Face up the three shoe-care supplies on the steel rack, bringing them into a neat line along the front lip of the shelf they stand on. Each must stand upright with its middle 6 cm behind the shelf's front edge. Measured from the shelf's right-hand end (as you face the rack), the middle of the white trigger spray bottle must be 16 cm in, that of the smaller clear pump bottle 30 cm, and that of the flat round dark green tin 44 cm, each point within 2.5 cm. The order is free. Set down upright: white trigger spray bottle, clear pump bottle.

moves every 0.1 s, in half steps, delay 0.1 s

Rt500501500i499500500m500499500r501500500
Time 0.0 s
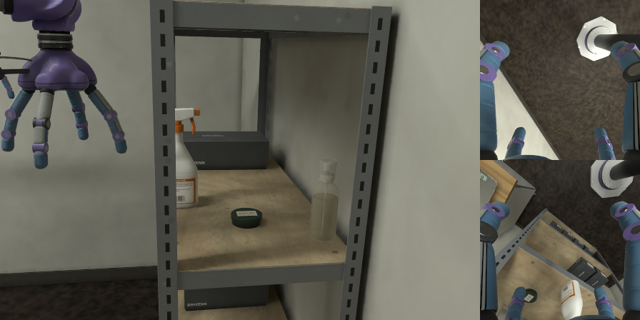C516 R415552450500600500497500600195t500390679i609500679m500609679r391500679 L269551620500600500553500415195t500610679i610500679m500390679r390500679

R501502506504500500500t500512500i488500500m500488500r512500500
R502504514511500499500
R504504522518500500500t500510500i489500500m500489500r511500500
R507506528524500500500t500506499i490500499m500490499r510500499
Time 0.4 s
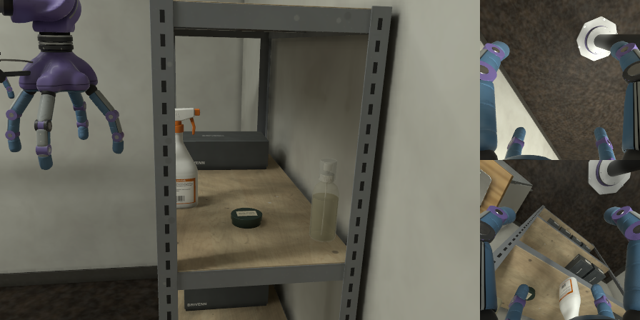C516 R415552453500600507497493600175t500402679i597500679m500597679r403500679 L269551620500600500553500415195t500610679i610500679m500390679r390500679

R507508539532500498500t500505500i489500500m500489500r511500500
R509510547539500497500t500505500i489500500m500489500r511500500
R510510553541500498500t500507500i488500500m500488500r512500500
R512512558544500499500t500508500i489500500m500489500r511500500
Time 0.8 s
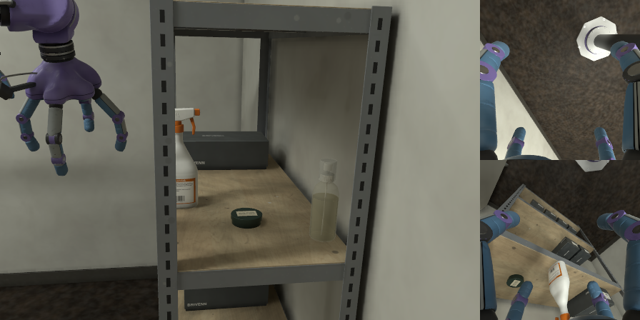C516 R417554464501594533497467594155t500409679i584500679m500584679r416500679 L269551620500600500553500415195t500610679i610500679m500390679r390500679

R514512562547500500500t500509500i489500500m500489500r511500500
R514512562547500500500t500509500i495500500m500495500r505500500
R512512563547500500500t500509500i495500500m500495500r505500500
R513512565547500500500t500509500i496500500m500496500r504500500
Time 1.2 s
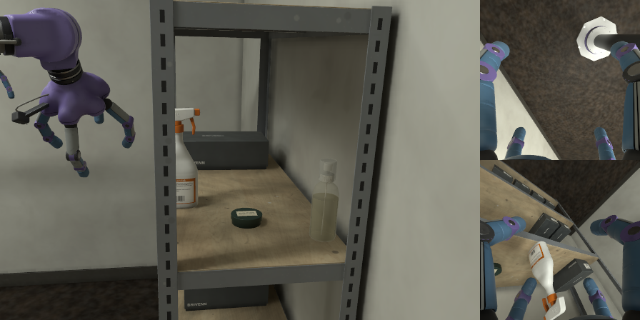C516 R420556478501578562497438578134t500421679i575500679m500575679r425500679 L269551620500600500553500415195t500610679i610500679m500390679r390500679

R513512565547502500500t500503500i499500500m500499500r501500500
R514514567547502500500t500509500i481500498m500481498r519500498
R514512567547504500500t500504500i498500500m500498500r502500500
R511512566547506500500t500516498i478500497m500478497r522500497
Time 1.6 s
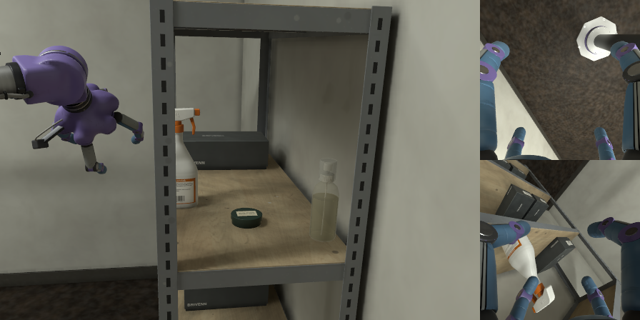C516 R423558493502553585498415553114t500430679i563500678m500563678r437500678 L269551620500600500553500415195t500610679i610500679m500390679r390500679

R509512562545506501500t500499500i508500501m500508501r492500501
R509512560540506501500t500497500
R509510556538508500500
R505508548535510499500m500505500r495500500
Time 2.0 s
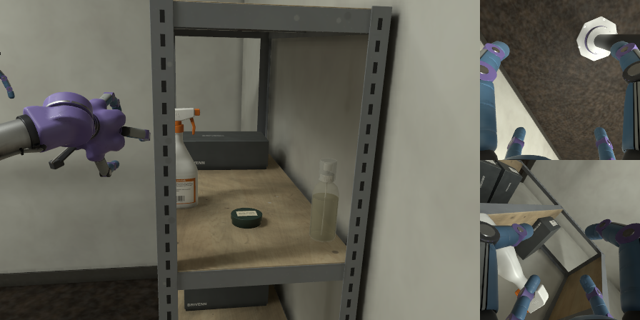C516 R425559506506525597501403525120t500430679i569500679m500569679r431500679 L269551621500600500553500415195t500610679i610500679m500390679r390500679

R506510541531512501500
R503510539529512502500
R502508537528512502500
R501508530523512502500
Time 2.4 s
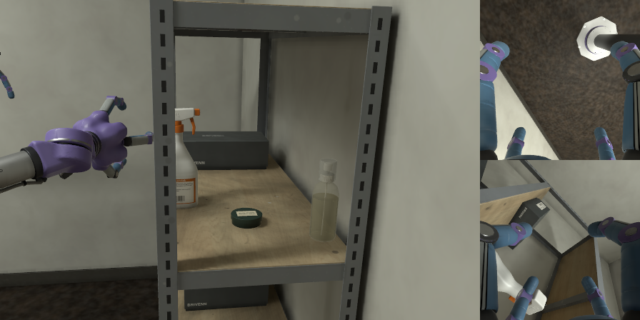C516 R426560515514503599503400503121t500429679i571500679m500570679r430500679 L269551620500600500553500415195t500610679i610500679m500390679r390500679

R499506525519512502500
R499504516512508501500
hold
hold
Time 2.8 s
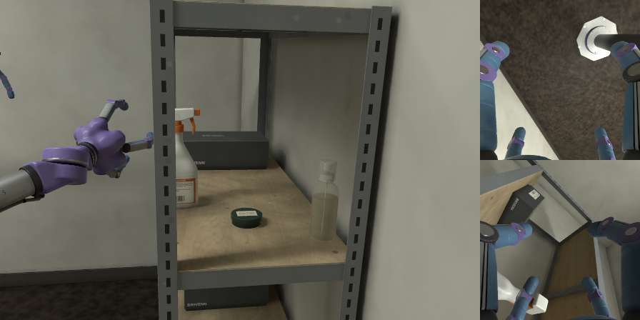C516 R426560518519494598504400493121t500429679i571500679m500570679r430500679 L269551620500600500553500415195t500610679i610500679m500390679r390500679

R502500499500500500500
hold
hold
R498500501501502502500
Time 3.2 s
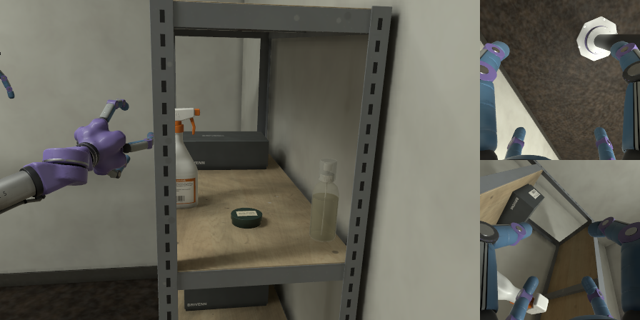C516 R426560518520494598504400493121t500429679i571500679m500570679r430500679 L269551620500600500553500415195t500610679i610500679m500390679r390500679

R499502507505508502500
R498506514510514502500
R498508519515518504500
R498508519519522507500
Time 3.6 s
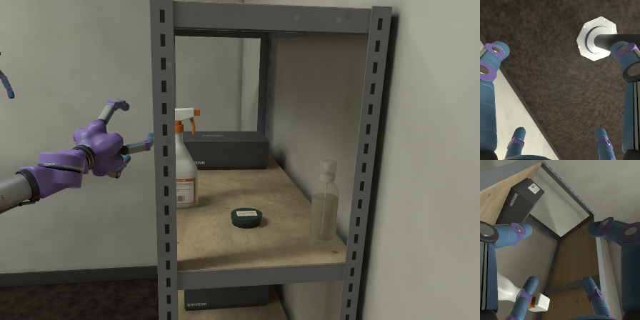C516 R426561521528488595505401486121t500429679i571500679m500570679r430500679 L269551620500600500553500415195t500610679i610500679m500390679r390500679

R498508514517524508500
R498510510515526508500
R498512505516526510500
R500514500517526512500
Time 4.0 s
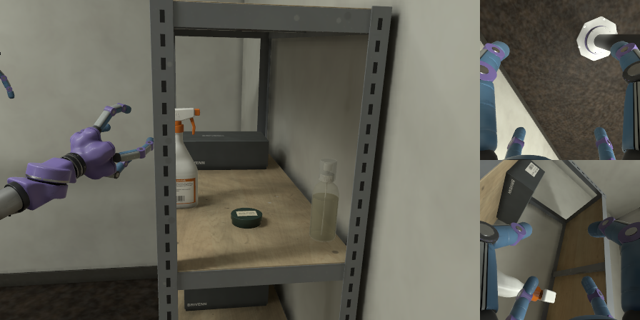C516 R426563522549478584507405471121t500429679i571500679m500570679r430500679 L269551620500600500553500415195t500610679i610500679m500390679r390500679

R501516493518528514500
R501520488518530516500
R504522485517532518500
R507524481519534522500
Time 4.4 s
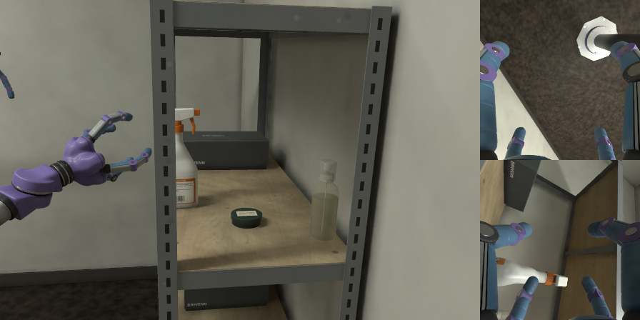C516 R428567520567475570510410458121t500429679i571500679m500570679r430500679 L269551620500600500553500415195t500610679i610500679m500390679r390500679

R512526479518534525500
R515526480516534525500
R517526481516532525500
R516526483515530526500
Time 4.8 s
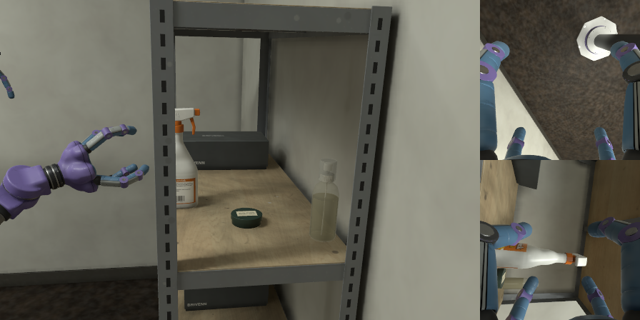C516 R431573514586481548514419443121t500429679i571500679m500570679r430500679 L269551620500600500553500415195t500610679i610500679m500390679r390500679

R516522486512526525500
R514518491510522522500
R513516494509518518500
R509514496506516517500
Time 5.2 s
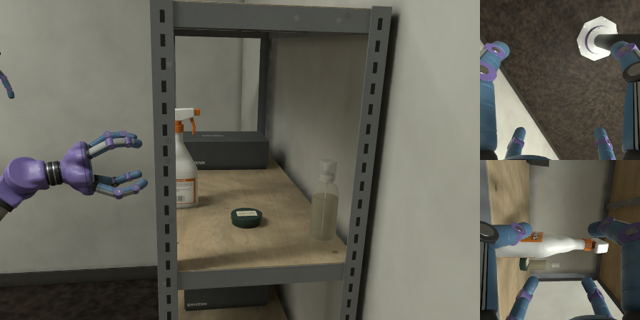C516 R435578512595493532517426435121t500429679i571500679m500570679r430500679 L269551620500600500553500415195t500610679i610500679m500390679r390500679

R506510495504514514500
R505508497502510510500
R504504498503506505500
hold
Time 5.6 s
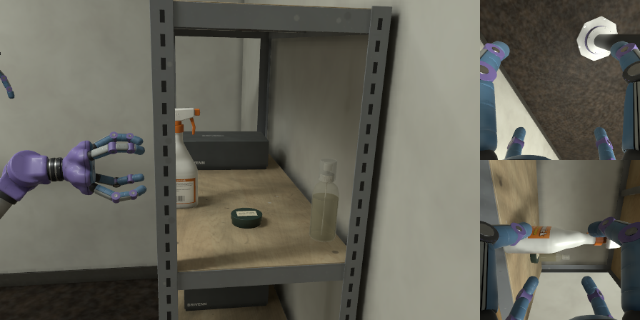C516 R436580511597500524517429432121t500429679i571500679m500570679r430500679 L269551620500600500553500415195t500610679i610500679m500390679r390500679

R500500500
hold
R503500501
R510500502
R521502503
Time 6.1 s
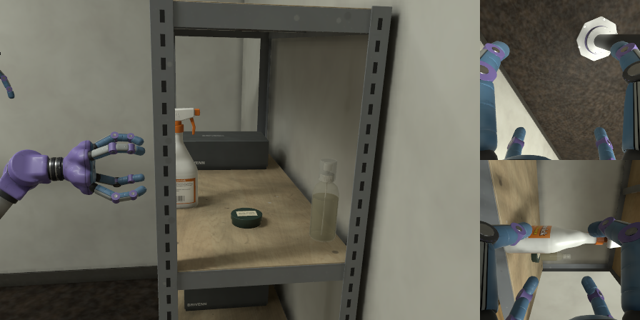C516 R437580511597500524517429431121t500429679i571500679m500570679r430500679 L269551620500600500553500415195t500610679i610500679m500390679r390500679

R531502505
R537502507
R540504510
R545506510
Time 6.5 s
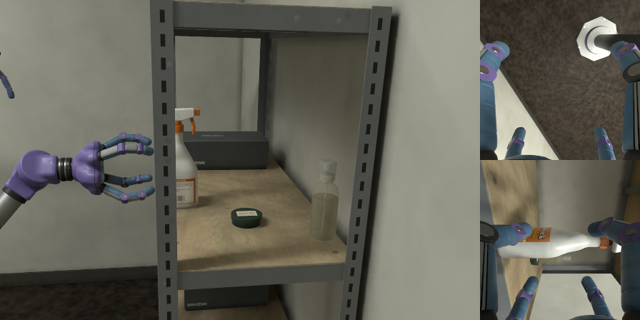C516 R443580512597500524517429431121t500429679i571500679m500570679r430500679 L269551620500600500553500415195t500610679i610500679m500390679r390500679

R546506509
R546502509
R541502512
R536502510t500504500i496500500m500496500r504500500
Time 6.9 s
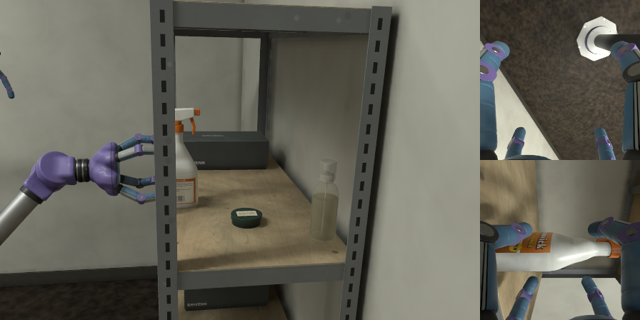C516 R453581514597500524517429431121t500429679i571500679m500570679r430500679 L269551620500600500553500415195t500610679i610500679m500390679r390500679

R528502507t500506500i491500499m500491499r509500499
R522502505t500504500i496500500m500496500r504500500
R518500505t500505500i495500500m500495500r505500500
R512500503i495500500m500495500r505500500
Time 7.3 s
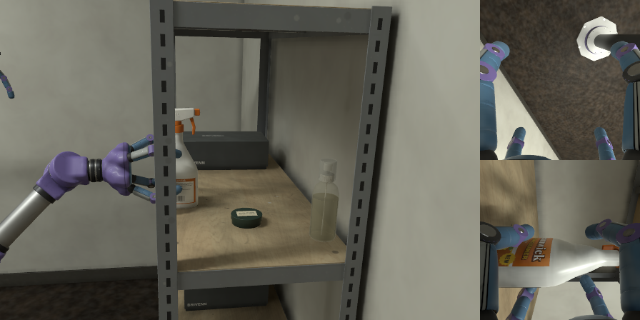C516 R459581516597500524517429431111t500434679i565500679m500565679r435500679 L269551620500600500553500415195t500610679i610500679m500390679r390500679

R507502501t500512498i483500497m500483497r517500497
Rt500505499i493500499m500493499r507500499
Rt500499500i503500500m500503500r497500500
Rt500503501i498500501m500498501r497500501
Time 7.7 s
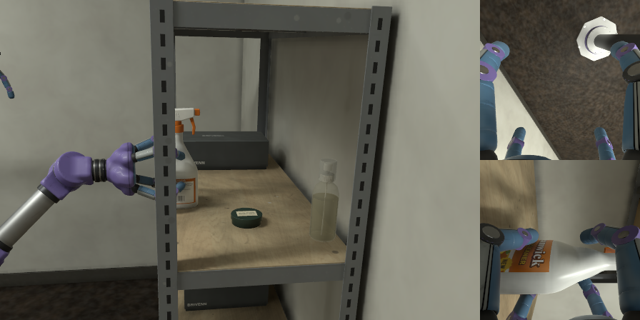C516 R461582516597500524517429431091t500443678i554500678m500554677r446500677 L269551620500600500553500415195t500610679i610500679m500390679r390500679

Rt500510501i490500501m500490501r498500501
Ri489500501m500489501r499500501
Rt500511500i489500500m500489500
Rt500499500i488500500m500488500
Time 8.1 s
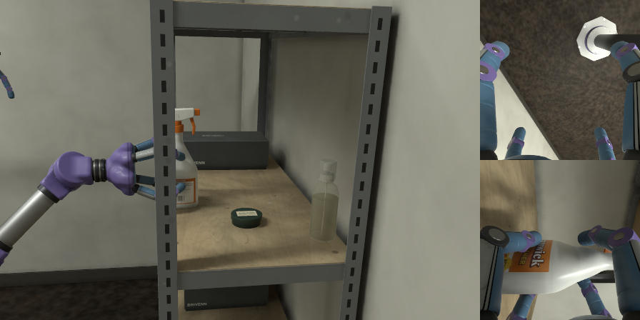C516 R461582516597500524517429431078t500450679i548500679m500548679r441500679 L269551620500600500553500415195t500610679i610500679m500390679r390500679

Rt500498500i487500500m500488500
Ri488500500m500501500
Rt500505499i495500498m501493497r506500499
Rt500514496i484501492m501481492r519500496
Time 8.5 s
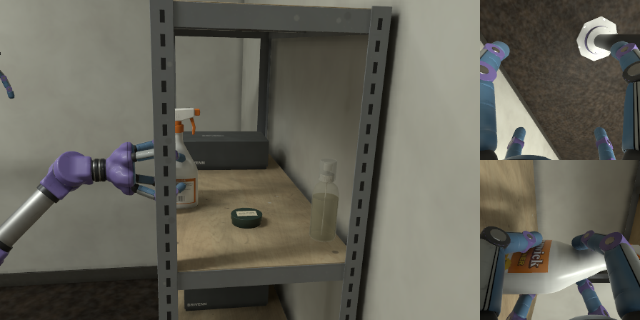C516 R461581516597500524517429431075t500450679i538499680m499544680r442500679 L269551620500600500553500415195t500610679i610500679m500390679r390500679

Rt500522492i473501485m501468486r530500490
R500500500t500522492i470501484m501465484r530499490
R500498500m503466483r525496491
R497494499i474504487m505467484r522492493
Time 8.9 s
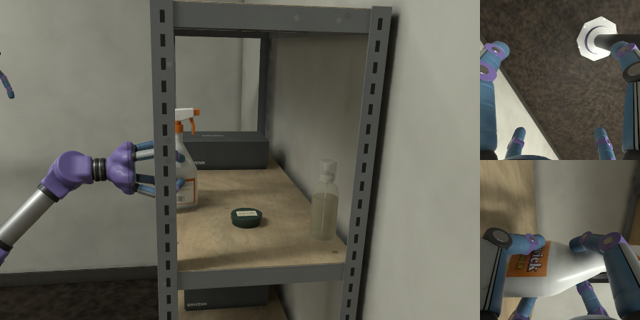C516 R461581516597500524517429431065t500456677i534497677m496540678r451505677 L269551620500600500553500415195t500610679i610500679m500390679r390500679

R497486499m507468484
R496478500i476507488m508469485r522491492
R493474499t500519492i478510489m510471486r523490492
R492474497i481514490m512474487
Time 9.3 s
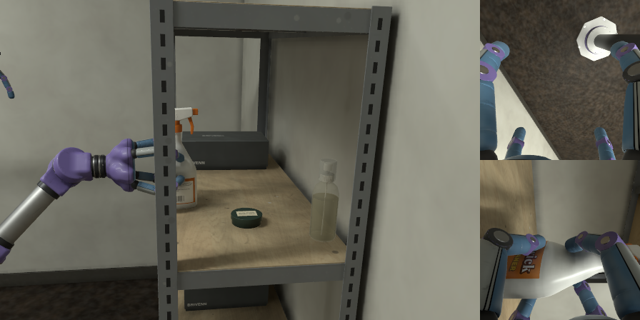C516 R460578516597500524517429431060t500456677i530492675m493535677r451504677 L269551620500600500553500415195t500610679i610500679m500390679r390500679

R495482498i481516490r523489492
R498488501i481517490m513475487r523488492
Rr523487492
Ri481518490m514474487r523486491
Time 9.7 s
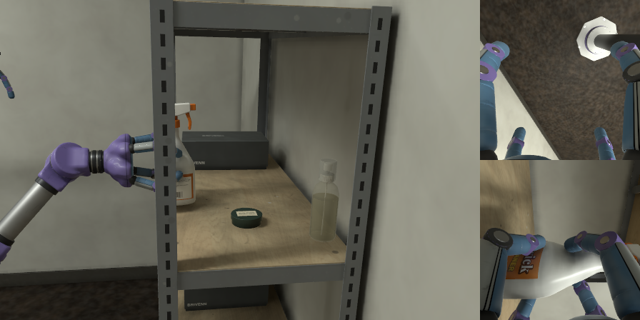C516 R459575516597500524517429431060t500456677i530492675m494535677r451504677 L269551620500600500553500415195t500610679i610500679m500390679r390500679

hold
Ri481520490m515474487r523484491
hold
R499496498i481521490m517474487r523483491
hold
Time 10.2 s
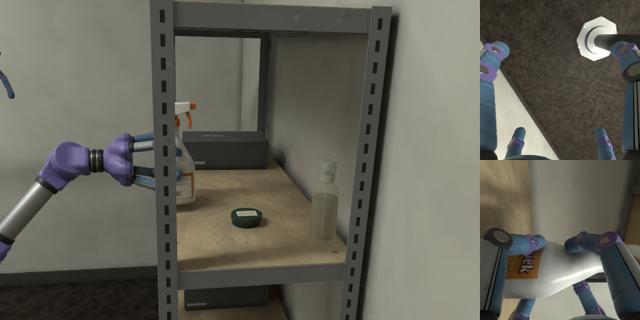C516 R459575516597500524517429431060t500456677i530493675m493536677r451503677 L269551620500600500553500415195t500610679i610500679m500390679r390500679

Ri481522490m518474486r523481491
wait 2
R512488507m519474486r523480491
R529478515500502500500
R546476522t499520492m521474486
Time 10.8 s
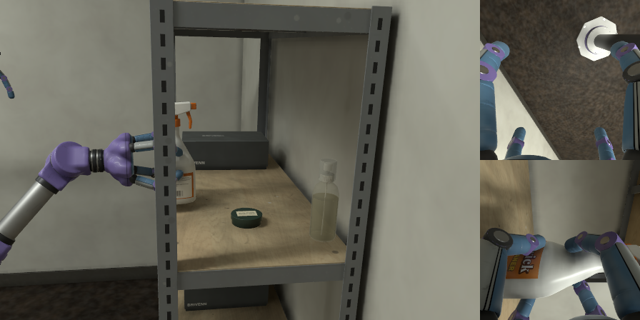C516 R461574517597500524517429431060t500456677i530493675m494536677r451503677 L269551620500600500553500415195t500610679i610500679m500390679r390500679

R558480528501502502500
R572484535501502502500
R584488542500502500500t499520492m522474486
R593494547500502500500
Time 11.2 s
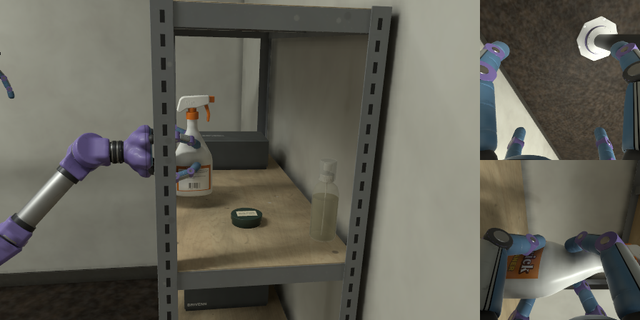C516 R476571523597501522516430431060t500456677i531493675m494536677r451503677 L269551620500600500553500415195t500610679i610500679m500390679r390500679

R596498548503502501500
R593502547
R590504546
R581508541
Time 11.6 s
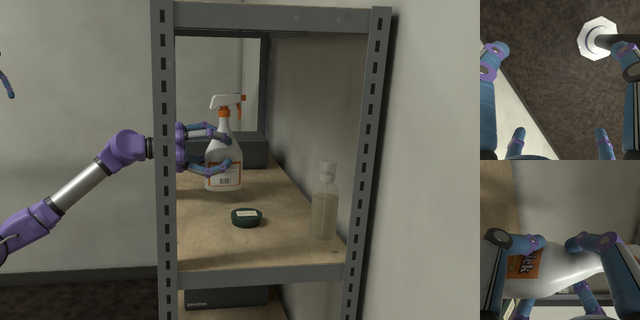C516 R496571533598501521516431430060t500456677i531493675m494536677r451503677 L269551620500600500553500415195t500610679i610500679m500390679r390500679

R570510536501498502500
R558516530501496502500
R546518522
R534520515500496500500
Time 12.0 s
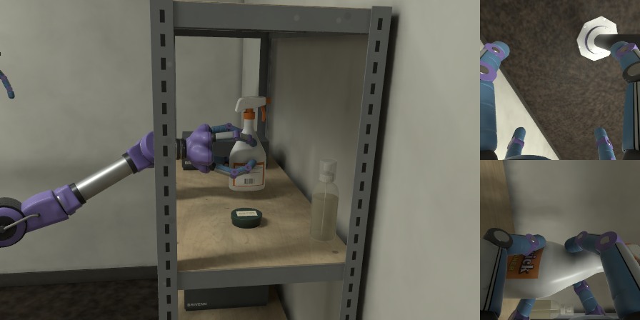C516 R511575541597501523517431430060t500456677i531493675m494536677r451503677 L269551620500600500553500415195t500610679i610500679m500390679r390500679

R523516511
R512512506t499520491
R504510503
R498506501
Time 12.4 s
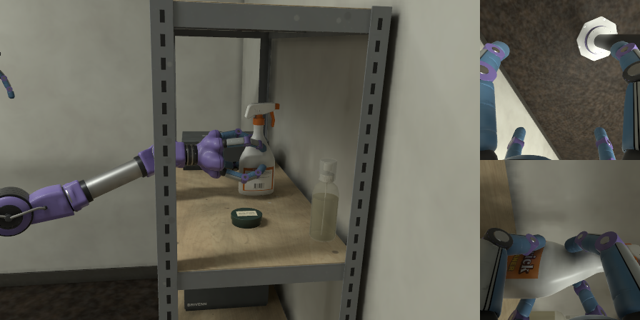C516 R516579543597501524518431430060t500456677i531493675m494536677r451503677 L269551620500600500553500415195t500610679i610500679m500390679r390500679

R499502498
hold
R500502500
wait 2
R500504500t499511496i490511496m511486494r513492496
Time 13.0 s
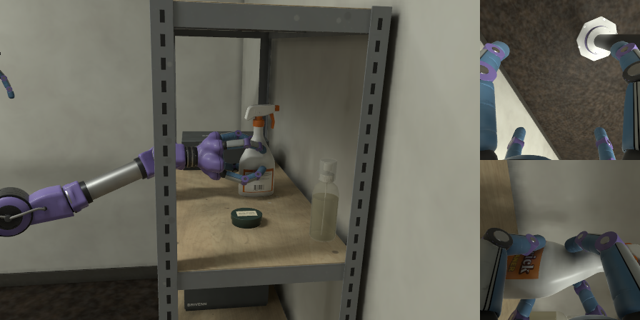C516 R516579543597501524518431430061t500456677i531493676m494536677r451504677 L269551620500600500553500415195t500610679i610500679m500390679r390500679

Rt500499500i499500500m500499500r501500500
Rt500498500i502500500m500502500r498500500
Rt500496500i504500500m501504500r496499500
Rt500489500i519503501m503517500r489497500
R500502500t500480501i533505502m505527500r480495501
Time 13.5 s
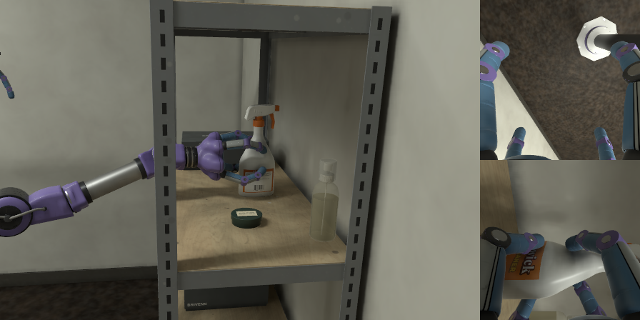C516 R516580543597501524518431430072t500450677i536493676m494542678r446504677 L269551620500600500553500415195t500610679i610500679m500390679r390500679

Rt500485501i526506502m505523500
Rt500494501i515504502m504511501r494498501
Ri504503501r504499501
Rr507500501
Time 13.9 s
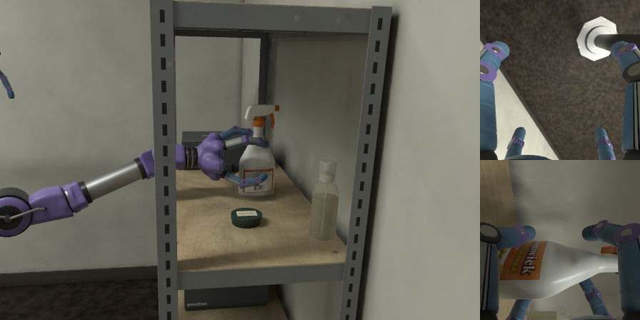C516 R516580543597501524518431430106t500437679i562499679m499563679r434500679 L269551620500600500553500415195t500610679i610500679m500390679r390500679

hold
hold
R492500497t500488500i513500500m501512500r488500500
R480502494499502503500t500482500i519500500m501518500r482500500
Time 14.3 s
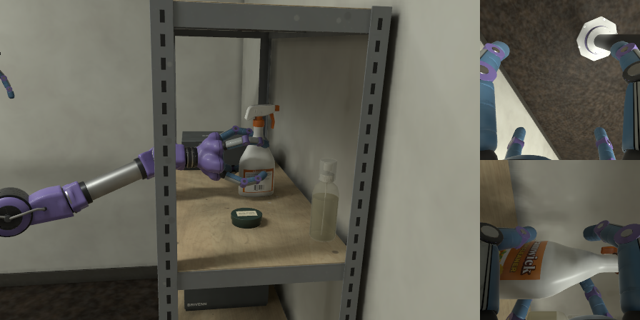C516 R514580542597502524518431430116t500432679i568500679m500567679r432500679 L269551620500600500553500415195t500610679i610500679m500390679r390500679

R466504489497504504500t500484500
R454502486498504505500
R441504484499504507500m500504500
R428504479498504510500
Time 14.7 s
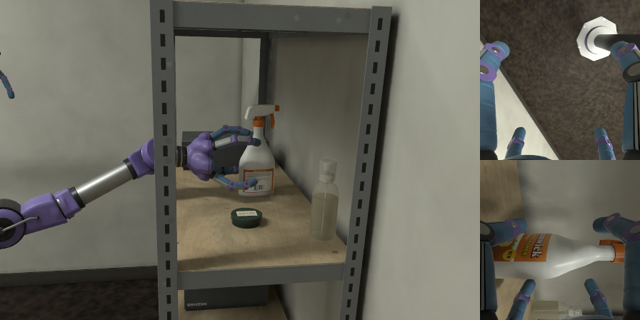C516 R505581539598506521519431430140t500420679i581500679m500580679r420500679 L269551620500600500553500415195t500610679i610500679m500390679r390500679

R421506469496506515500
R423502454493506523500
R447498439492506530500
R485496425488506536500
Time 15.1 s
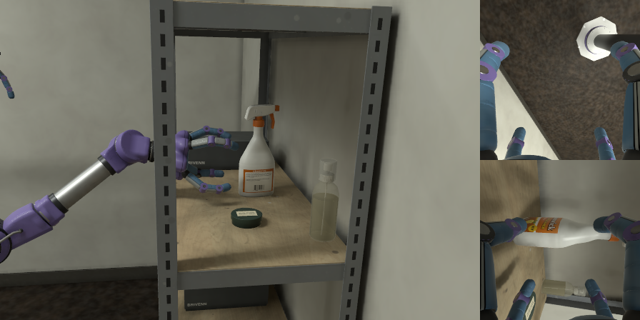C516 R489582528595525516530432433141t500420679i581500679m500581679r420500679 L269551620500600500553500415195t500610679i610500679m500390679r390500679

R520492420488506541500
R545488417489506543500
R554486417491504542500
R554488422494502538500
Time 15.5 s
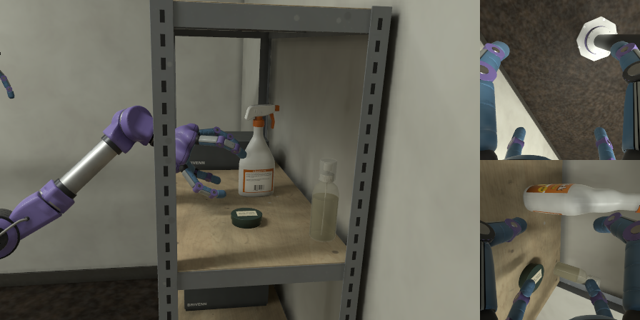C516 R497581512586550511545437437141t500420679i581500679m500581679r420500679 L269551620500600500553500415195t500610679i610500679m500390679r390500679

R548488429495502536500
R543490436497502530500
R533490444499502525500
R525494450500500522500
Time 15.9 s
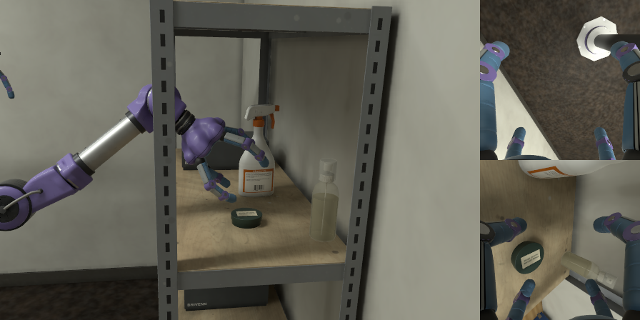C516 R506580498572569509558448437141t500420679i581500679m500581679r420500679 L269551620500600500553500415195t500610679i610500679m500390679r390500679

R519494460500500518500
R514496469500500513500
R508498481500500509500
R504498489
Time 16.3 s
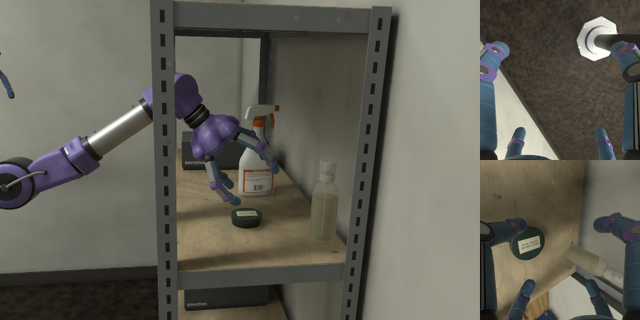C516 R509579491564576509564455438141t500420679i581500679m500581679r420500679 L269551620500600500553500415195t500610679i610500679m500390679r390500679

hold
hold
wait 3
R501502502
hold
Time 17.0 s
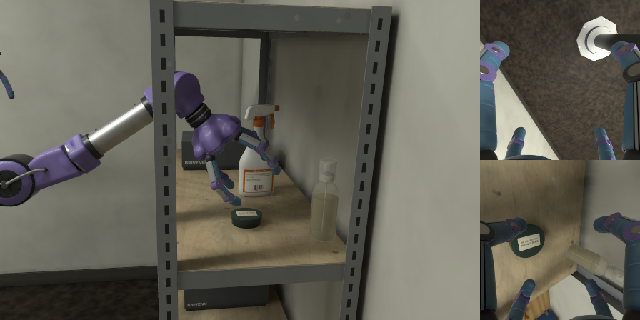C516 R509579491564577509564455438141t500420679i581500679m500581679r420500679 L269551620500600500553500415195t500610679i610500679m500390679r390500679

hold
hold
R503510501
R507522501
R514534502
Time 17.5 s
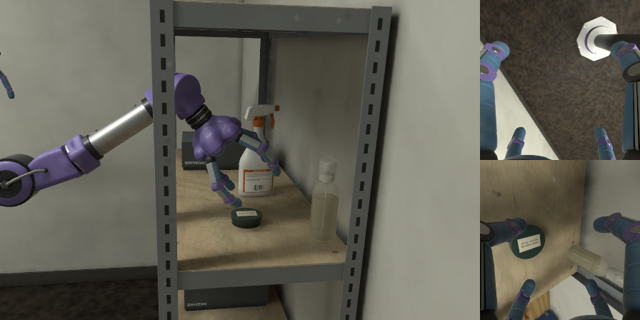C516 R510582491564577509564454438141t500420679i581500679m500581679r420500679 L269551620500600500553500415195t500610679i610500679m500390679r390500679

R516542501
R517544503
R516542501
R512536503
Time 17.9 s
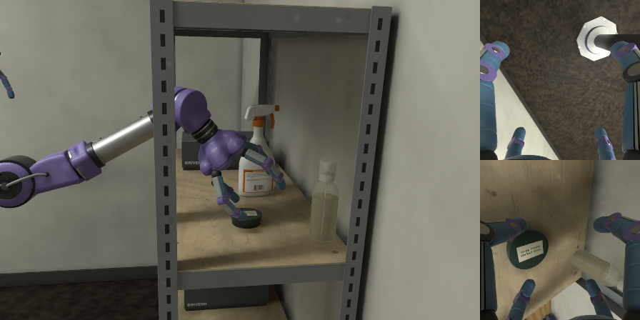C516 R513591491563577509564455438141t500420679i581500679m500581679r420500679 L269551620500600500553500415195t500610679i610500679m500390679r390500679

R510528502t500504500i496500500m500496500r504500500
R507520501t500505500i495500500m500495500r505500500
R504512500t500505500m500496500r504500500
R503508501t500510500i488500500m500488500r512500500
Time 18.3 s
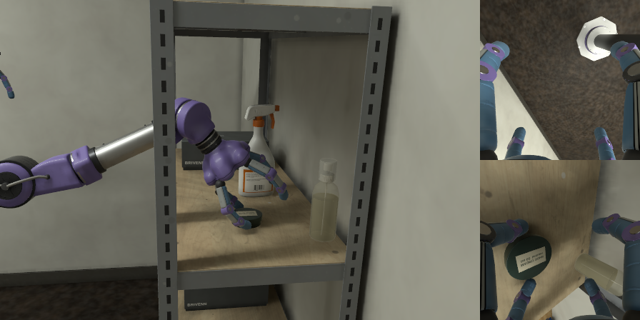C516 R515596492564577509564455438132t500425679i576500679m500576679r424500679 L269551620500600500553500415195t500610679i610500679m500390679r390500679

R502504499t500509500i488500500m500488500r512500500
R500502500t500510500i488500500m500488500r511500500
Rt500502500i496500500m500496500r504500500
R500502500t500505499i492500499m500493499r508499499
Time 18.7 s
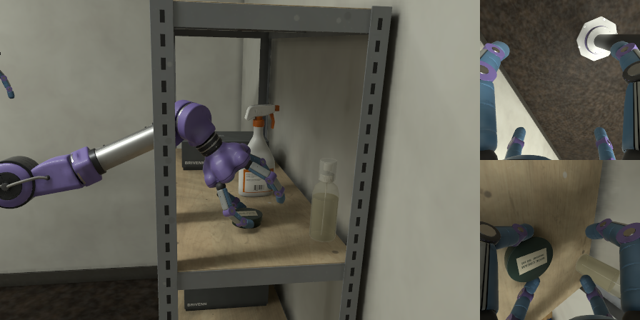C516 R515596492564577509564455438112t500433679i565500679m500565679r433501679 L269551620500600500553500415195t500610679i610500679m500390679r390500679

Rt500509499i488500498m500488498r514498498
R500502500i488500498m500488498r515498498
R500500500t500513498i487500498m500487498r518497497
R500496500t500510499i496500500m500496500r511494499
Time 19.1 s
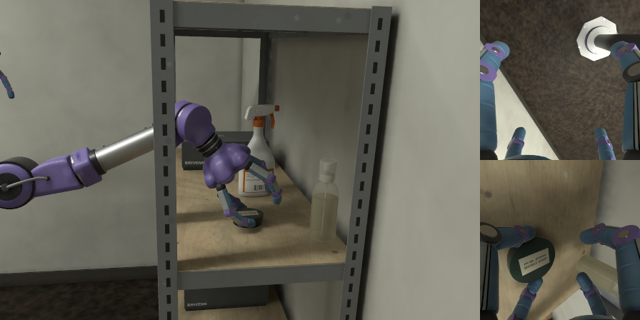C516 R515596492564577509564455438097t500436679i552500677m500553677r439505679 L269551620500600500553500415195t500610679i610500679m500390679r390500679

R500490500t500502500i509500502m500509502r500494500
R497484499
R496482500
R495484498
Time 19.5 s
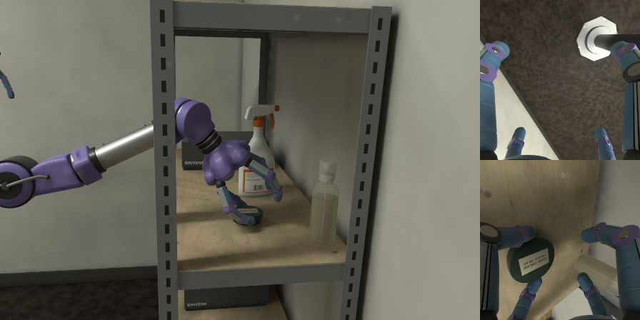C516 R514594492564576509564454438106t500435679i560500679m500560679r435503679 L269551620500600500553500415195t500610679i610500679m500390679r390500679

R495488498
R496492500t500504499i498500499m500499499r506496499
Rt500506499i495500499m500496499r509496499
Rt500507499i494500499m500494499r511496499
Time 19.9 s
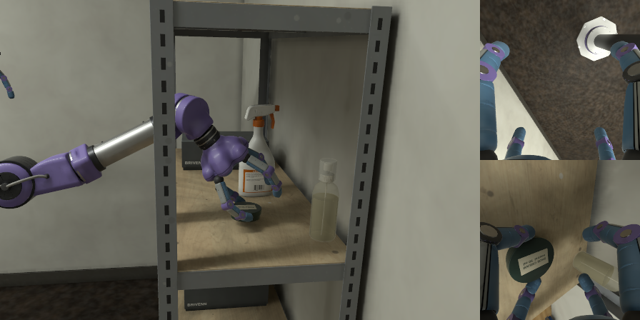C516 R514592492564576509564454438105t500435679i559500678m500560678r435502679 L269551620500600500553500415195t500610679i610500679m500390679r390500679

Rr510495499
Rt500506499i499500500m500499500r508495499
R500500500t500503500i505500501m500505501r503496500
R495496504t500502500
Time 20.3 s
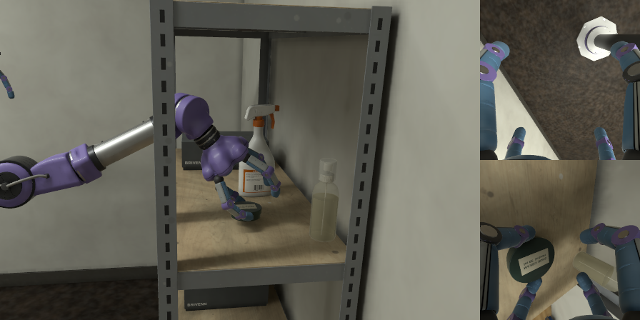C516 R514592492564577509564454438102t500435679i556500678m500557678r436503679 L269551620500600500553500415195t500610679i610500679m500390679r390500679

R487484510
R475474523
R463468535t500504499
R449470546t500505499i498500500m500498499r507496499
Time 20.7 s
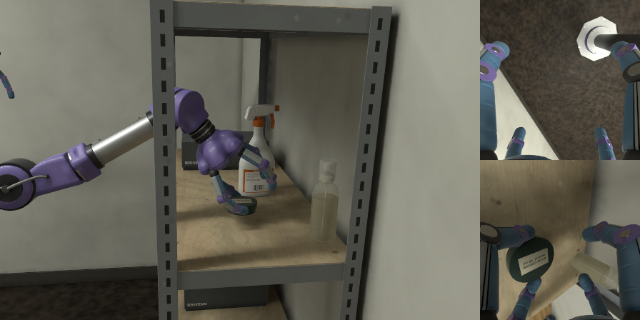C516 R509587496564576509563454438107t500434679i560500679m500561679r435503679 L269551620500600500553500415195t500610679i610500679m500390679r390500679

R434472558t500506499i496500499m500496499r508496498
R428478567
R425486575501498502500i499500500m500499500r507495499
R425494580t500503500i504500501m500503501r503496500
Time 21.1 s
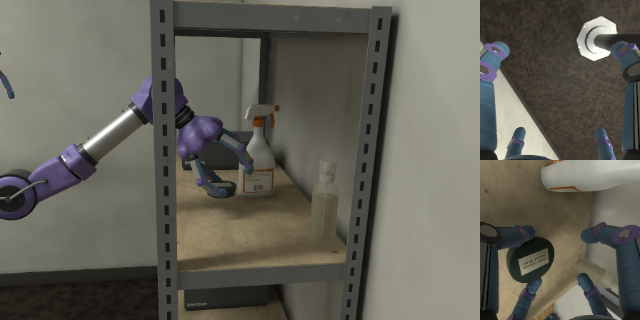C516 R494582510564576510564454438103t500435679i557500678m500558678r436503679 L269551620500600500553500415195t500610679i610500679m500390679r390500679

R429500584
R436508590
R444516593
R451522587t500506499i496500499m500497499r508496499
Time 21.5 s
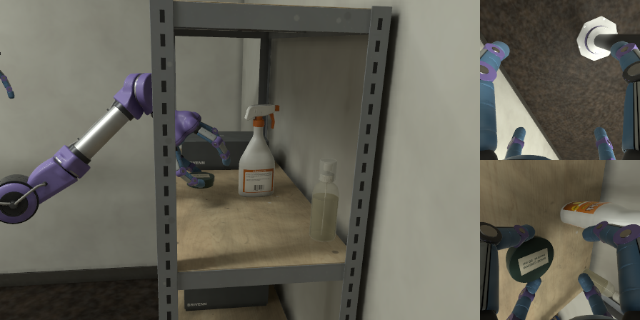C516 R480584529564576510564455438106t500434679i561500679m500561679r435502679 L269551620500600500553500415195t500610679i610500679m500390679r390500679

R459528577t500507499i495500499m500495499r510496499
R466534563m500496499r509496499
R473534550500502500500t500503499i502500500m500502500r505496499
R480532538t500502500i504500501m500505501r503496500
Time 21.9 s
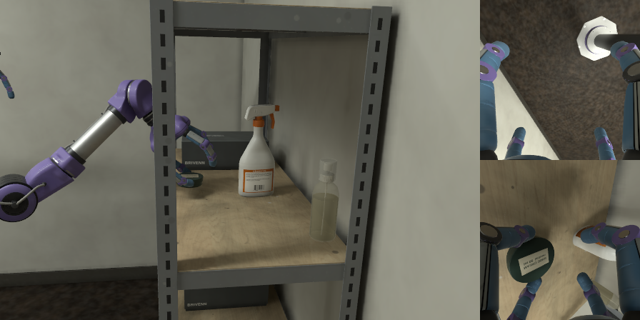C516 R472590543564576509563455438102t500435679i557500678m500557678r436503679 L269551620500600500553500415195t500610679i610500679m500390679r390500679

R487528528
R491520518t500503500m500502500
R495512509t500507499i497500499m500496499r508496498
R499510503t500510498i491500498m500491498r514496497
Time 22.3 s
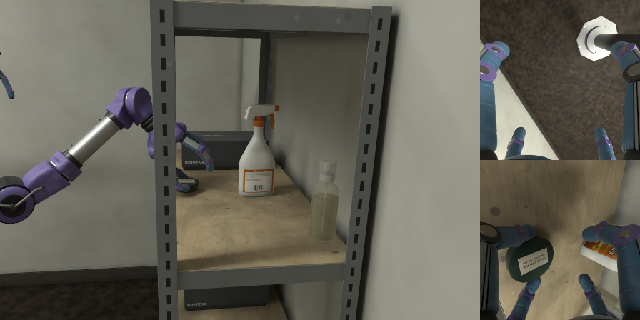C516 R470595548564576509563454437106t500434679i560500679m500560679r435502679 L269551620500600500553500415195t500610679i610500679m500390679r390500679

R500508500t500511498i490500498m500490498r515496497
R499506498t500507499i497500500m500498500r509495499
Rt500502500i507500501m500507501r502495500
hold
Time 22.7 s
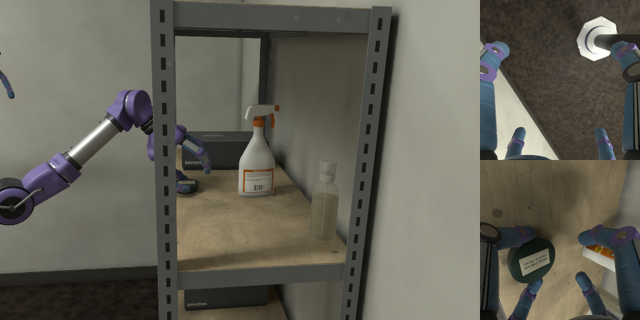C516 R470596547564576509563455437100t500436679i554500678m500555678r436504679 L269551620500600500553500415195t500610679i610500679m500390679r390500679

hold
hold
Rt500502500r503498500
Rt500501500i499500500m500499500r501500500
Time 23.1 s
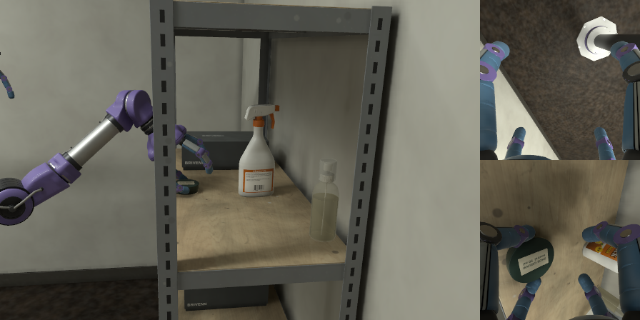C516 R470596547564576509563455437106t500435679i560500678m500561678r435502679 L269551620500600500553500415195t500610679i610500679m500390679r390500679

Rt500499500i501500500m500501500r499500500
Rt500497500i503500500m500503500r497500500
Rt500494500i506500500m500507500r495499500
Rt500487500i515500501m500514501r488498500
Rt500492500r491498500
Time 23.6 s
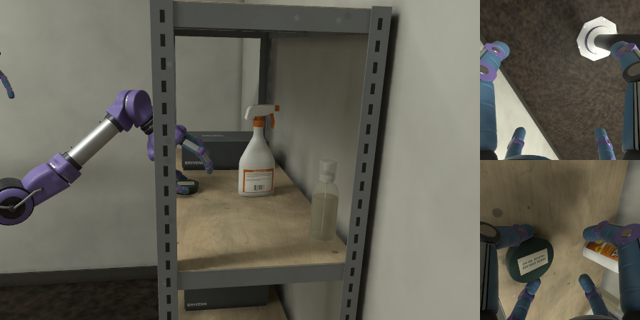C516 R470596547564576509563455437119t500428679i566500679m500567679r429502679 L269551620500600500553500415195t500610679i610500679m500390679r390500679

Rt500496500m500509500r495498500
Rt500501500
hold
Rt500496500i506500500m500506500r496500500
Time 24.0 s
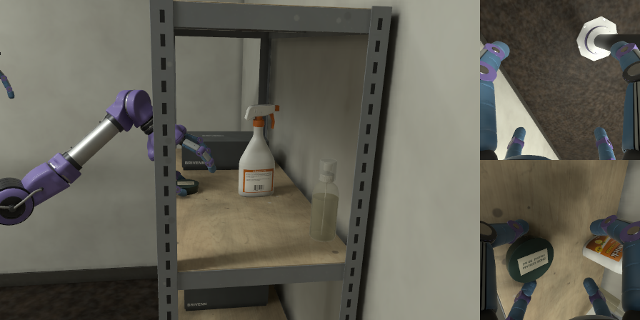C516 R470596547564576509563455437132t500424679i575500679m500576679r424500679 L269551620500600500553500415195t500610679i610500679m500390679r390500679

R500496500
R500490500
R500484500
R500480500
R500472500
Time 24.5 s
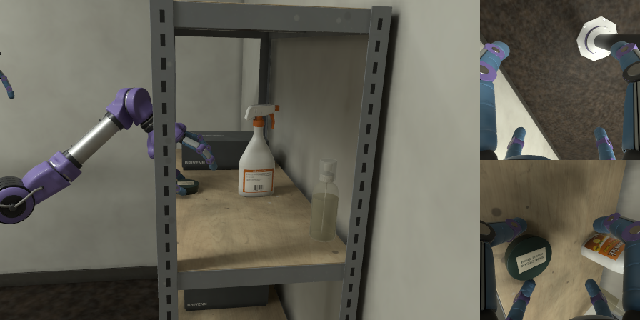C516 R470594547564576509563455437141t500420679i581500679m500581679r420500679 L269551620500600500553500415195t500610679i610500679m500390679r390500679

R504466498t500501500i499500500m500499500
R514466487502502495500
R526472475504504489500
R536472459504504485500
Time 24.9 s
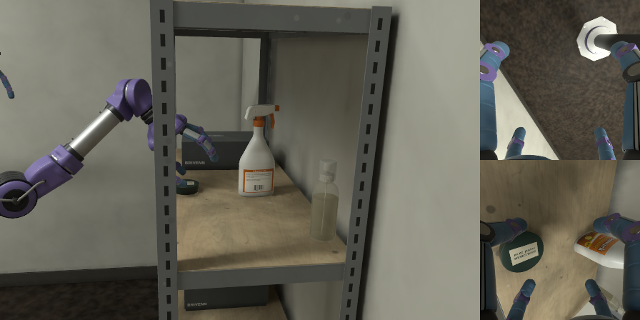C516 R472587546566575509562454436140t500420679i580500679m500580679r420500679 L269551620500600500553500415195t500610679i610500679m500390679r390500679

R546470447504504480500
R554470437504504476500
R559472428505504473500
R561474423504504471500
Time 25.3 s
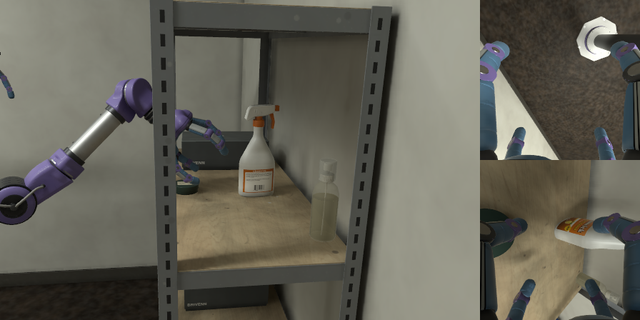C516 R484579532578562509551446433140t500421679i580500679m500580679r420500679 L269551620500600500553500415195t500610679i610500679m500390679r390500679

R562474420502506472500
R560476421500506471500
R559476419500504471500t500506500i494500500m500493500r507500500
R559478419502504471500t500511500i489500500m500488500r511500500
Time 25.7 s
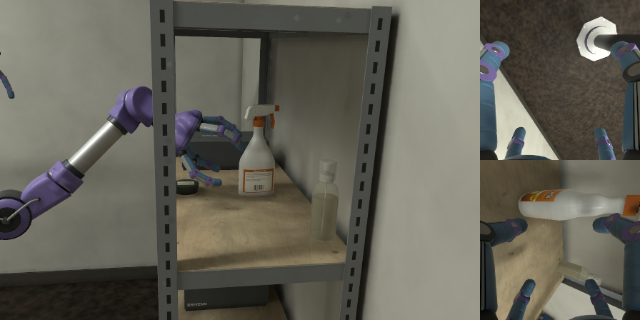C516 R496574516588547507538439431139t500421679i580500679m500580679r420500679 L269551620500600500553500415195t500610679i610500679m500390679r390500679

R561478418502504471500i489500500m500488500r512500500
R561480418500504471500t500510500i488500500m500488500r512500500
R558478417501502473500t500510500i489500500m500489500r511500500
R556480418501502473500t500503499i495500499m500495499r505500499
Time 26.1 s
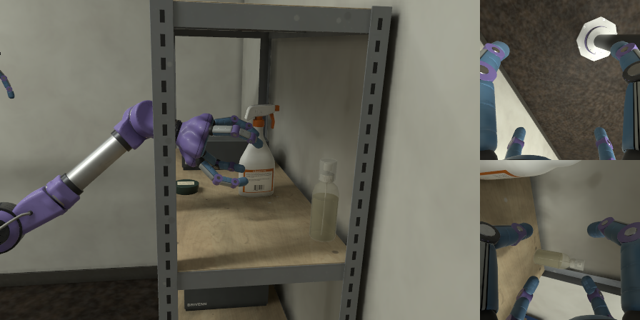C516 R510568498596528504523433429113t500434679i567500679m500566679r434500679 L269551620500600500553500415195t500610679i610500679m500390679r390500679

R554480422499502474500t500504500i495500500m500496500r505500500
R546484429500502478500t500503499i495500499m500496499r505500499
R541484436501500479500t500508499i489500499m500490499r510500499
R534488446499500483500t500502500i496500500m500497500r503500500
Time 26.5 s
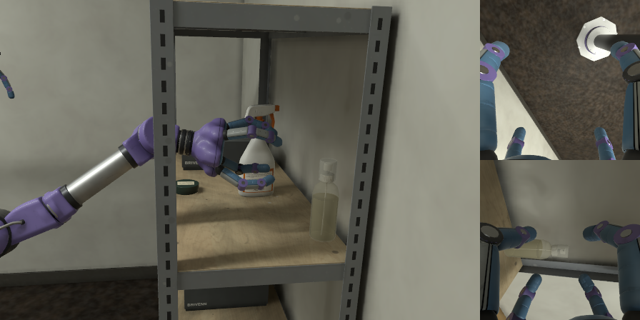C516 R521563482599511503510430429100t500439678i560500679m500560678r441500678 L269551620500600500553500415195t500610679i610500679m500390679r390500679

R528490456500500487500i502500501m500502501r498500501
R520490466501500488500i505500501
R514492473
R507498488498500496500
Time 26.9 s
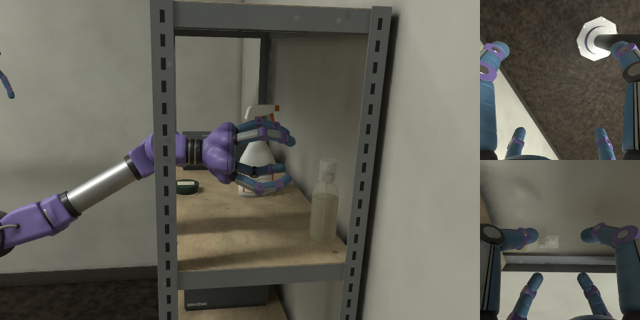C516 R527561473600501504503430429098t500441679i559500679m500559679r441500679 L269551620500600500553500415195t500610679i610500679m500390679r390500679

hold
hold
hold
R513502500
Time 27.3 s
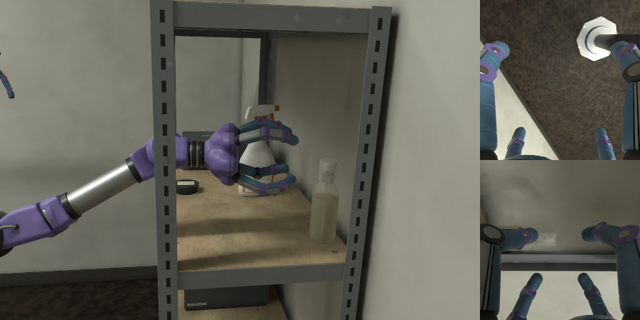C516 R527560472600500504503429430099t500441679i559500679m500560679r441500679 L269551620500600500553500415195t500610679i610500679m500390679r390500679

R529502502
R547504500
R556504502
R559504503
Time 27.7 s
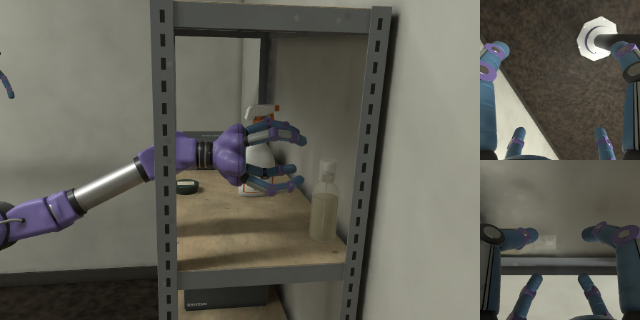C516 R536561472600500504503429430099t500441679i559500679m500560679r441500679 L269551620500600500553500415195t500610679i610500679m500390679r390500679

R556504502502502499500t500503500i496500500m500496500r503500500
R547504502i494500499m500495499r506500499
R538502500t500504500i495500500m500495500r505500500
R526500499t500505500i495500500m500495500r505500500
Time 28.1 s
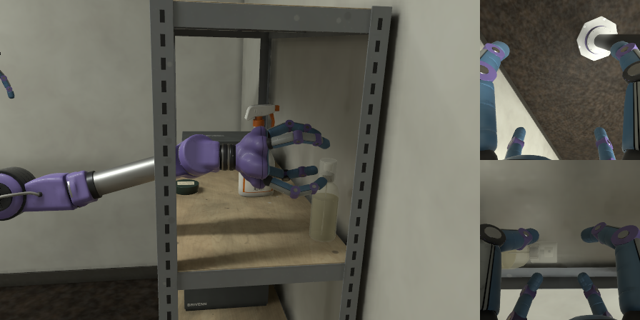C516 R547562472600499503501429429092t500444679i555500679m500556678r445500679 L269551620500600500553500415195t500610679i610500679m500390679r390500679

R514502502t500501500i499500500m499500500r501500500
R507504506t500504499i493500498m500493498r507500498
Rt500500501i499500500m500499500r501500500
R502500499501500502500t500505499i493500499m500493499r507500499
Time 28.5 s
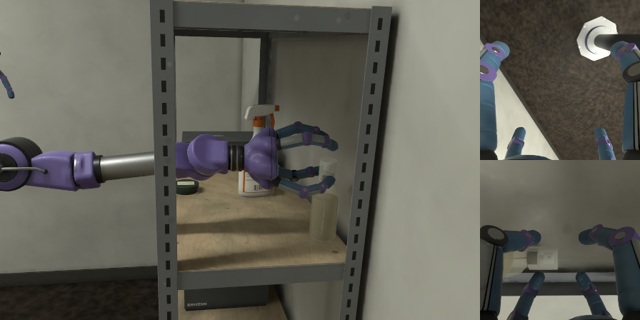C516 R549562473600499503502430429083t500448678i550500678m500551678r450500678 L269551620500600500553500415195t500610679i610500679m500390679r390500679

Rt500503500i497500501m500498501r503500501
Rt500512500i489500501m500490501r511500501
Ri490500501m500490501r510500501
Rt500511500i488500500m500489500r512500500
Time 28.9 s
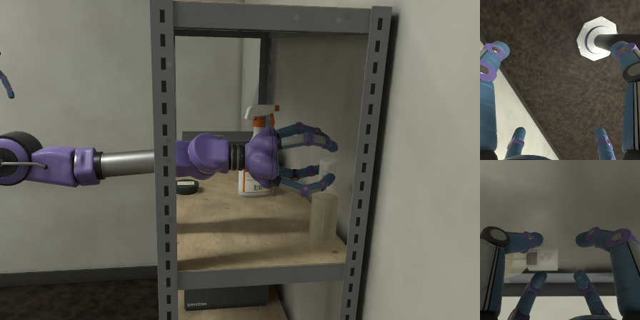C516 R549562473600500503502430429067t500457679i542500679m500544679r458500679 L269551620500600500553500415195t500610679i610500679m500390679r390500679

Rt500512500i487500500m500488500r513500500
Rt500512500i488500500m500488500r501500500
Rt500498500i494500500m500489500r499499499
Ri495500499m500494500
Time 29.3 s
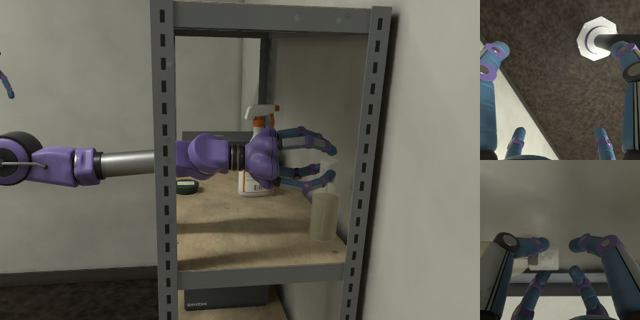C516 R549562473600500503502430429045t500465680i529500679m500530679r460503680 L269551620500600500553500415195t500610679i610500679m500390679r390500679

Rt500506498i496500498m500497498r510498497
Rt500514496i489500495m500493495r516499495
Rt500519494i484500492m500487492r522499492
Ri486500493m500487494r523497491
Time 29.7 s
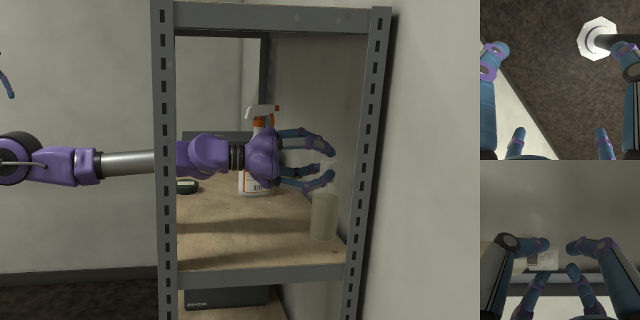C516 R549562473600500503502430429035t500467679i520500675m500522675r464505679 L269551620500600500553500415195t500610679i610500679m500390679r390500679

Rm500492496r521493491
Rm500497499r520489492
Ri499501499r518488492
hold
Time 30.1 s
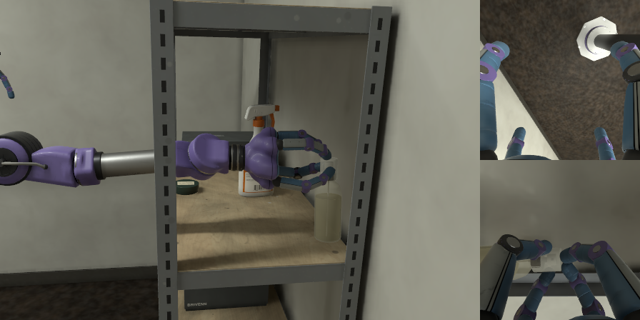C516 R549562473600500503502430429027t500469679i513500672m500516672r467507679 L269551620500600500553500415195t500610679i610500679m500390679r390500679

Rm499499500r518486492
R500492500
R500486500
R497480499
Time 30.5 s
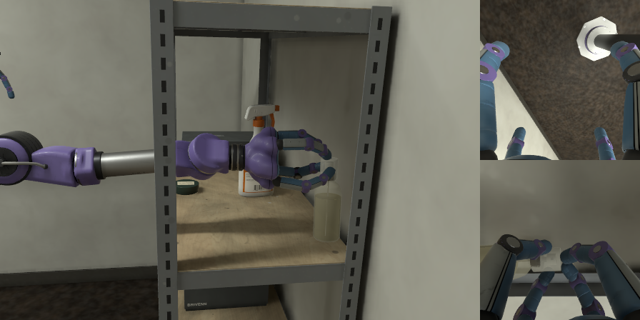C516 R549561473600500503502430429027t500468679i513501671m500515672r466506679 L269551620500600500553500415195t500610679i610500679m500390679r390500679

R496476500t500513494i499499500m499501500r519486492
R493478499
R492482502r519485491
Ri499502500m500498499
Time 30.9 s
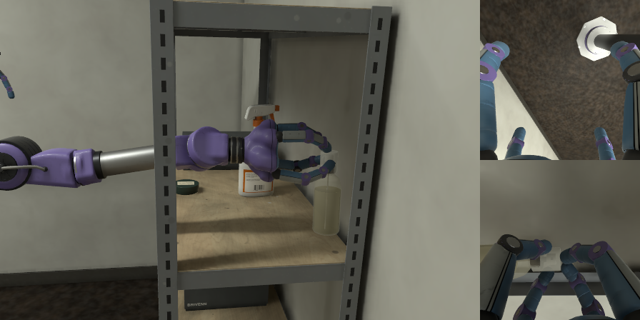C516 R548557472600501503503430429028t500468679i513501671m499516672r466505679 L269551620500600500553500415195t500610679i610500679m500390679r390500679

R498494501499500498500
Ri499499499r519487491
Rm501501501r519486491
hold
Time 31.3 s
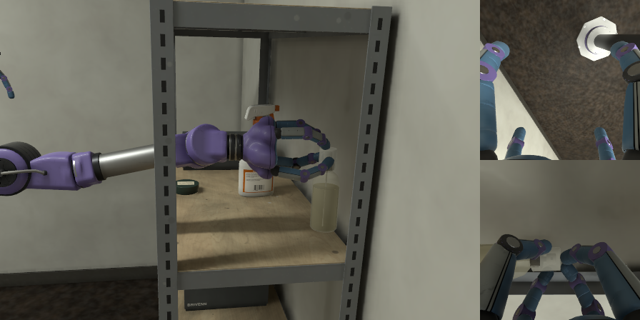C516 R548556473600500503502430429028t500468679i512501671m500515672r466505679 L269551620500600500553500415195t500610679i610500679m500390679r390500679

R493494503i500502500m500499499
R486490507500502500500
R476488514500504500500
R464486522500504500500i500498500r519487491
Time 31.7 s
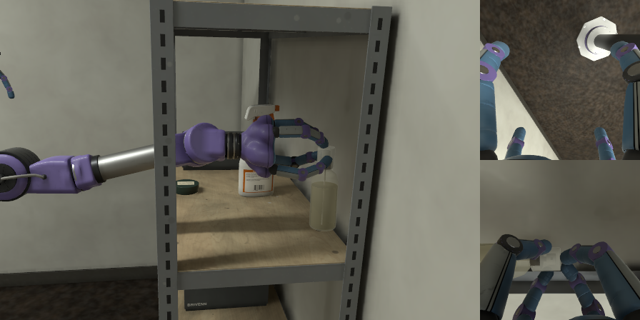C516 R545555474600500502501430429027t500468679i512502671m500515672r466505679 L269551620500600500553500415195t500610679i610500679m500390679r390500679

R448486527502504499500
R437486530
R427490537502502499500i500501500m501501501r519486491
R415494545
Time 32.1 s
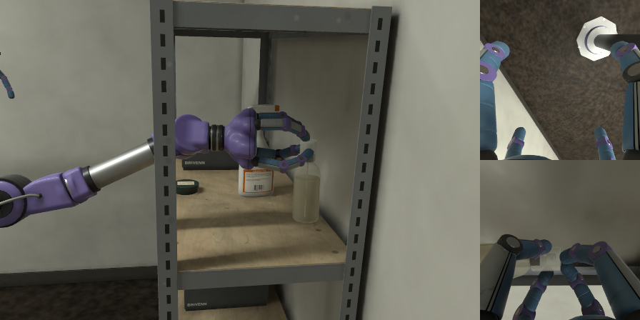C516 R532552481600501500500430428027t500468679i512501671m500515672r466505679 L269551620500600500553500415195t500610679i610500679m500390679r390500679

R406498549502502499500i500502500m500499500
R403500548i499499500r520487491
R405502547
R405504547502500499500
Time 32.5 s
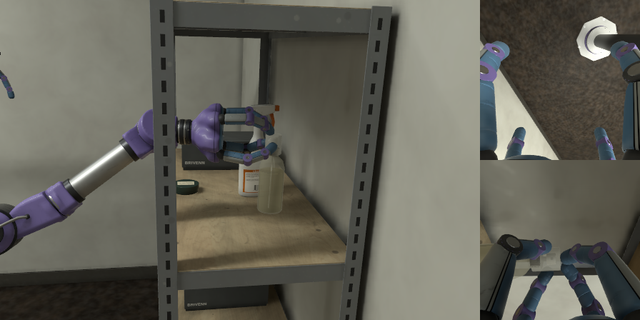C516 R513552490600500499500431428027t500468679i512501671m500515672r466505679 L269551620500600500553500415195t500610679i610500679m500390679r390500679

R406506549i500501500m500501500r519486491
R405506547502500499500i500502500m500499500
R406508544502498499500
R407512542502498499500i500498500m500499499r520487491
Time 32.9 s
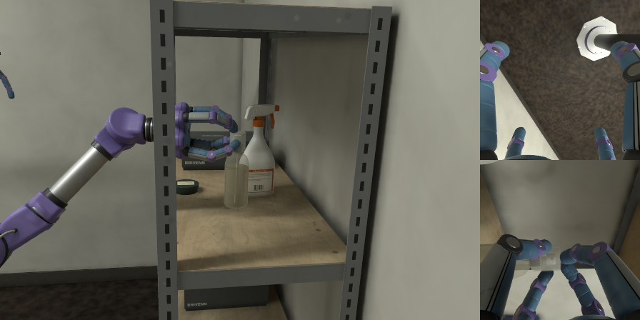C516 R490554502600500500500432426027t500468679i512502671m500515672r466505679 L269551620500600500553500415195t500610679i610500679m500390679r390500679

R414514538502498499500
R423516534502498499500
R435516526500498500500i500501500m501501501r520486491
R448518520500498500500
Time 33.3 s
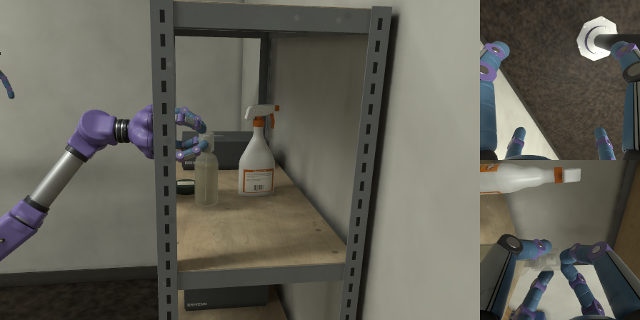C516 R473558509600500502502433426027t500468679i512501672m500515672r466505679 L269551620500600500553500415195t500610679i610500679m500390679r390500679

R459518517502498499500i500502500m500499500
R471518514
R482512509500498500500i499498499r520487491
R493510503
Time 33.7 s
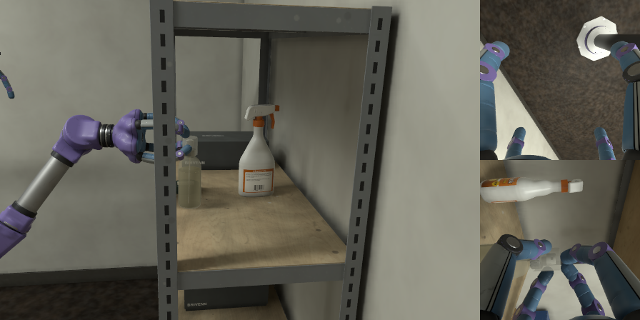C516 R466561512600500503502434425027t500468679i513502672m500515672r466505679 L269551620500600500553500415195t500610679i610500679m500390679r390500679

R500508500
R500506500t499513494i500501500m500501500r520486490
R500504500
Rt499513494i500502500m500499499
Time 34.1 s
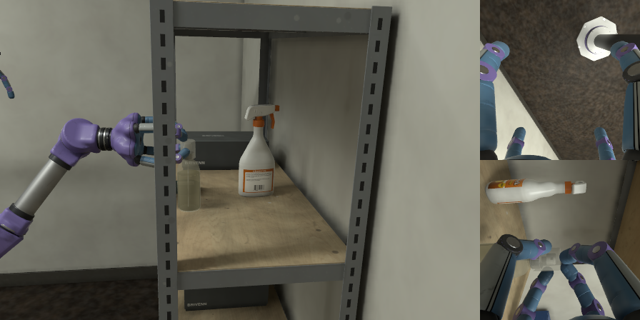C516 R466563512600500503503433425027t500468679i512501671m500515672r466505679 L269551620500600500553500415195t500610679i610500679m500390679r390500679

hold
Rt499513494i499499500r519487491
Rr519490491
Rt500506498i500499500m500499500r509496497
Rt500499500i500501500m500501500r500499500
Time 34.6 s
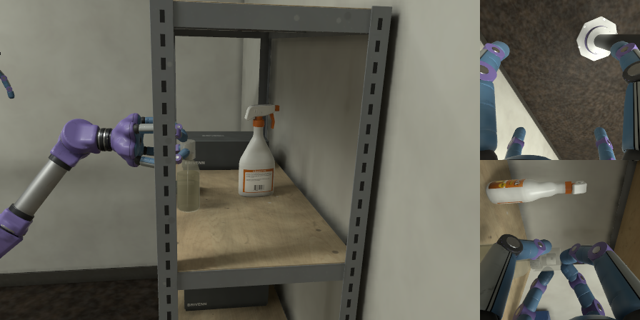C516 R466563512600500503503433425028t500468679i512501672m500515672r466506679 L269551620500600500553500415195t500610679i610500679m500390679r390500679

Rt500497500i503501500m500503500r498499500
Rt500496499i505501500m500505500r496499499
Rt500489499i520500503m500517503r489497499
Rt500475499i535499506m500532506r475495499
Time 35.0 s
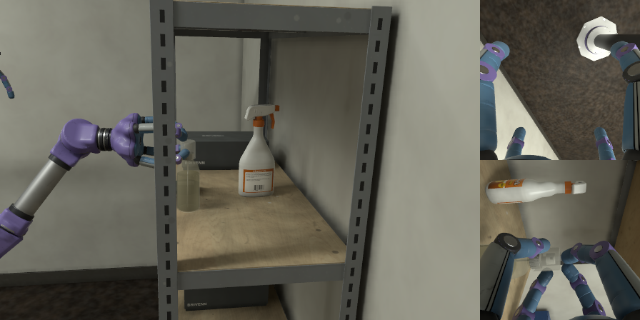C516 R466563512600500503503433425039t500462679i518502672m500521672r461505679 L269551620500600500553500415195t500610679i610500679m500390679r390500679

Rt500475500i540498507m500538506r472495500
Rt500484500i531499504m500530504r483497500
Ri518499502r494499500
Rm500508500
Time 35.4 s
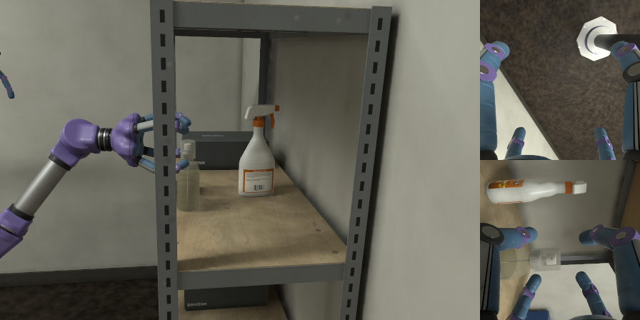C516 R466563512600500503503433425100t500438679i558500679m500558679r437500679 L269551620500600500553500415195t500610679i610500679m500390679r390500679

Rr501500500
Rt500499500i503500500m500503500
R493494499500502500500t500488500i513500500m500513500r489500500
R483486497498506501500
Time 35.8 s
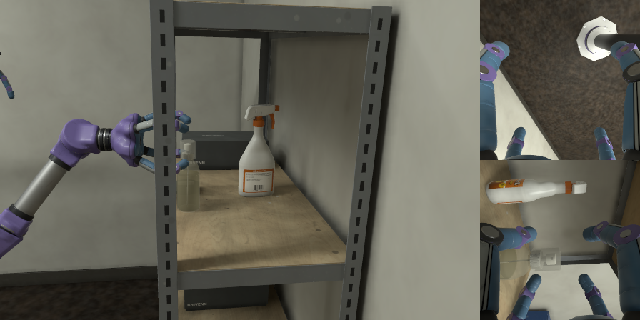C516 R464562511600500502502433425115t500432679i567500679m500567679r433500679 L269551620500600500553500415195t500610679i610500679m500390679r390500679

R473476504497508504500m500510500
R465474519499510507500
R468478544503510512500i502500500
R478486570506510513500
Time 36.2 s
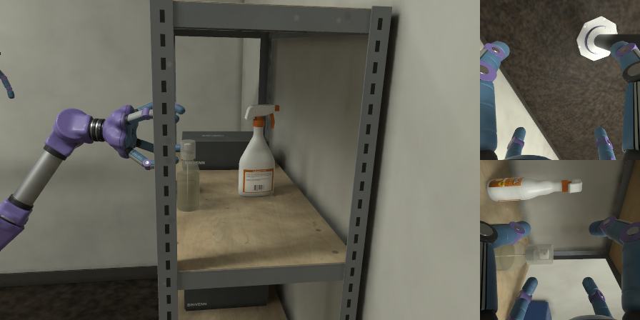C516 R458557518600507496501434425127t500427679i573500679m500573679r427500679 L269551620500600500553500415195t500610679i610500679m500390679r390500679

R496500586505508511500
R518516589505504506500
R540530580
R558542566499502498500
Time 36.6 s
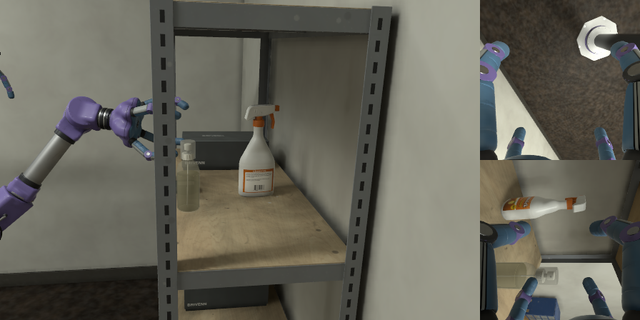C516 R462561534599511493502436423127t500427679i574500679m500573679r427500679 L269551620500600500553500415195t500610679i610500679m500390679r390500679

R568550550495502494500
R574552534494500492500
R569550520494498492500
R561544513494498492500
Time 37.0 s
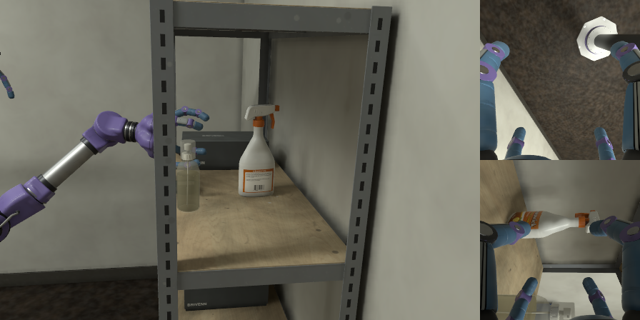C516 R478572543599505491497433426127t500427679i574500679m500573679r427500679 L269551620500600500553500415195t500610679i610500679m500390679r390500679

R553540508495498494500
R546534505495498494500
R538528500496496495500
R527522501496496497500
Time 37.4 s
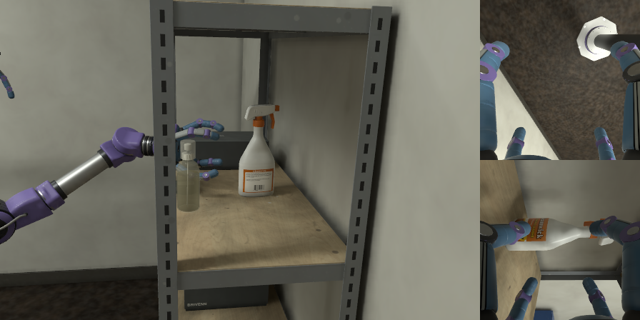C516 R487578544600501492495430428127t500427679i574500679m500573679r427500679 L269551620500600500553500415195t500610679i610500679m500390679r390500679

R516514501
hold
R502500499
hold
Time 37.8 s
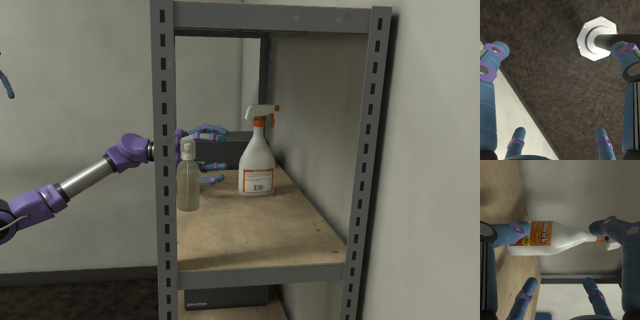C516 R489580544600500493495430429127t500427679i574500679m500573679r427500679 L269551620500600500553500415195t500610679i610500679m500390679r390500679

R500500500
hold
R503500501
R515500499
R530502497
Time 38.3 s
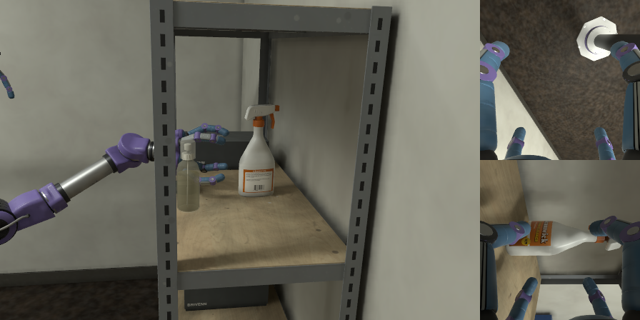C516 R490580544600500493495430429127t500427679i574500679m500573679r427500679 L269551620500600500553500415195t500610679i610500679m500390679r390500679

R540504496
R549504497497500499500
R556504496
R556504498
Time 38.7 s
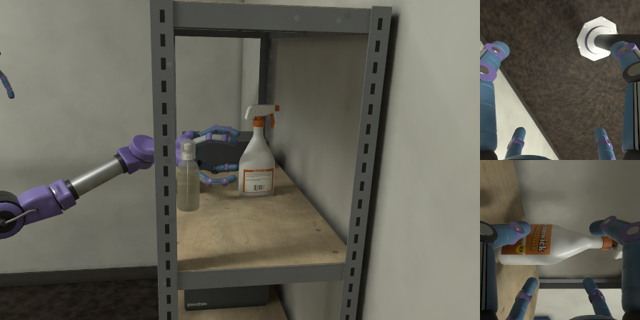C516 R502581543600499492494429430127t500427679i574500679m500573679r427500679 L269551620500600500553500415195t500610679i610500679m500390679r390500679

R554504497
R547504497i499500500m500499500r501500500
R540502496t500507500i490500500m500490500r510500500
R532502498t500505500i495500500m500495500r505500500
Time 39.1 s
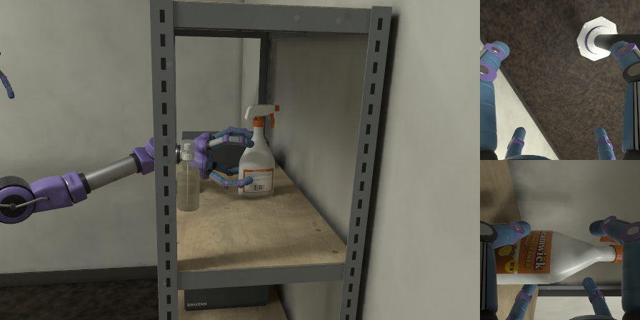C516 R512581542600499492494429430120t500430679i569500679m500569679r431500679 L269551620500600500553500415195t500610679i610500679m500390679r390500679

R522502500t500505500i495500500m500495500r505500500
R515500499t500501500
Rt500509499i487500498m500487498r513500498
R502500499t500501500i499500500m500499500r501500500
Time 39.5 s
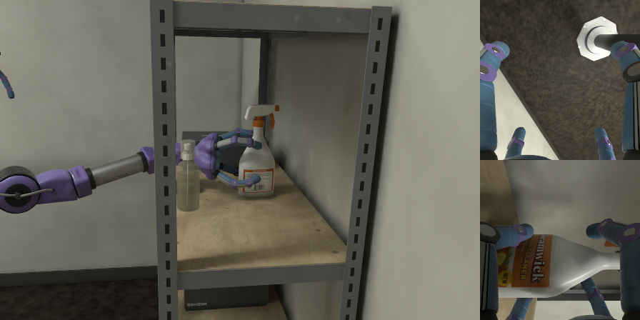C516 R515581542600500493494429430111t500434679i565500679m500565678r435500678 L269551620500600500553500415195t500610679i610500679m500390679r390500679

Rt500510499i486500498m500486498r514500498
Rt500506501i495500501m500495501r505500501
Rt500511501i489500501m500489501r511500501
Rt500511500i490500501m500490501r510500501
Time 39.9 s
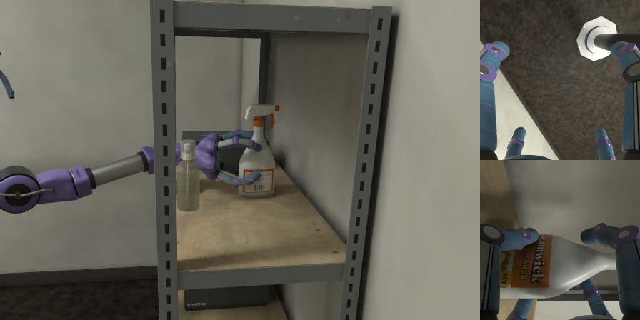C516 R515582542600500493495429430089t500445679i554500679m500553679r446500679 L269551620500600500553500415195t500610679i610500679m500390679r390500679

Rt500512500i488500500m500489500r511500500
Rt500500499i487500500m500488500r498499500
Ri488500500m500489500
Ri488500500m500501500
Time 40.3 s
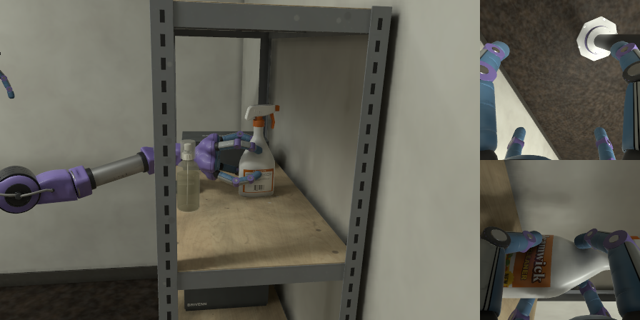C516 R515581542600500493495429430077t500447679i542499680m499543679r446501679 L269551620500600500553500415195t500610679i610500679m500390679r390500679

Rt500509498i495501497m501495497r512499497
Rt500518496i482501491m501482492r525500493
Rt500524492i472501484m501470486r536499487
R500500500t500523492i470501485m501468486r534497487
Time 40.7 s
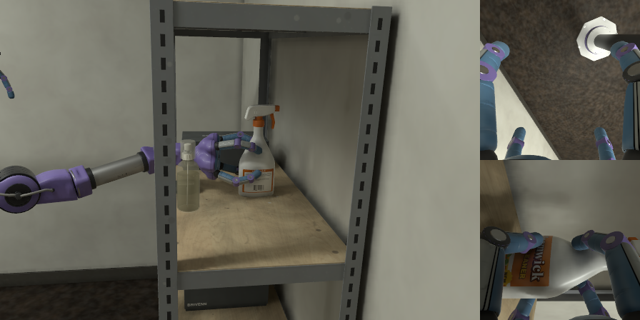C516 R515582542600500493495429430070t500452678i537497677m497541677r453505678 L269551620500600500553500415195t500610679i610500679m500390679r390500679

R500494500i473504487m504471487r529493488
R501488502i475506488m506473488r527490489
R498480501i476508488r527489489
R494472501i477510489m508475489
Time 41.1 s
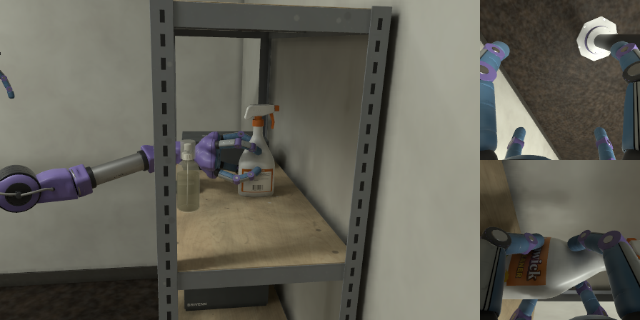C516 R515580542600500493495429430064t500453678i534493676m495537676r454506678 L269551620500600500553500415195t500610679i610500679m500390679r390500679

R494468501t500521492i478513489m509477490r528488488
R494474501
R496482500i478515489m510477490r528486488
hold
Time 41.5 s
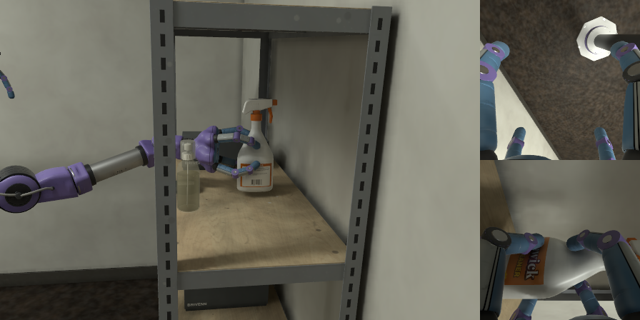C516 R514576543600500493495429430064t500453678i534493676m495537676r454505678 L269551620500600500553500415195t500610679i610500679m500390679r390500679

Rt500522492i478516490m511477490r528485488
Ri478517489m512477490r528484488
hold
Ri478518489m513477490r528482488
R500494500
Ri478520488r528480487
R499494498
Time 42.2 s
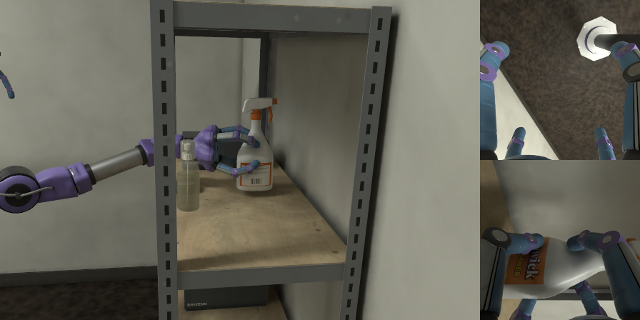C516 R514575543600500493495429430064t500453678i534494676m495537676r454505678 L269551620500600500553500415195t500610679i610500679m500390679r390500679

Rt500522491i478521488m515477489r528479487
hold
R498496501
R502486499
R505470496500498500500m517477489
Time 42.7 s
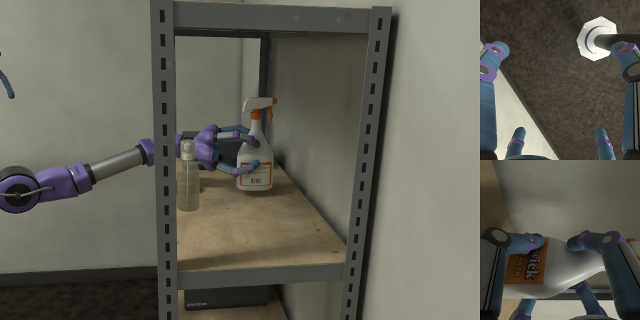C516 R513575542600500493495429430065t500453678i534494676m495537676r454504678 L269551620500600500553500415195t500610679i610500679m500390679r390500679

R506450490
R509438487500496500500
R513422481500494500500
R514410473500494500500m518477489
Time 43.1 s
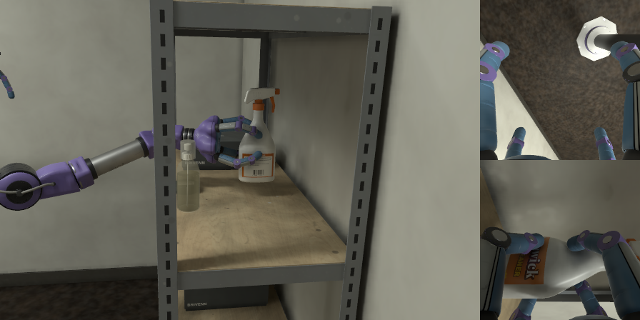C516 R515565540600500495497429430065t500453678i534494676m495537676r454504678 L269551621500600500553500415195t500610679i610500679m500390679r390500679

R514406460500492500500
R514410445500490500500
R513432425501490502500m519478489r527480487
R514456412500488504500
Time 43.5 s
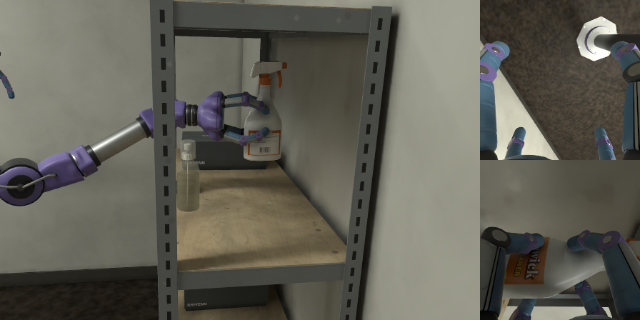C516 R519546531600501501502429429065t500453678i534494676m495537676r454504678 L269551620500600500553500415195t500610679i610500679m500390679r390500679

R511480402500484504500t500523490m520478489r527480488
R508494395502482499500
R497502391502482495500
R482508391500482496500
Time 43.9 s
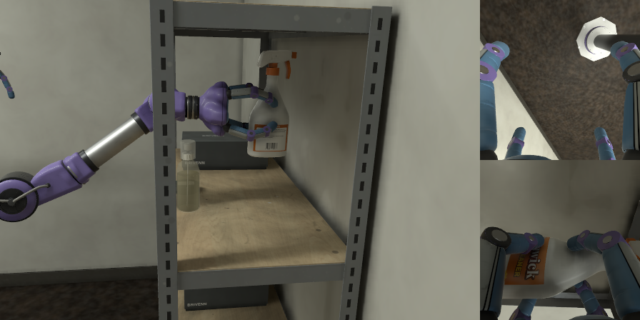C516 R521543509599502513511430430064t500453678i534494676m495537676r454504678 L269551620500600500553500415195t500610679i610500679m500390679r390500679

R464512400500486496500
R446516408501488497500i479521489
R432524422
R422532433
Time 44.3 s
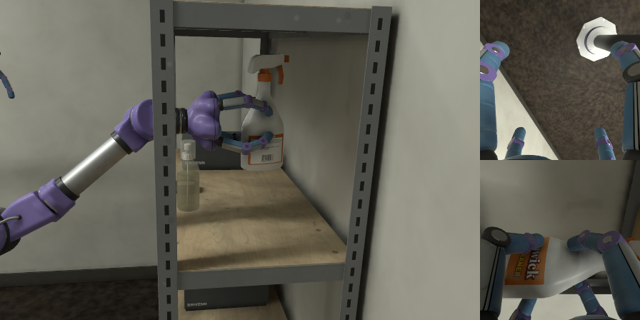C516 R511546489597500523516429431064t500453677i534494676m495537676r454504678 L269551620500600500553500415195t500610679i610500679m500390679r390500679

R418544453500502500500
R418554468500506500500
R422564480502512499500
R425570487503514501500
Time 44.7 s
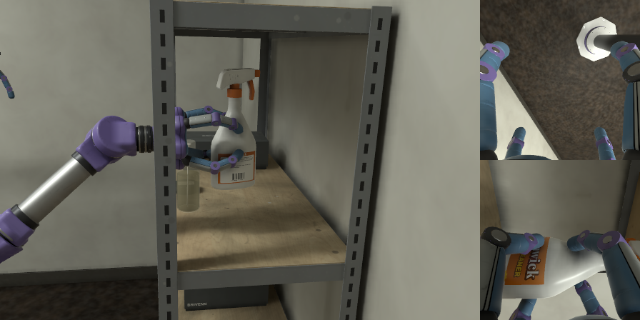C516 R493556480598500520514429431064t500453677i534494676m495537676r454504678 L269551620500600500553500415195t500610679i610500679m500390679r390500679

R432568492501516502500i478521488r527479488
R440560495500516500500
R450552497500514500500
R458544496500512500500
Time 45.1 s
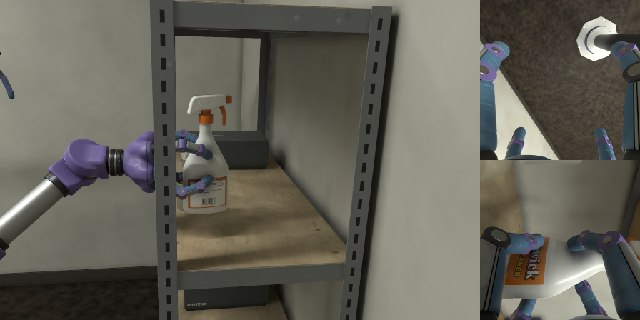C516 R478571478600500509506429429064t500453677i534494676m495537676r454504678 L269551620500600500553500415195t500610679i610500679m500390679r390500679

R465536497502508499500
R474528497502506499500
R483518497500506500500
R493512499
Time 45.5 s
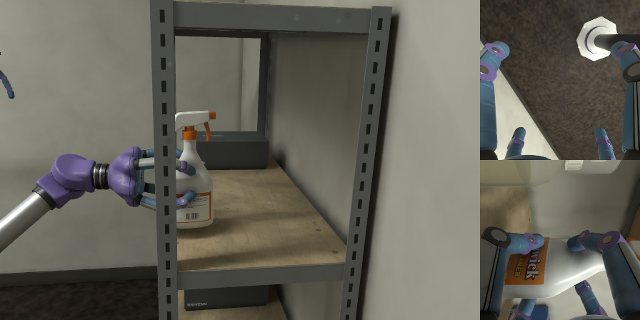C516 R472577478600500505503430429065t500453677i534494676m495537676r454504678 L269551620500600500553500415195t500610679i610500679m500390679r390500679

R500508500
R502504499
R499502498
hold
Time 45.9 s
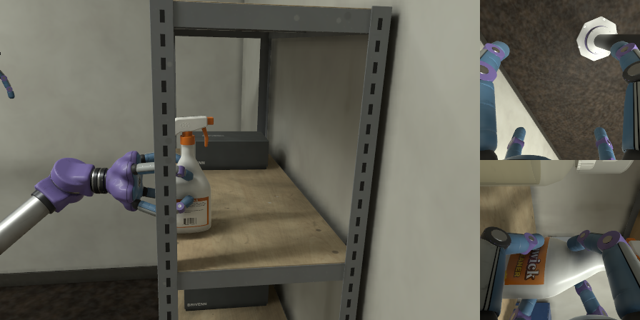C516 R472579477600500503502430429065t500453677i534494676m495537676r454504678 L269551620500600500553500415195t500610679i610500679m500390679r390500679

Rt500524490i479521489
hold
Rt500523490i478518489m517478490r527482489
R500498500t500511496i489506496m506489496r514494496
Rt500499500i501500500m500500501r500500501
Rt500498500i502500500m500502500r498500500
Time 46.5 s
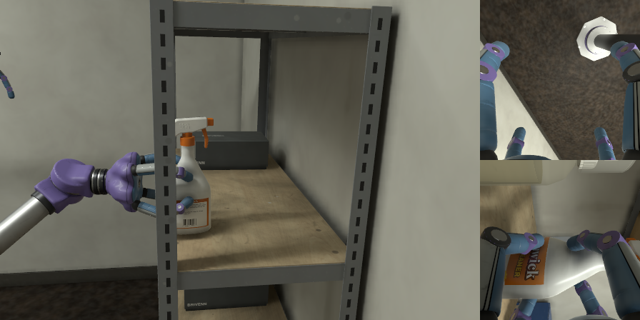C516 R472580477600500503502430429066t500452678i534493677m494537676r453505678 L269551620500600500553500415195t500610679i610500679m500390679r390500679

Rt500496500i505502500m501505500r496500500
Rt500488500i521503501m503519500r489498499
Rt500480501i528504502m505530501r480496500
Rt500487501i524504502m504523502r484496500
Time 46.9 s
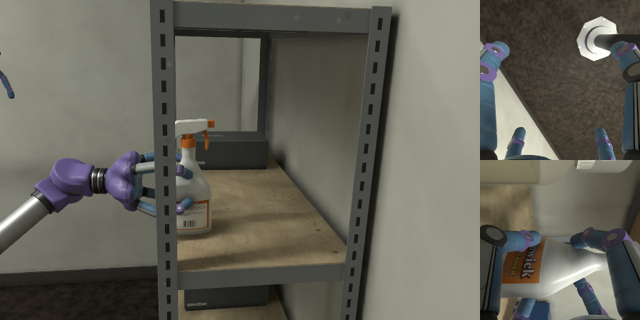C516 R472579477600500503502430429104t500436678i556497678m498559678r438502678 L269551620500600500553500415195t500610679i610500679m500390679r390500679

Rt500496501i514504501m503512502r492497501
R500502500r500499500
Rt500499500i504501500m501502500r500499500
R491502500t500486500i515501500m500513500r488499500
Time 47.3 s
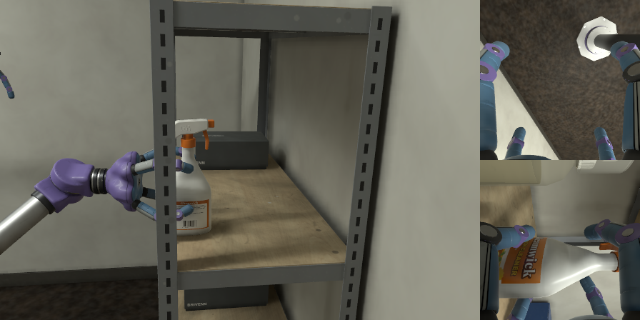C516 R472579477600500503502430429111t500435679i565500679m500566679r434501679 L269551620500600500553500415195t500610679i610500679m500390679r390500679

R479502497498500501500t500480500i520500500m500519500r481499500
R464500495497500504500t500484500
R454502495497502504500i509500500r491500500
R441502497495502504500
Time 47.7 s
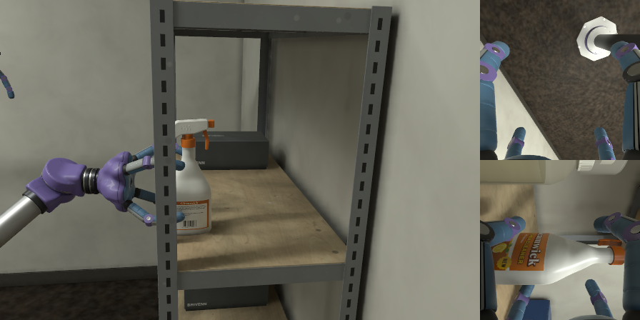C516 R465579477600501503503429430148t500416679i584500679m500584679r416500679 L269551620500600500553500415195t500610679i610500679m500390679r390500679

R429502496495502504500
R422500495495502504500
R419498496494502507500
R423492497497500508500
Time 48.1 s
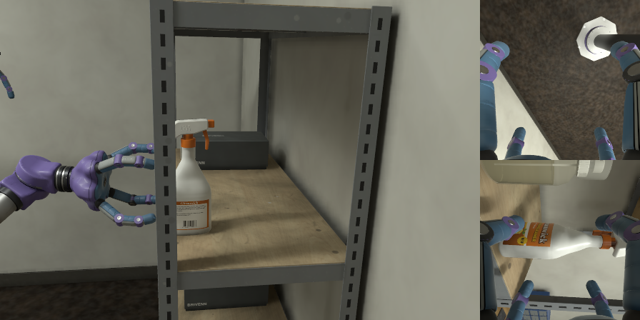C516 R448580476600505501505426433149t500415679i585500679m500584679r416500679 L269551620500600500553500415195t500610679i610500679m500390679r390500679

R434488496501500511500
R449484500503500512500
R466478503507498510500
R478478501508498507500
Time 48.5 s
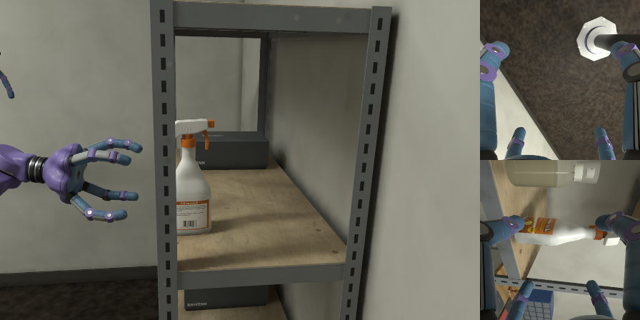C516 R436576476599512503511429430149t500415679i585500679m500584679r416500679 L269551620500600500553500415195t500610679i610500679m500390679r390500679

R485484501505500506500
R492492502503500505500
R497496499
hold
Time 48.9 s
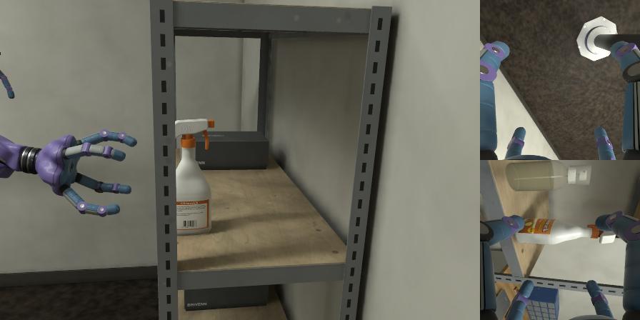C516 R434575476599515503513431429149t500415679i585500679m500584679r416500679 L269551620500600500553500415195t500610679i610500679m500390679r390500679

hold
hold
hold
hold
R503500501
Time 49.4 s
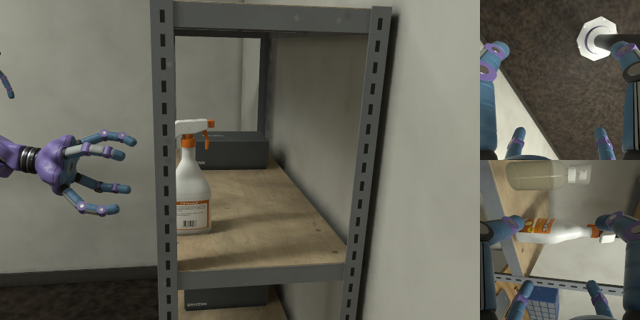C516 R434575476599515503513431429149t500415679i585500679m500584679r416500679 L269551620500600500553500415195t500610679i610500679m500390679r390500679

hold
hold
hold
hold
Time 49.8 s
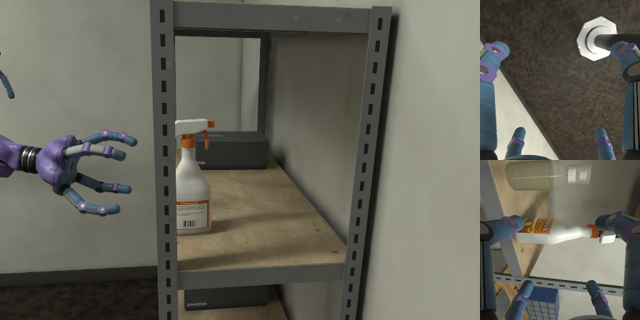C516 R435574476599515503513431429149t500415679i585500679m500584679r416500679 L269551620500600500553500415195t500610679i610500679m500390679r390500679

hold
hold
hold
hold
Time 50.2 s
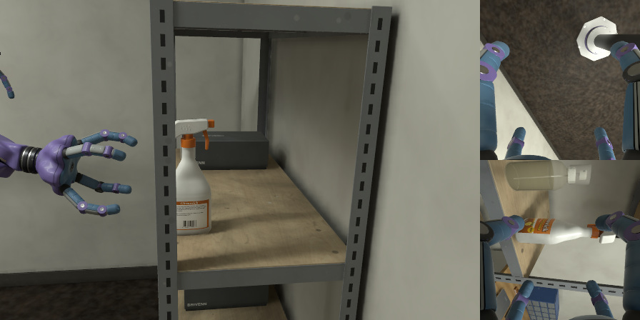C516 R435575476599515503513431429149t500415679i585500679m500584679r416500679 L269551620500600500553500415195t500610679i610500679m500390679r390500679

hold
hold
hold
hold
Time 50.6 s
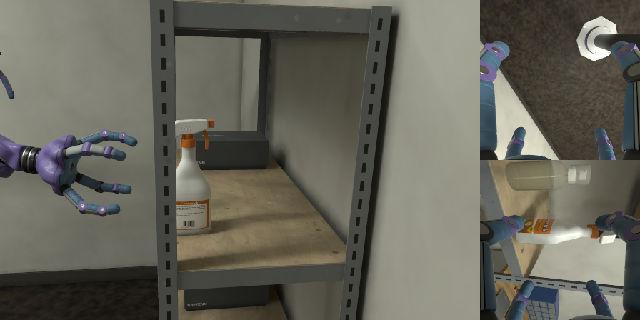C516 R435575476599515503513431429149t500415679i585500679m500584679r416500679 L269551620500600500553500415195t500610679i610500679m500390679r390500679

done
